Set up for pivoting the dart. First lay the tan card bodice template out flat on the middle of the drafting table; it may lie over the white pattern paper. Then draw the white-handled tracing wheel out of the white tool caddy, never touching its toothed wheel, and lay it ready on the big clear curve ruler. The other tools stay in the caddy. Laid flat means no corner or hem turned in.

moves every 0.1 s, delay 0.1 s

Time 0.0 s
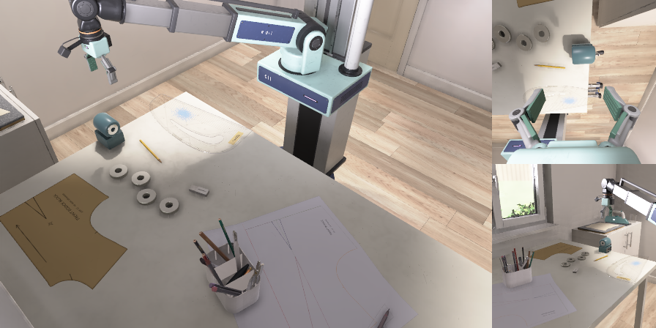C545 R389672517500600500426500567096e411623527

hold
B500495500
B500482500
B500468500
B500461500
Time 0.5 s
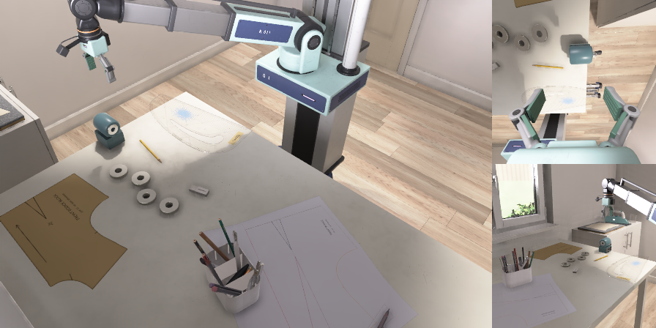C545 R387672520500600500426500567096e409623529

B500468500
B500483500
hold
hold
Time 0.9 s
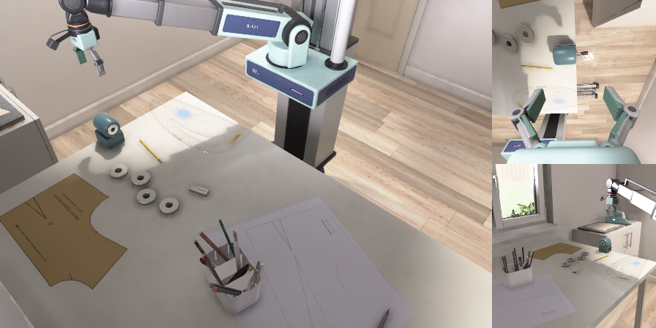C545 R378673528500600500426500567096e399623538

hold
hold
hold
R499505492
R497511482500500500495
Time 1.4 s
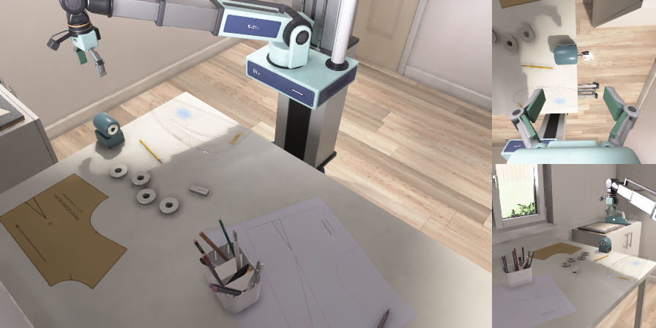C545 R378672527500600500426500567096e400623537

R495521465
R492528452500500500492
R491534443
R491536440500500500497
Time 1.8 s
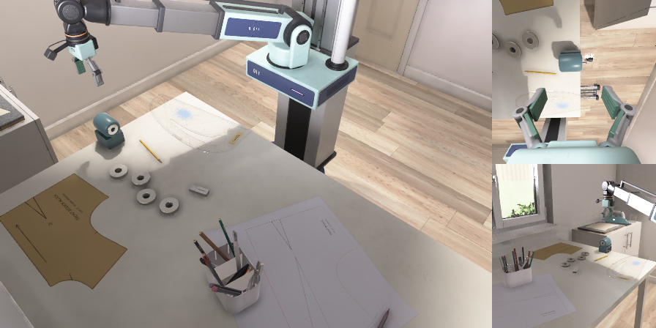C545 R377678518500600500426500567088e398628529

R491537439
R491537438500500500496
R491537438
R491537438499500500497
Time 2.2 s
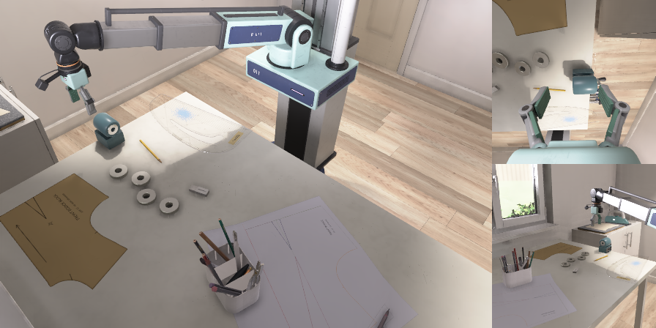C545 R374690498500600501426500567081e395638511

R491537439
R490537439499500500497
R491536439
R491536439500500500497
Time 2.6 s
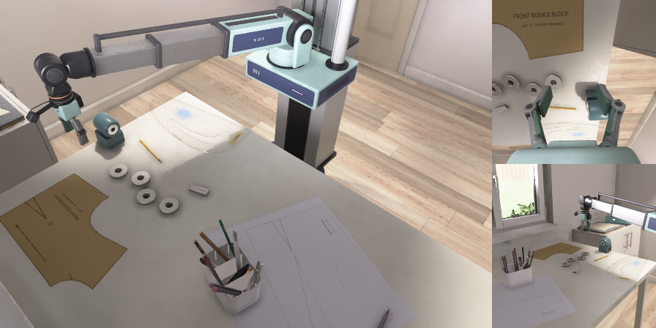C545 R371702478500600500426500567075e391648492

R491536441
R491537443
R492538448
R493539452
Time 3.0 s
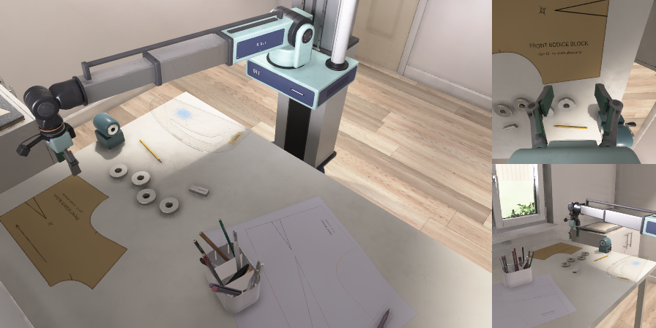C545 R369714458501600501426500567072e387659473

R494540458
R495540464
R496534473
R497525481
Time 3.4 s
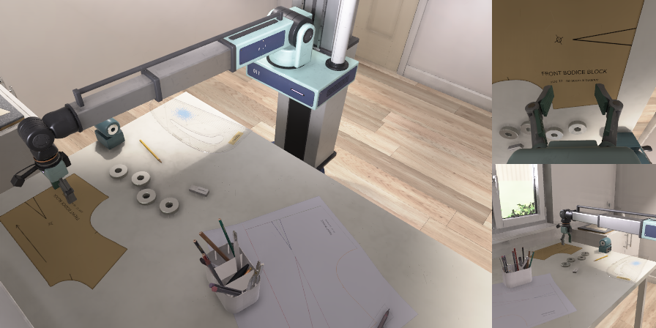C545 R367728443500600501426500567072e385671459

R498515489
hold
hold
hold
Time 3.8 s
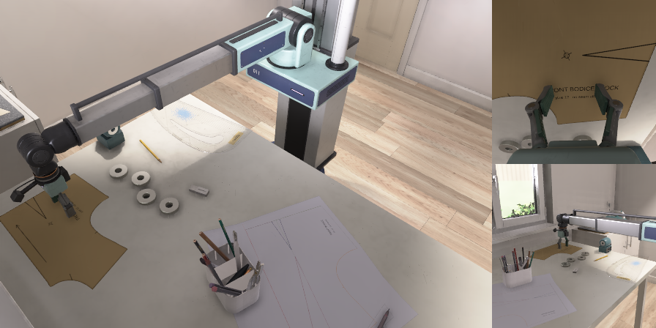C545 R366734438500600500426500567072e384677455

hold
R500502500
R500505500
R500507500
R500508500
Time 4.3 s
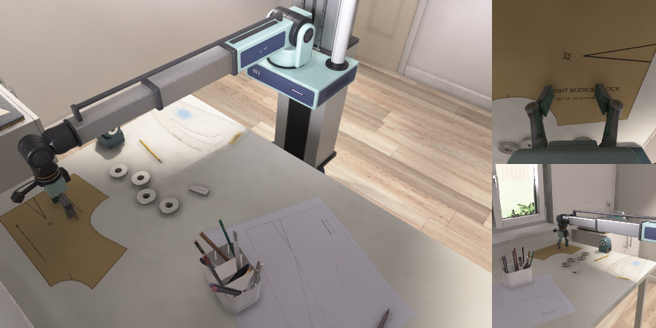C545 R366735438500600500426500567072e384677455

R500507500
R500507500
R500507500
R500508500
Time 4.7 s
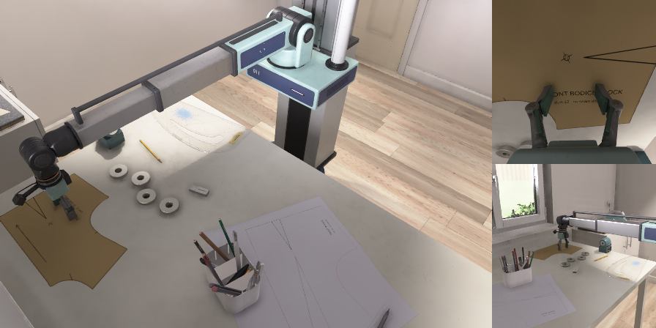C545 R366737438500600500426500567072e384680455

R500508500
R500500500500500500497
hold
hold
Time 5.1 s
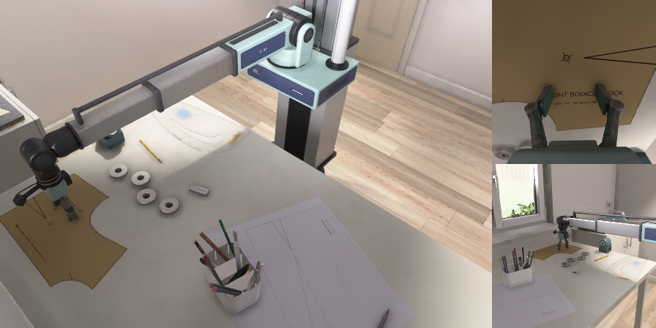C545 R366738438500600500426500567072e384680455

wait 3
R497501503
R492502507
R484502514
R477502521
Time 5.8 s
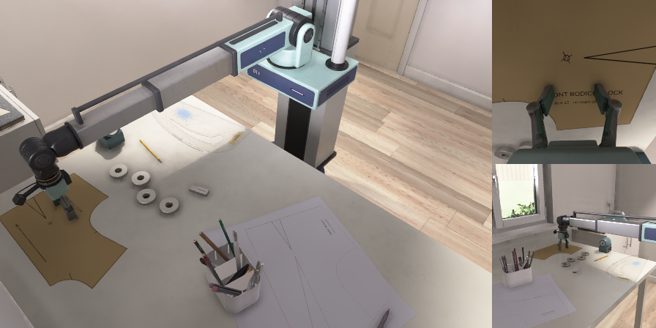C545 R366738438500600500426500567069e383680455

R470502528
R466502532
R463502534
R463502534
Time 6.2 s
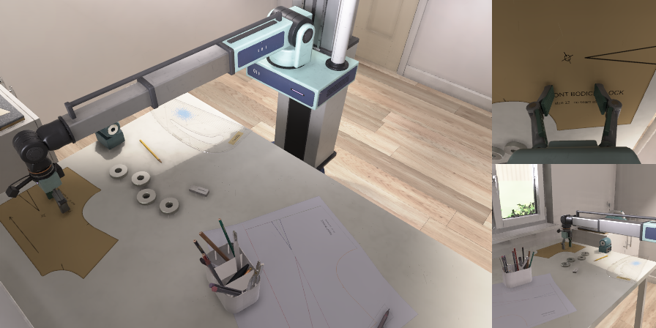C545 R358738445500600500426500567070e375680462

R465502533
R469502529
R475502523
R482502516
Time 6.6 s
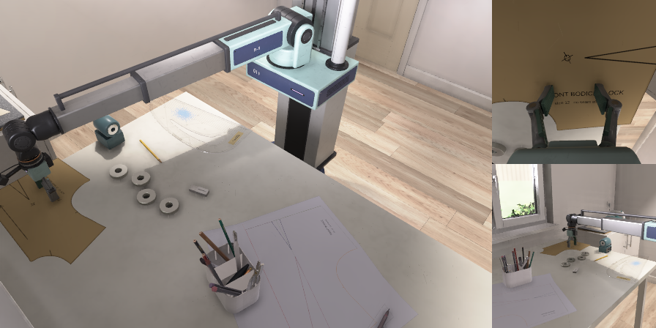C545 R345738457500600500426500567070e365680472

R490502509
R495502505
hold
hold
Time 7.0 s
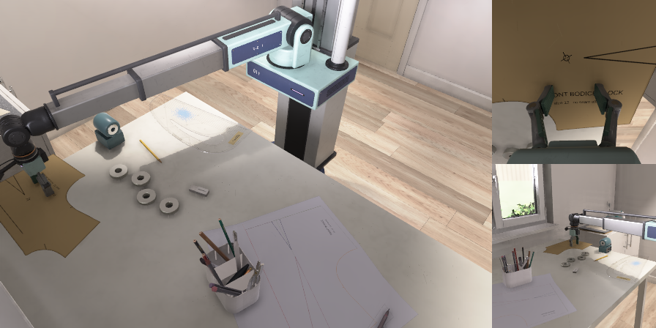C545 R341738461500600500426500567070e361680475

hold
hold
R498493502
R496485505499501499500
R491477511495502496500
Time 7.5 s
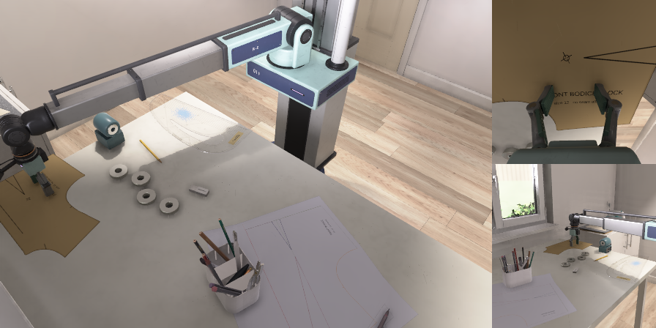C545 R340738461500600500426500567069e361680475

R487475518490504493500
R484482522486506489500
R483490524484507487500
R483496523483508486500
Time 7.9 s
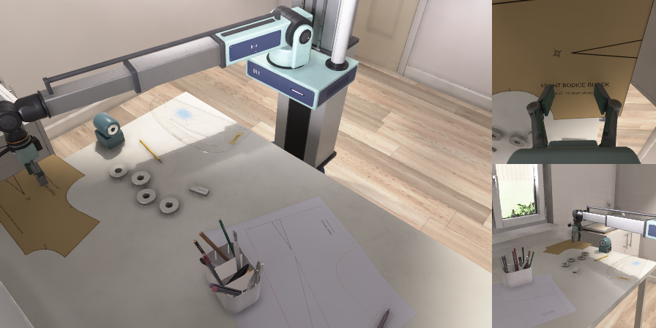C545 R337730466506599492429511569069e354674484

R482499523482508486500
R482499523482508485500
R482499523482507485500
R482499523482507486500
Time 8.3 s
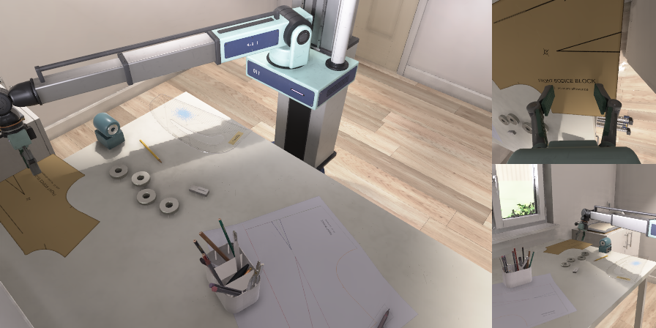C545 R332729472519595474437532571069e341676501

R483499523482507486500
R483499524483508486500
R483501522483507486500
R487505517487506489500
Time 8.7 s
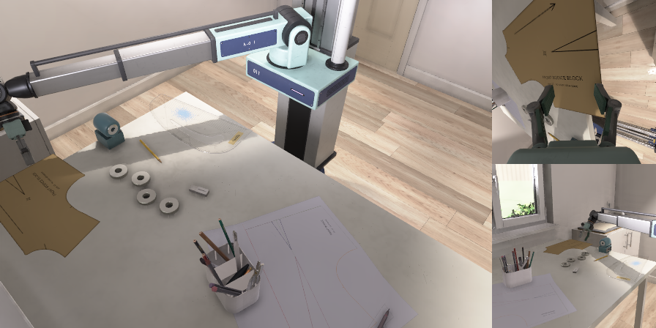C545 R325729481532581451452558566069e330682518

R491510511491504493500
R496510505
hold
hold
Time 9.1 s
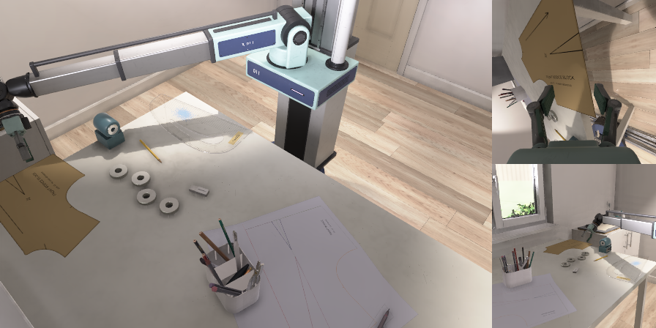C545 R321731485537571440462570560069e324689528

hold
R502504497
R504508493
R508515487
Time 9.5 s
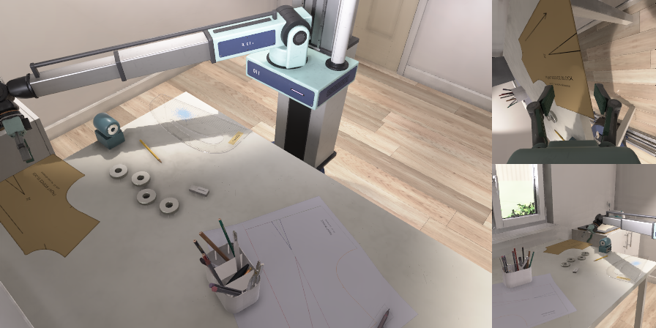C545 R321732485537571440463571560069e324690528

R511519483
R512516482
R510507484500500500480
R506492489
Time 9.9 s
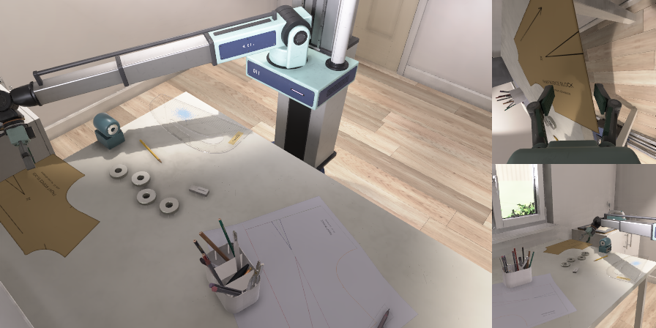C545 R324737481537571440463571560069e327694523

R503480494500500500468
R501477498
R501481500
R500489500
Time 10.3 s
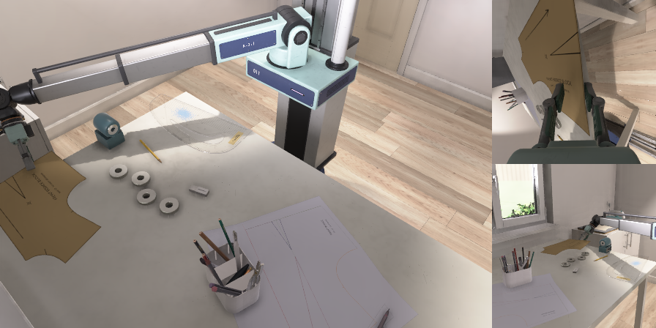C545 R326732478537571440463570560035e328691521

hold
hold
R500500500500500500465
hold
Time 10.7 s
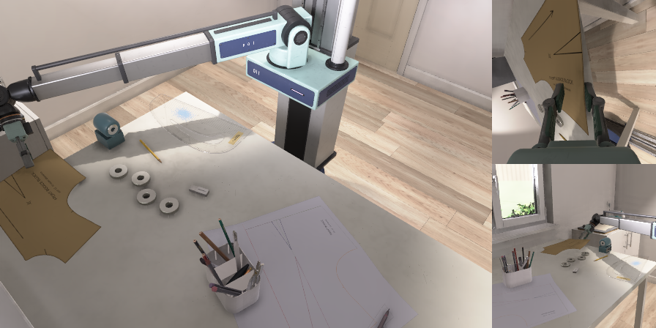C545 R326730478537571440463570560035e328688521

hold
hold
hold
hold
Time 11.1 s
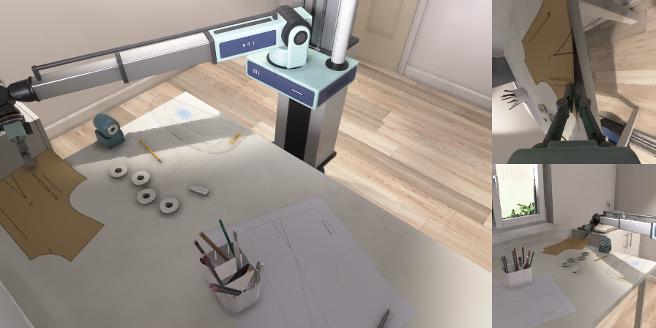C545 R326730478537571440463570560002e328688521

R500499500
R501492499498500499500
R502481498496500497500
R504464496492500495500
R507450494489499493500
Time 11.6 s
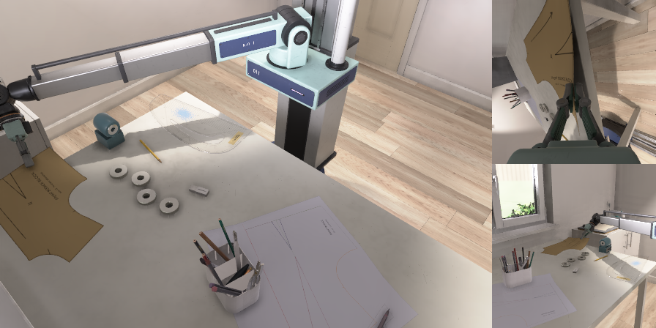C545 R326728478538570439463572559002e328687521

R509440492486500492500
R511436491485500491500
R514435490484500491500
R517436490484500490500
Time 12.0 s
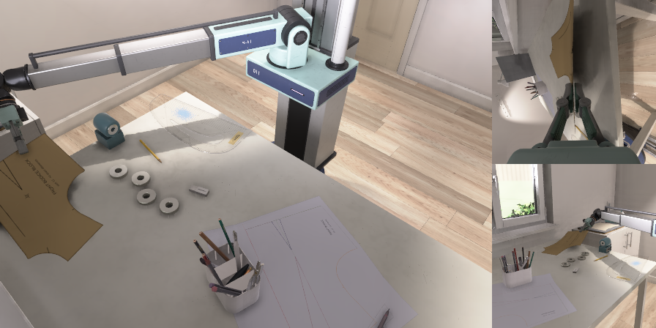C545 R329710475543557430470582549002e328677524

R521436489484500490500
R524437489484500490500
R527438488484499490500
R529439487484499491500
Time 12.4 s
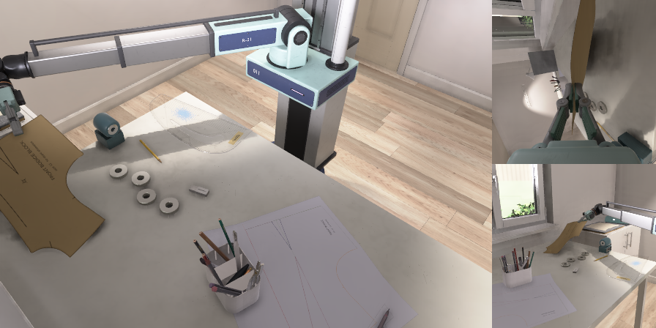C545 R334692472548542423478591536002e331667525

R530441486484500490500
R531441486484500490500
R531441487484500490500
R529444488485500491500
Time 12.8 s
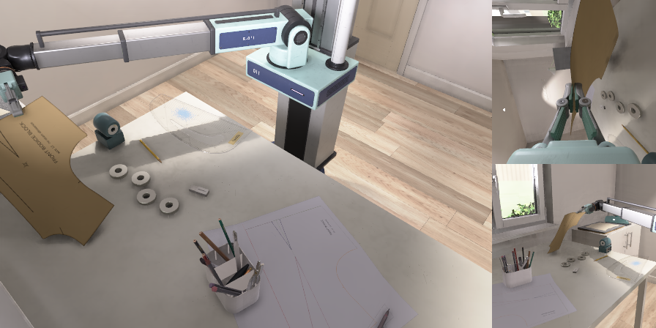C545 R345669468552520417490598517002e339659524

R524454490488500493500
R517466492491500494500
R510480495494500497500
hold
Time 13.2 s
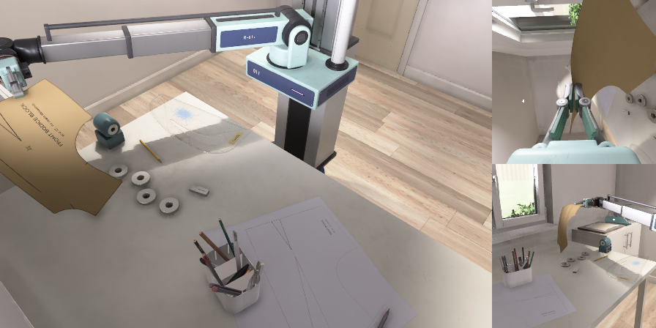C545 R354653464553503415498600503002e346653522

hold
hold
hold
hold
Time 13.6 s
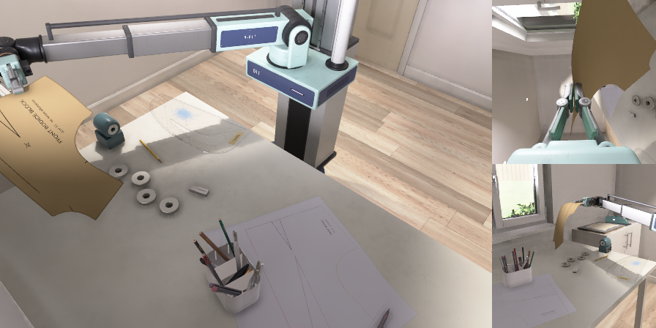C545 R355650464553500415499600500002e347652522

hold
hold
hold
hold
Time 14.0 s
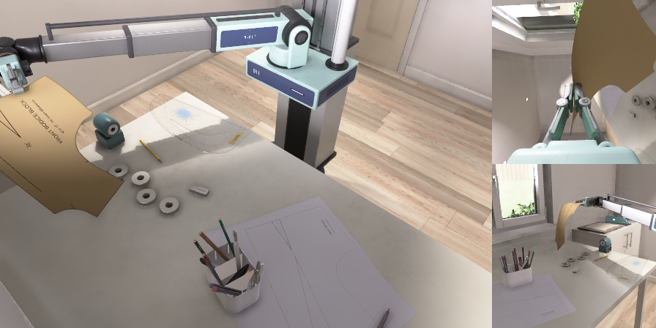C545 R355650464553500415499600500002e347652522

hold
hold
hold
hold
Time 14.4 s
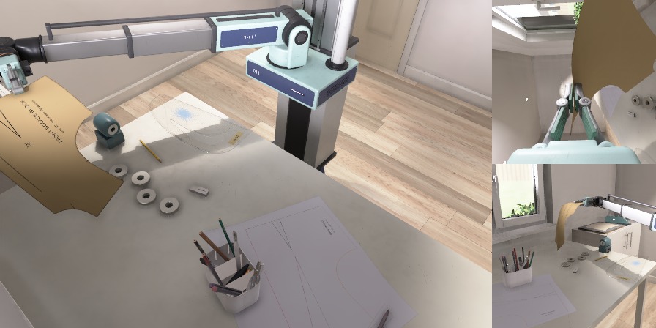C545 R355650464553500415499600500002e347653522

hold
hold
hold
hold
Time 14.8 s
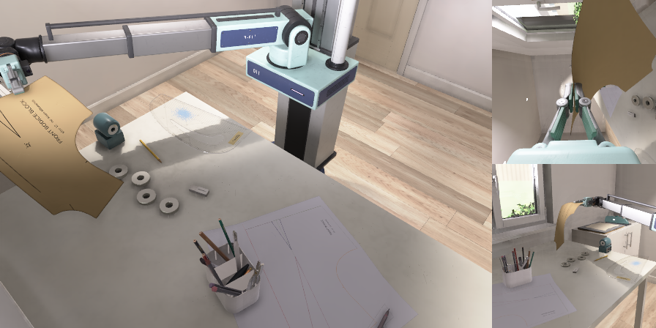C545 R355650464553500415499600500002e347652522

hold
hold
hold
hold
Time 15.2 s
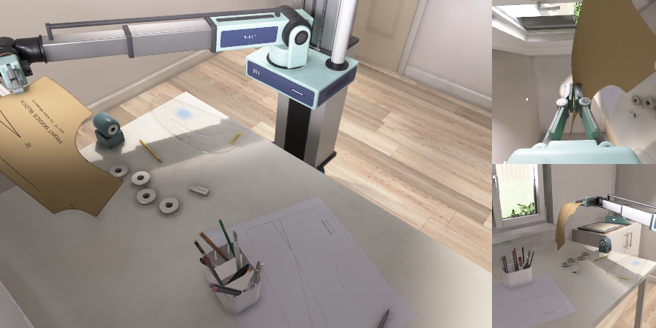C545 R355650464553500415499600500002e347652522

hold
hold
R510500503
R521500506
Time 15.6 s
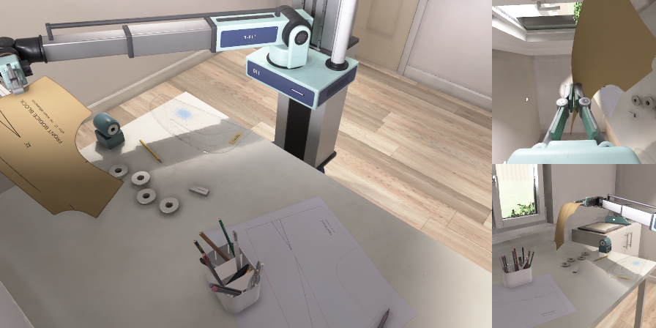C545 R355650464553500415499600500002e347653522

R540499510
R554499514
R564500516
R568500518
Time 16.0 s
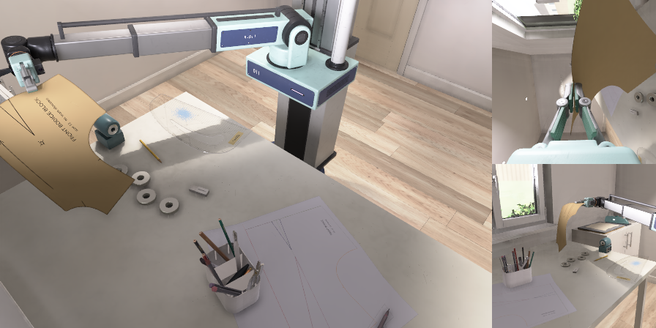C545 R365650466553500415499600500002e358652525

R569500518
R569500518500499499500
R570500518
R569500518
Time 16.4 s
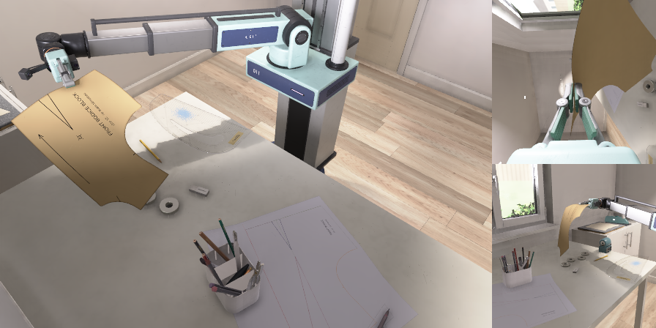C545 R388650473553500415500600500002e380653531

R570499518
R569499518
R570500517
R570500515
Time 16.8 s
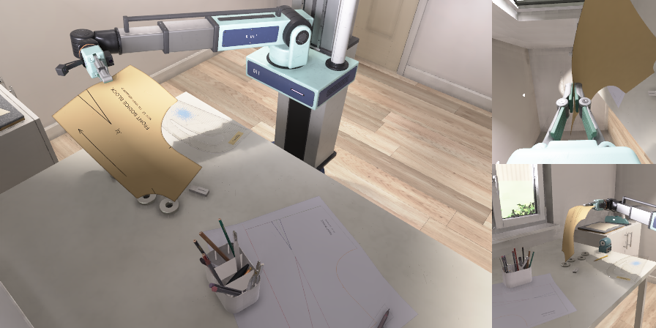C545 R411650479553500415500600500002e403653538

R571500511
R571500506
R571500502
R571500497
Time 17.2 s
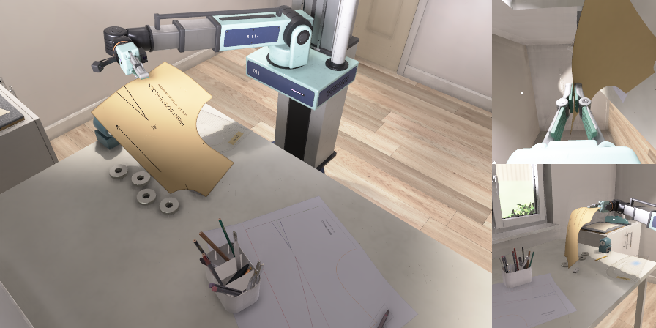C545 R431650483553500415500600500002e426654543

R571500491
R570500486
R568501480
R566501475
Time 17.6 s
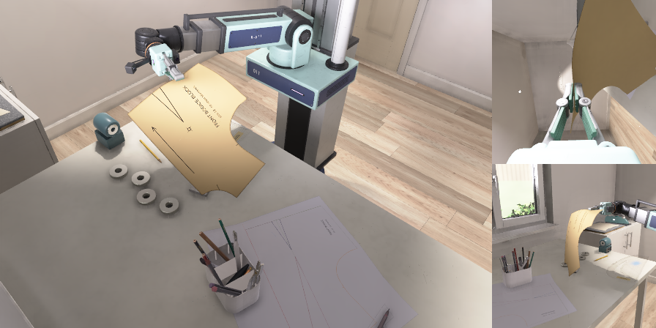C545 R458650481553500415500600500002e448654543

R564501470
R562500466
R560500462
R558500458
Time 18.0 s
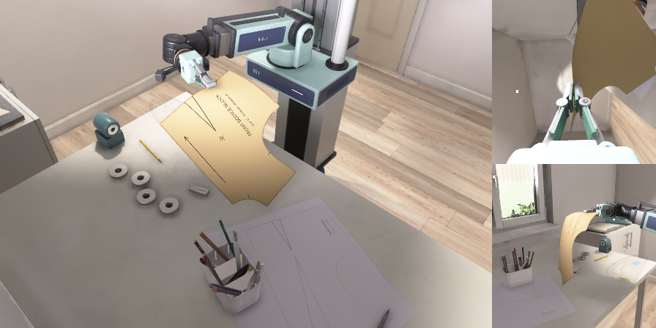C545 R477651474553500415500600500002e467655537

R556500456
R555501455
R554501454
R555501454
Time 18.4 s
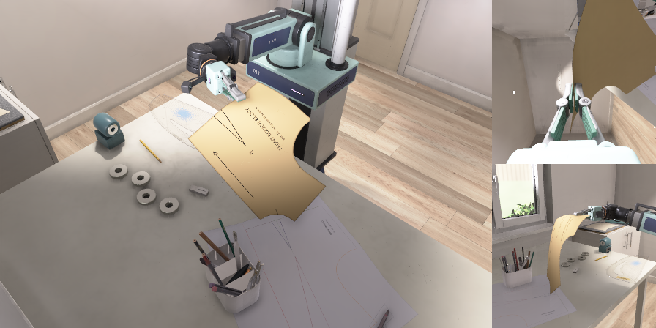C545 R499651458553500415500600500002e483655526

R555500454
R555500454
R555500454
R555501453
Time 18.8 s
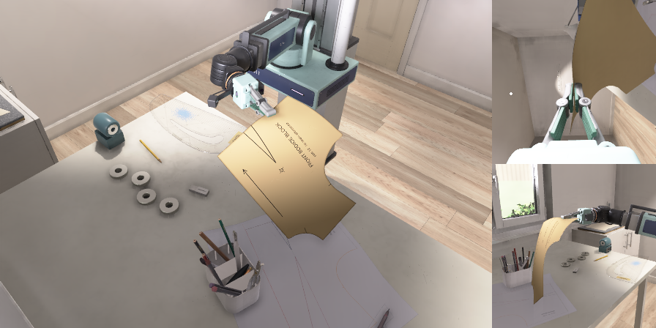C545 R517651444553500415500600500002e497655514

R555501453
R554501454
R553505455
R547512460501500501500
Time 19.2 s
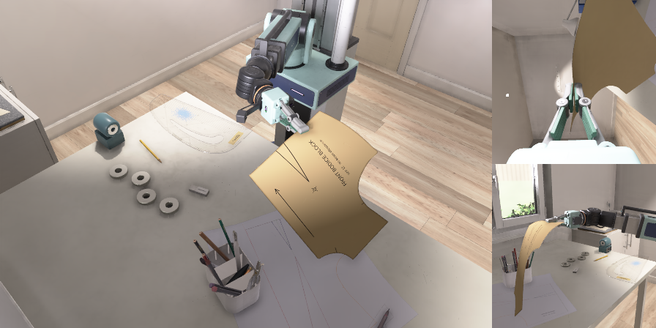C545 R536651429553500415500600500002e512655501

R526527478504500503500
R502541500507500504500
R482550518508500505500
R473553525509500505500
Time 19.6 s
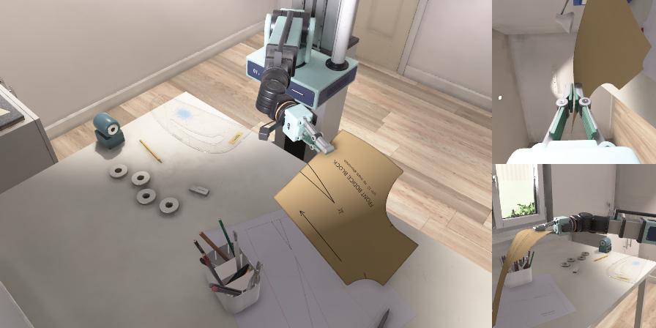C545 R547658420553504415498600503002e521659492

R471554526509500506500
R472555525510500506500
R473556525510500506500
R474556524510500506500
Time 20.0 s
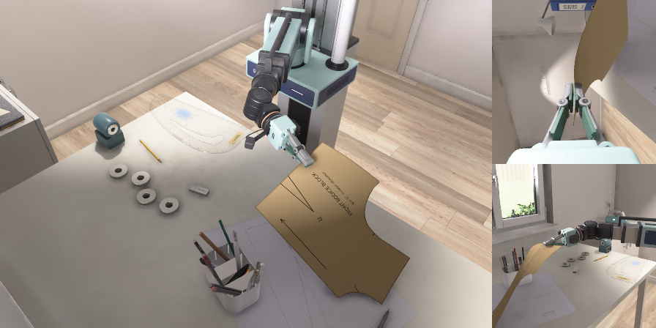C545 R538676428553515416492599513002e514668500

R475555523509500506500
R476555522509500506500
R478555521509500505500
R479555519509500505500
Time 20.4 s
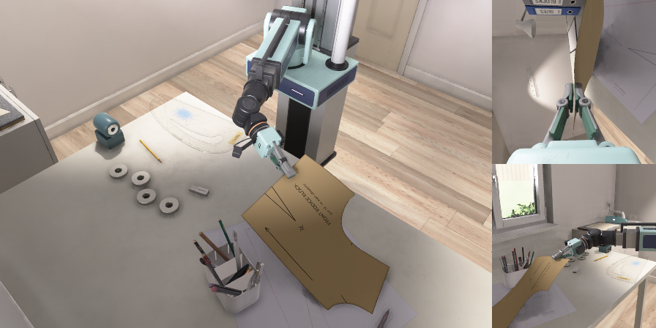C545 R530692435552525418486597521002e508678506

R481554518508500505500
R482553516507500504500
R485549514506500504500
R487546512505500503500
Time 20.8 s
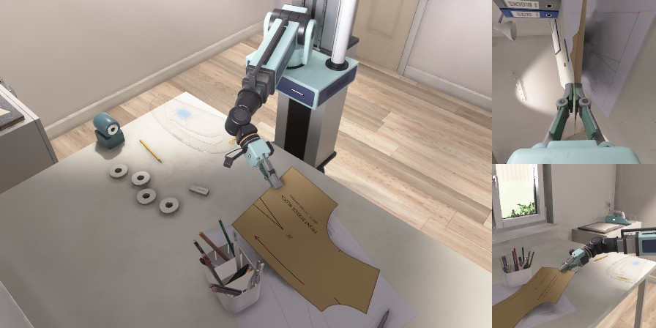C545 R522712442550536421481593531002e503688510

R490542510
R492538508
R493531506502500501500
R495523504
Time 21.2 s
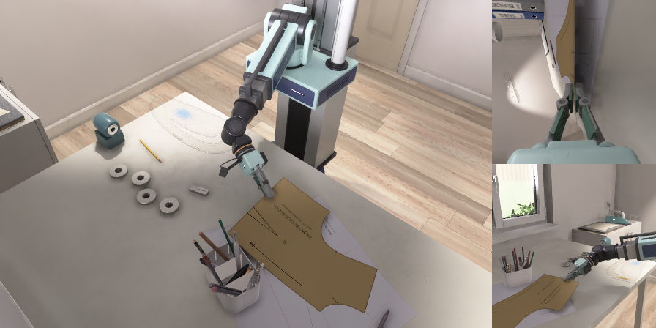C545 R519727445549540423478591534002e500698512

R497513503
hold
hold
hold
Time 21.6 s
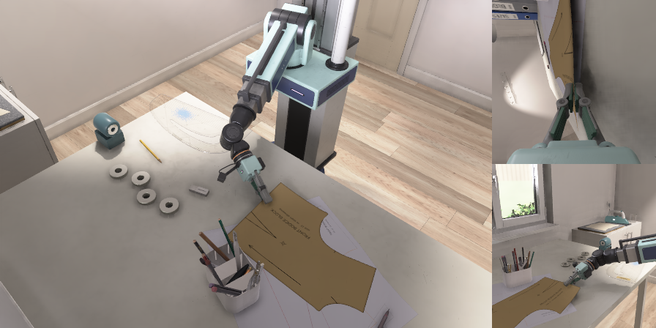C545 R517733447549542423478591535002e499702512

R500500500500500500514
hold
hold
hold
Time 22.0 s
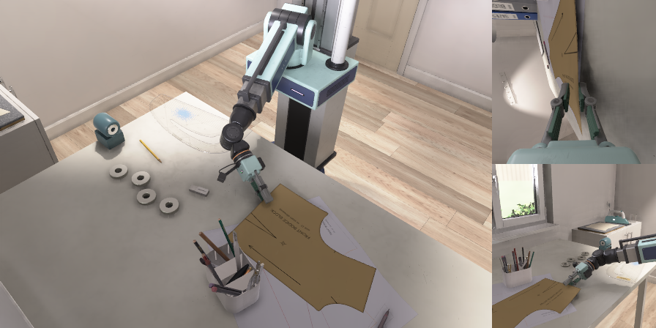C545 R517733447549542423478591535016e499702512

hold
R497499504
R494498510
R488493518501499502500
R485486523502496503506
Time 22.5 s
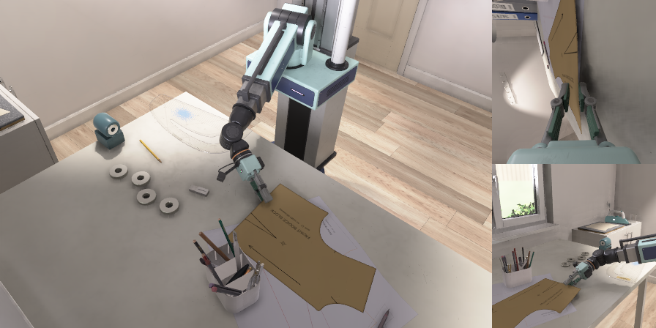C545 R517733447549542423478591536016e499702513

R486473517505492507500
R491462508508487510509
R494457496509484513500
R496459489510483515500
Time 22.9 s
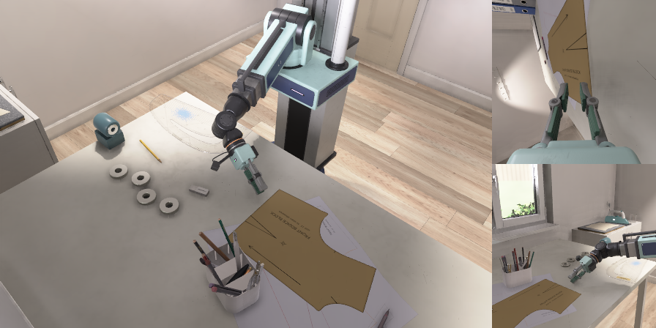C545 R512726454551548429469588537025e494693516

R497465482510482515500
R498471477510482515500
R498476472510482514500
R498480468510482514500
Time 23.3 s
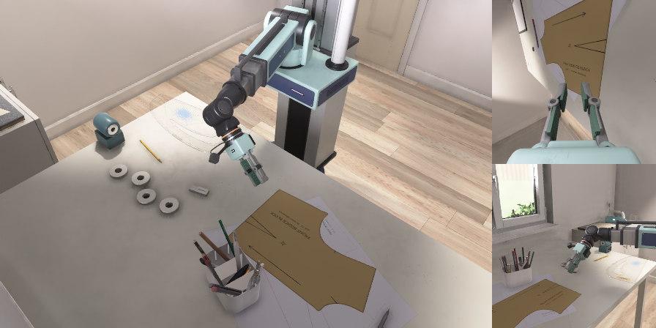C545 R511713449554565446447576538025e491675502

R498482466510483514500
R499484464510483514500
R499485463510483514500
R499486462510482514500
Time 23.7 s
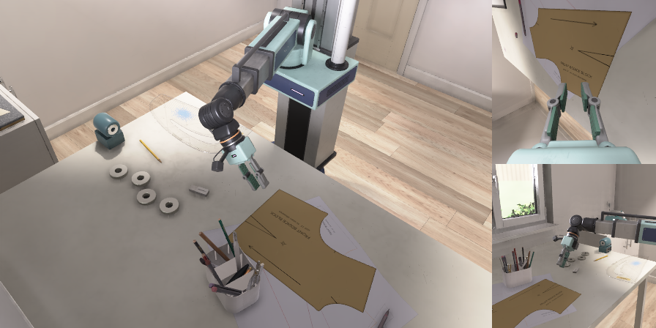C545 R511707438551579465428561533025e491664481

R498486462510482514500
R498486463510482514500
R498486463510482515500
R498485463510482515500
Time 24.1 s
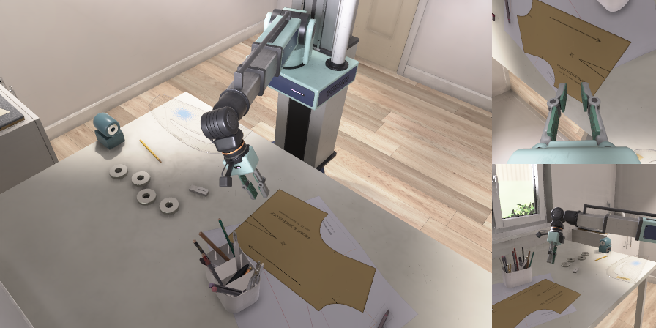C545 R510702426543589484414545523025e494654458

R498485463510483515500
R498486462510483514500
R498486462510483514500
R498485462510482514500
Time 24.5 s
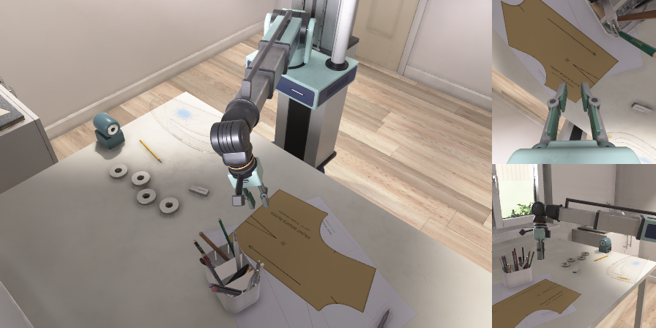C545 R510697413528596502404528509025e500646436

R498485462510482515500
R498485463510482515500
R497486463510482515500
R496488464510482515500
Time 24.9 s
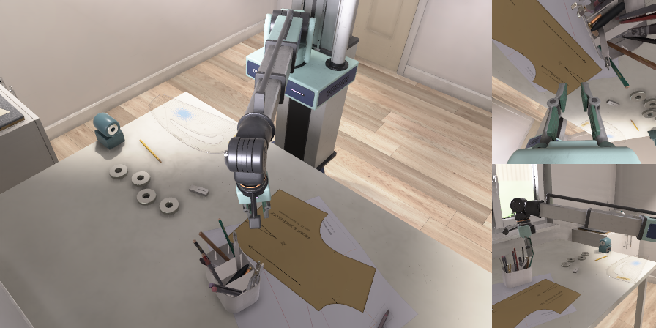C545 R509692401510598517401511491025e508641415

R494493466510483514500
R492500469509483514500
R486514476509483514500
R482525483509483514500
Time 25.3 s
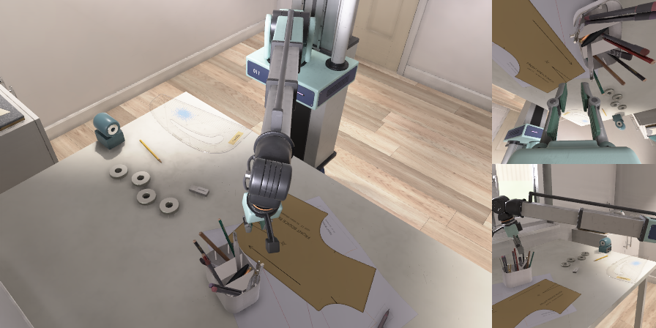C545 R507689389489595528404497471025e517639398

R482529490508486512500
R485525495506490509500
R490516498
hold
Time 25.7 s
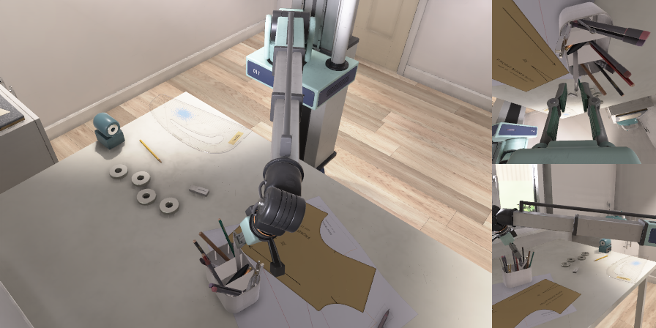C545 R502698385471590533412488455025e521649391

hold
hold
hold
R499505502
R497510505
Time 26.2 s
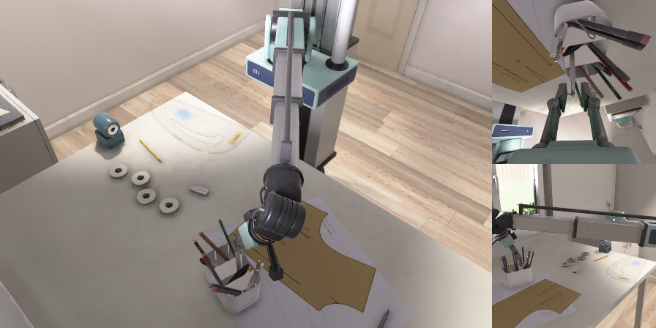C545 R501700384468589533413486453025e521651390

R495520508
R493526511
R492527511
R493523510
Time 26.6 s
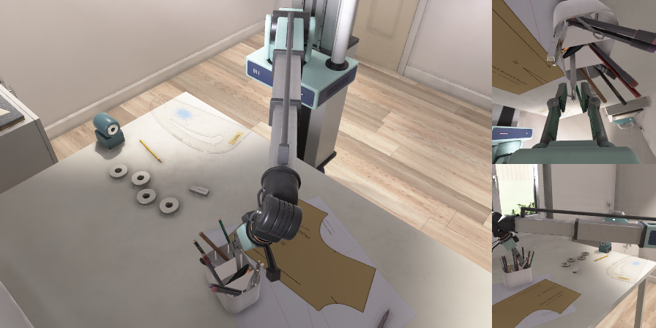C545 R499705387468589533413486453025e520656392

R495517507
R497511504
hold
hold
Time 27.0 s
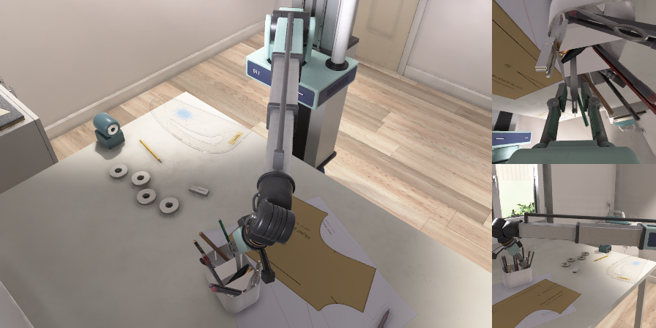C545 R497711389468589533413486453025e518662395

hold
R500500500500500500493
hold
hold
hold
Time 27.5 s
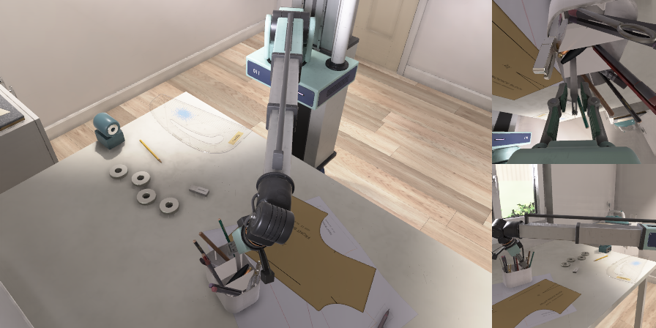C545 R497712389468589533413486453019e518662395

hold
hold
R500500500500500500482
hold
hold
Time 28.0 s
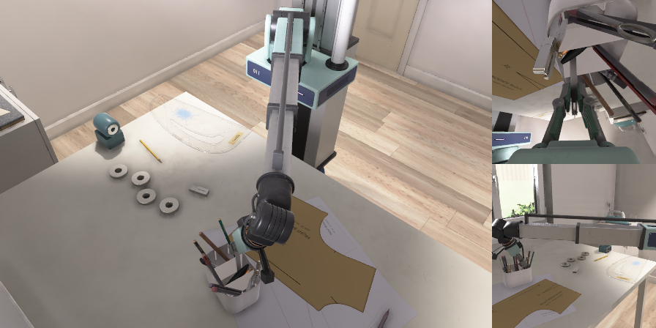C545 R497712389468589533413486453011e518662395

hold
R500499500
R500497501
R500492504
R499486507
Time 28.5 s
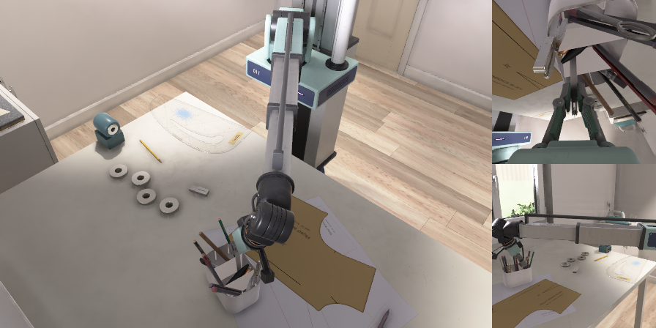C545 R497711390468589533413486453011e518662395

R498479510
R497475513
R497472515
R496471517
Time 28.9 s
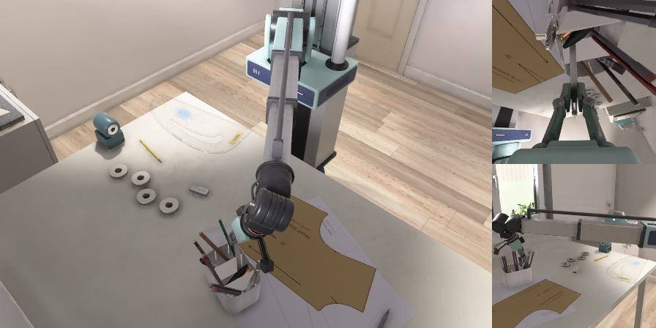C545 R496705393469589533413486453011e517657398

R496469517
R496469517500499501500
R496466519499496503500
R495462522499491506500
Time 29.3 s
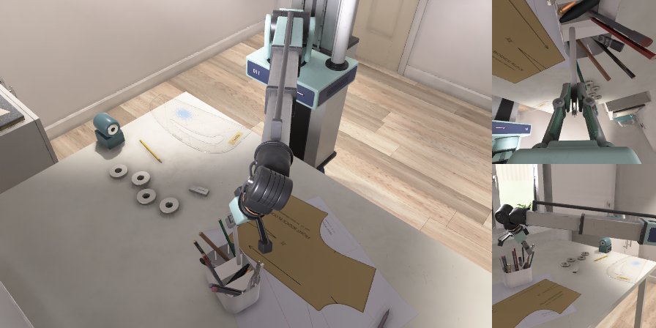C545 R495695398468589533413486453011e516648404

R496463522499489507500
R496469518499489506500
R498479512499492504500
hold
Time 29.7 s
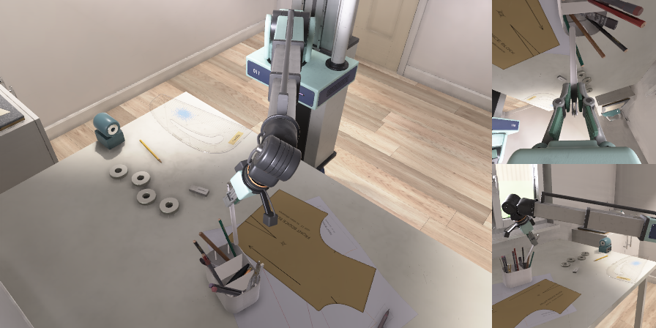C545 R494683405459587527420480444011e519639413

hold
hold
hold
R499492505
R497485511
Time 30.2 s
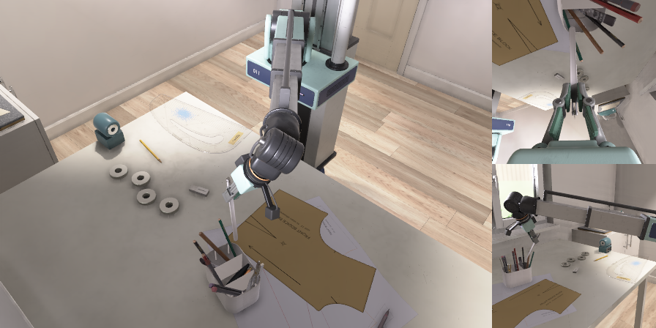C545 R493681406457587526422478442011e520637416

R493479526498499498500
R488480540497498496500
R483491553494497493500
R480505559493497491500
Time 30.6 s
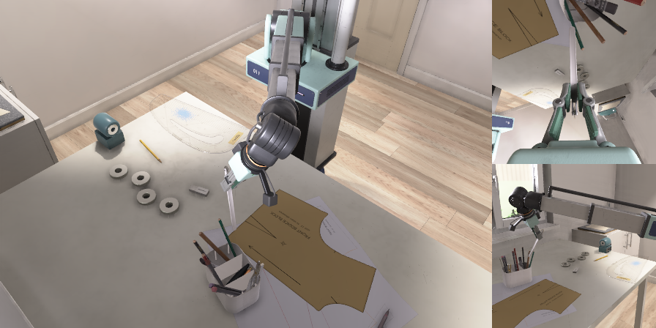C545 R492677411458587525422479441011e518631423

R479516561492497489500
R479519562492496489500
R479520562492496489500
R479521562492496489500
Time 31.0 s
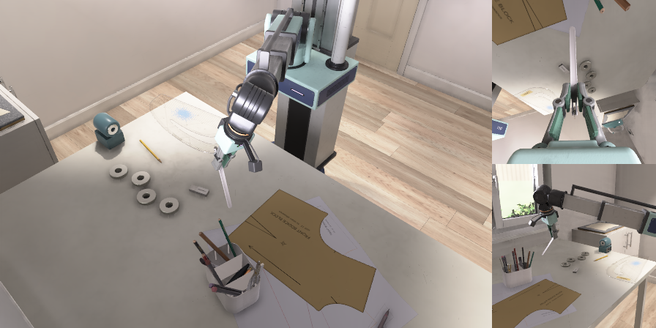C545 R484679432468594515422483440011e508632448

R479521561491496489500
R479521562491496489500
R479520562491496489500
R479520562492496489500
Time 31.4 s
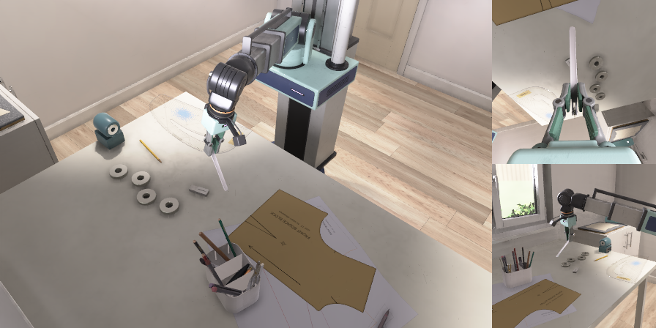C545 R477686453480598504423487437011e496636473

R479520562492496489500
R479520562492496488500
R479520562492496488500
R479520561492496489500
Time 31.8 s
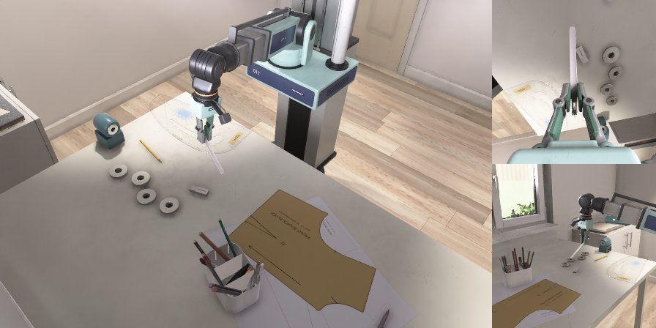C545 R470692473493600494425491435011e485642498

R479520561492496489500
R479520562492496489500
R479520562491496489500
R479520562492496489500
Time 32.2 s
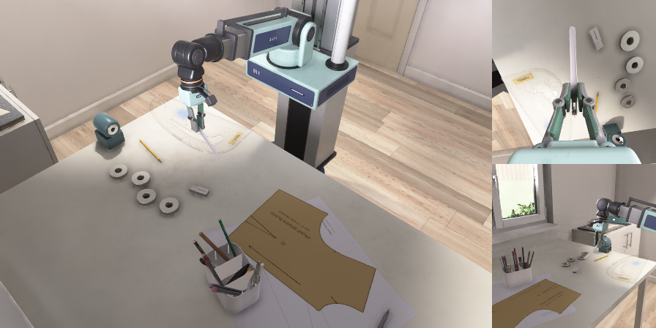C545 R462699494507599485427495432011e474648521

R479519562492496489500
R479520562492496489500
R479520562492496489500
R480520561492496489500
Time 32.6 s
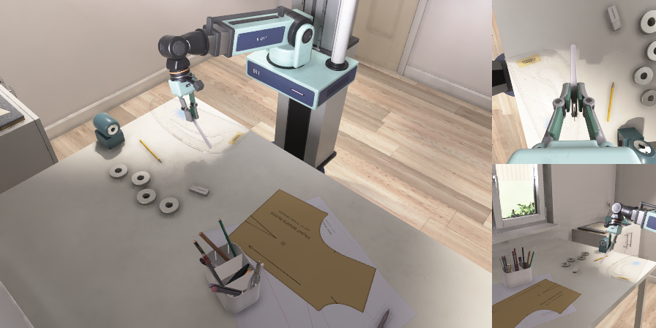C545 R455706514521595476430497429011e463656543

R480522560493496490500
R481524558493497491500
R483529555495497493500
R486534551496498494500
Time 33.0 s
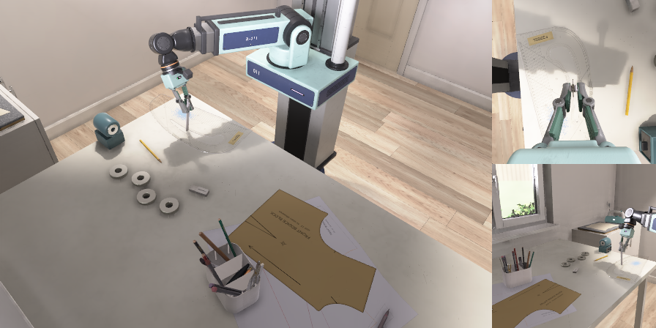C545 R449712532532589469432499427011e452664563

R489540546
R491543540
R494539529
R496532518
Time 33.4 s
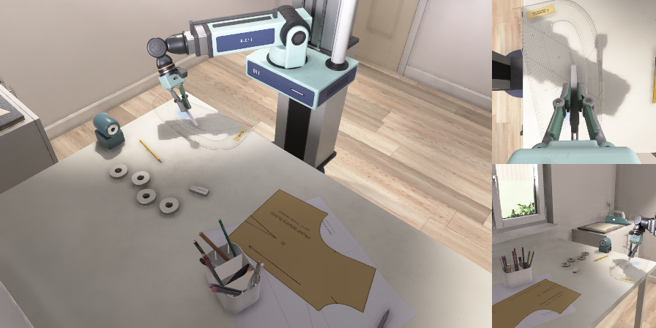C545 R444725550539585465434500425011e446676577

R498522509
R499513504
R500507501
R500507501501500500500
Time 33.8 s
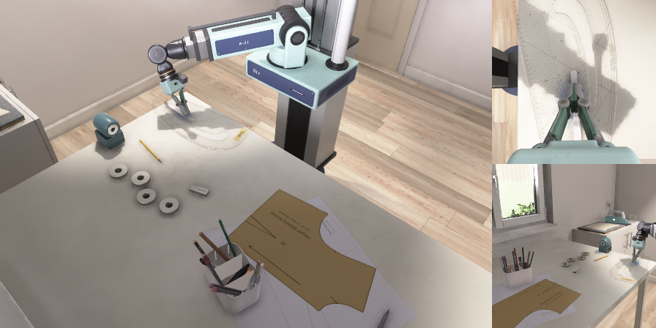C545 R443733554539585465434499425000e445682580

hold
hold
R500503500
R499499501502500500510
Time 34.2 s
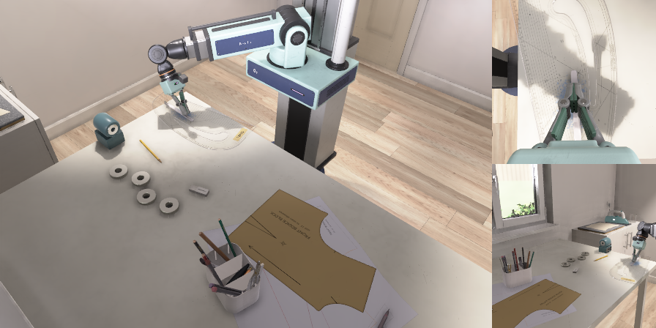C545 R443733554539585464434499425000e445682581

R497493503
R493487506501499500520
R485485511
R478489517500499500516
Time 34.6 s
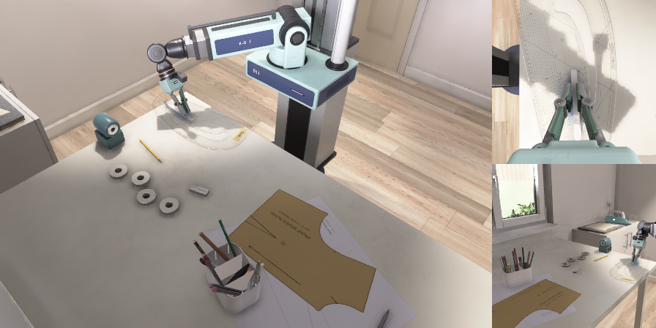C545 R442732555539585465434500425018e444681581

R477494517500499500500
R481496514
R489498508
hold
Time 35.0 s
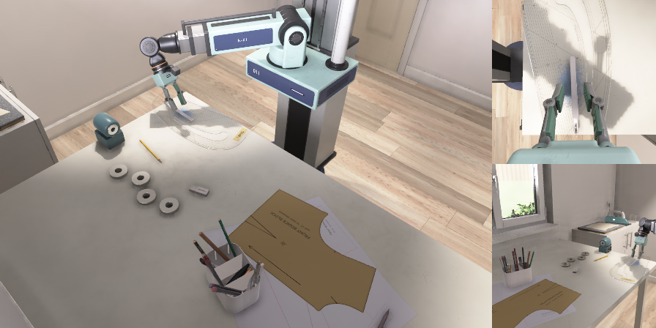C545 R435729560539585466435500424034e437678584

hold
hold
R500504500
R500509501501499501500
R500514501502499501500
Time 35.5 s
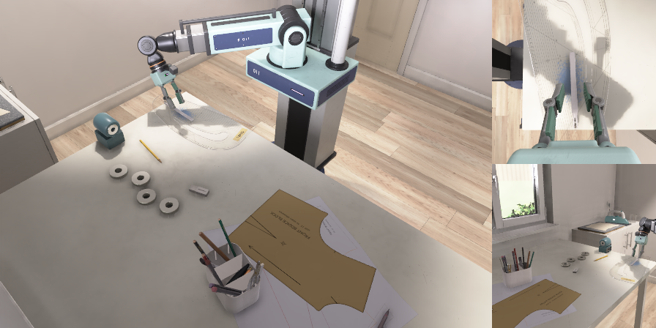C545 R434729561539585466435500424034e436678585

R500517501502499502500
R500515500
R500511500
R500506500
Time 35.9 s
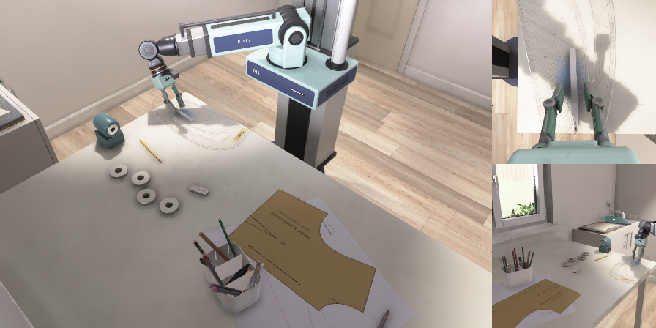C545 R434733562538587468436500423034e436682584

hold
hold
R500500500500500500466
hold
hold
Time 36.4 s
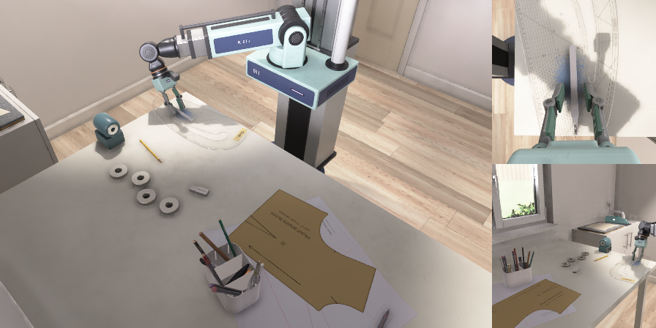C545 R434735562538587468436500423034e436683584

hold
hold
hold
hold
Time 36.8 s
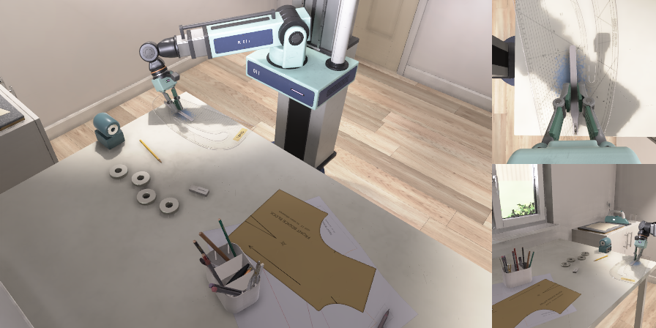C545 R434735562538587468436500423011e436683584

R500497500
R500494500
R500488500
R500485500
R500485500
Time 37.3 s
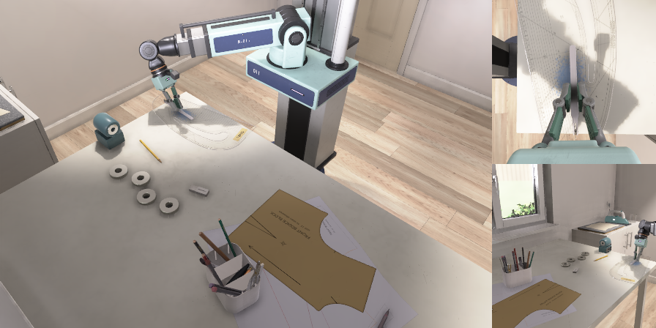C545 R434733562538587468436500423011e437682584

R500488500
R500493500
hold
hold
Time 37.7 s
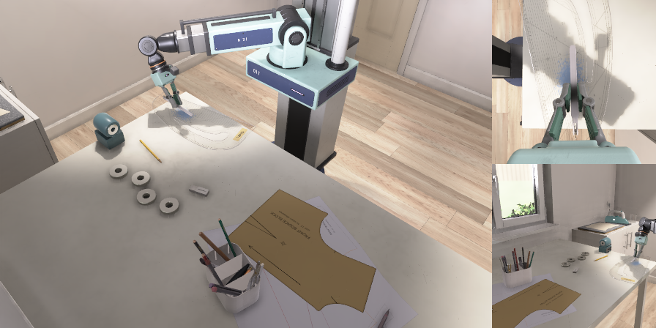C545 R434729562538587468436500423011e437678584

hold
R506500498500498500500
R513500496500496500500
R526500492500492500500
R535500489500489500500
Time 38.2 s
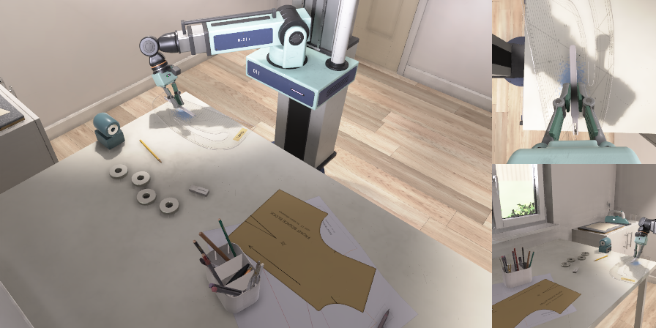C545 R436729561539587469438500422011e438678584

R540503488500488500500
R538507488500488499500
R526513492500492499500
R514516496
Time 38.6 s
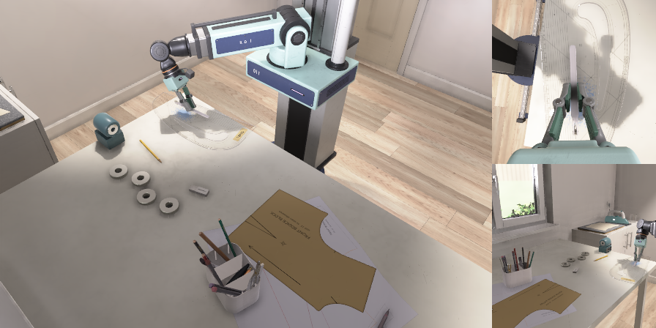C545 R449730557543587475449500414011e447678579

R504514499
R501510500
hold
hold
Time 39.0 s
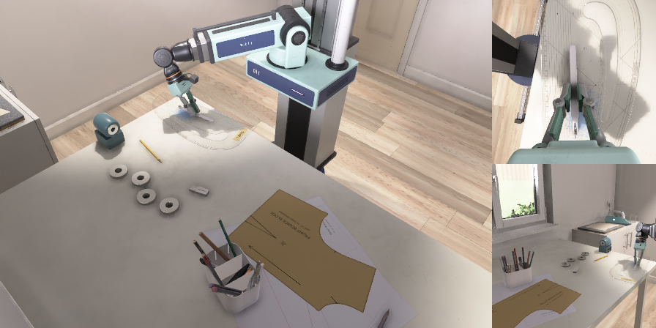C545 R451735557544586475451500413011e450682578

hold
hold
R500500500500500500525
hold
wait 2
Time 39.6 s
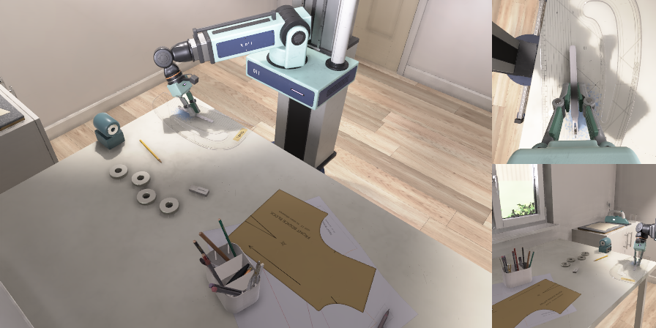C545 R451735557544586475451500413019e450683577

hold
hold
R499497501
R496493502
R492483501501500502504
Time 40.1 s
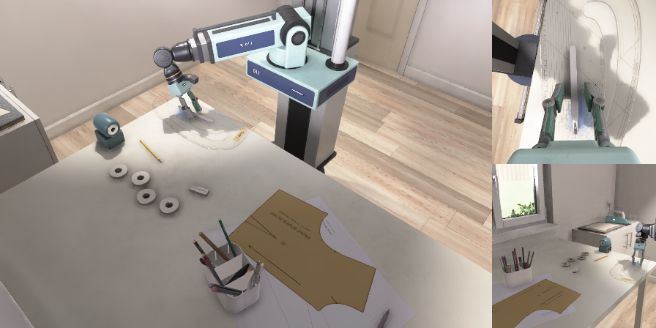C545 R451735557544586475451500413036e450682577

R486471497502500504500
R482460490504500508513
R479453481507500511500
R479450473509500514508
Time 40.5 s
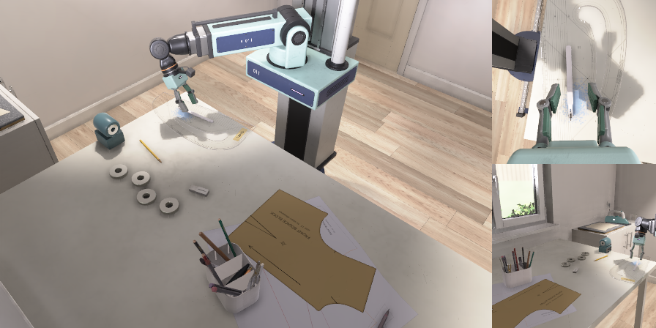C545 R446725555539589478451500413049e448675576

R479449469509500516500
R481454471508500515503
R485463477506500512500
R490476485504500507500
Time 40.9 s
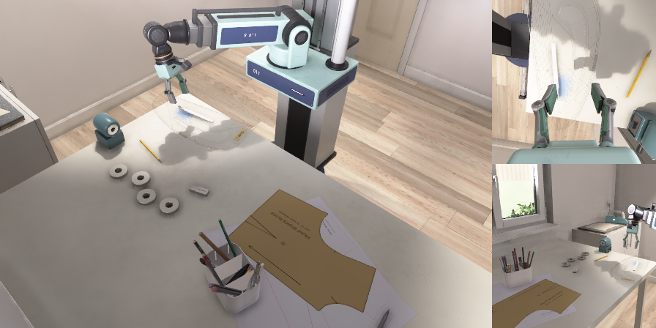C545 R439708546523597487451500413060e449659565

R495487492502500504500
hold
hold
hold
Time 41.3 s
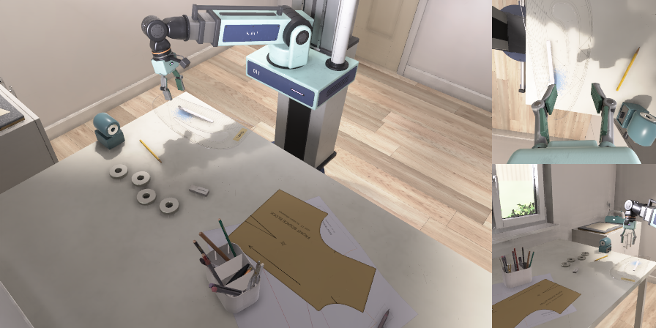C545 R438704543518598490451500413060e449653560

hold
hold
hold
hold
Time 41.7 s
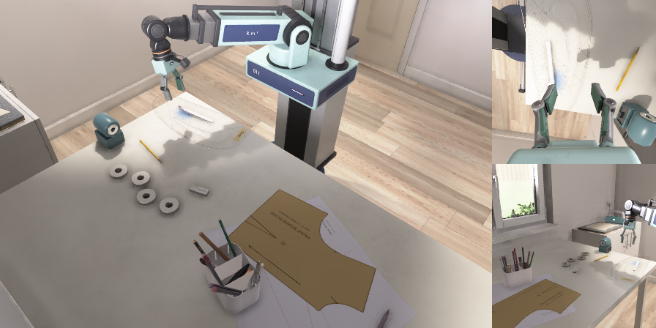C545 R438704543518598490451500413060e449653560

hold
hold
hold
hold
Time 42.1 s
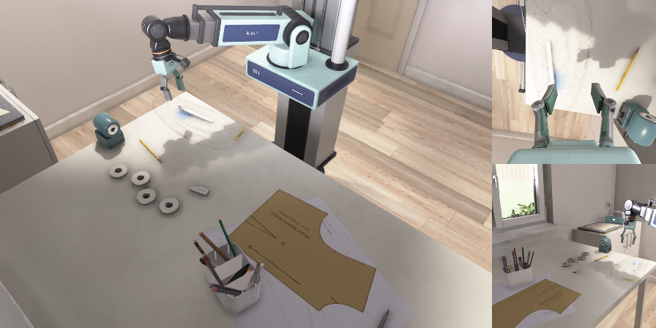C545 R438704543518598490451500413060e449653560

done
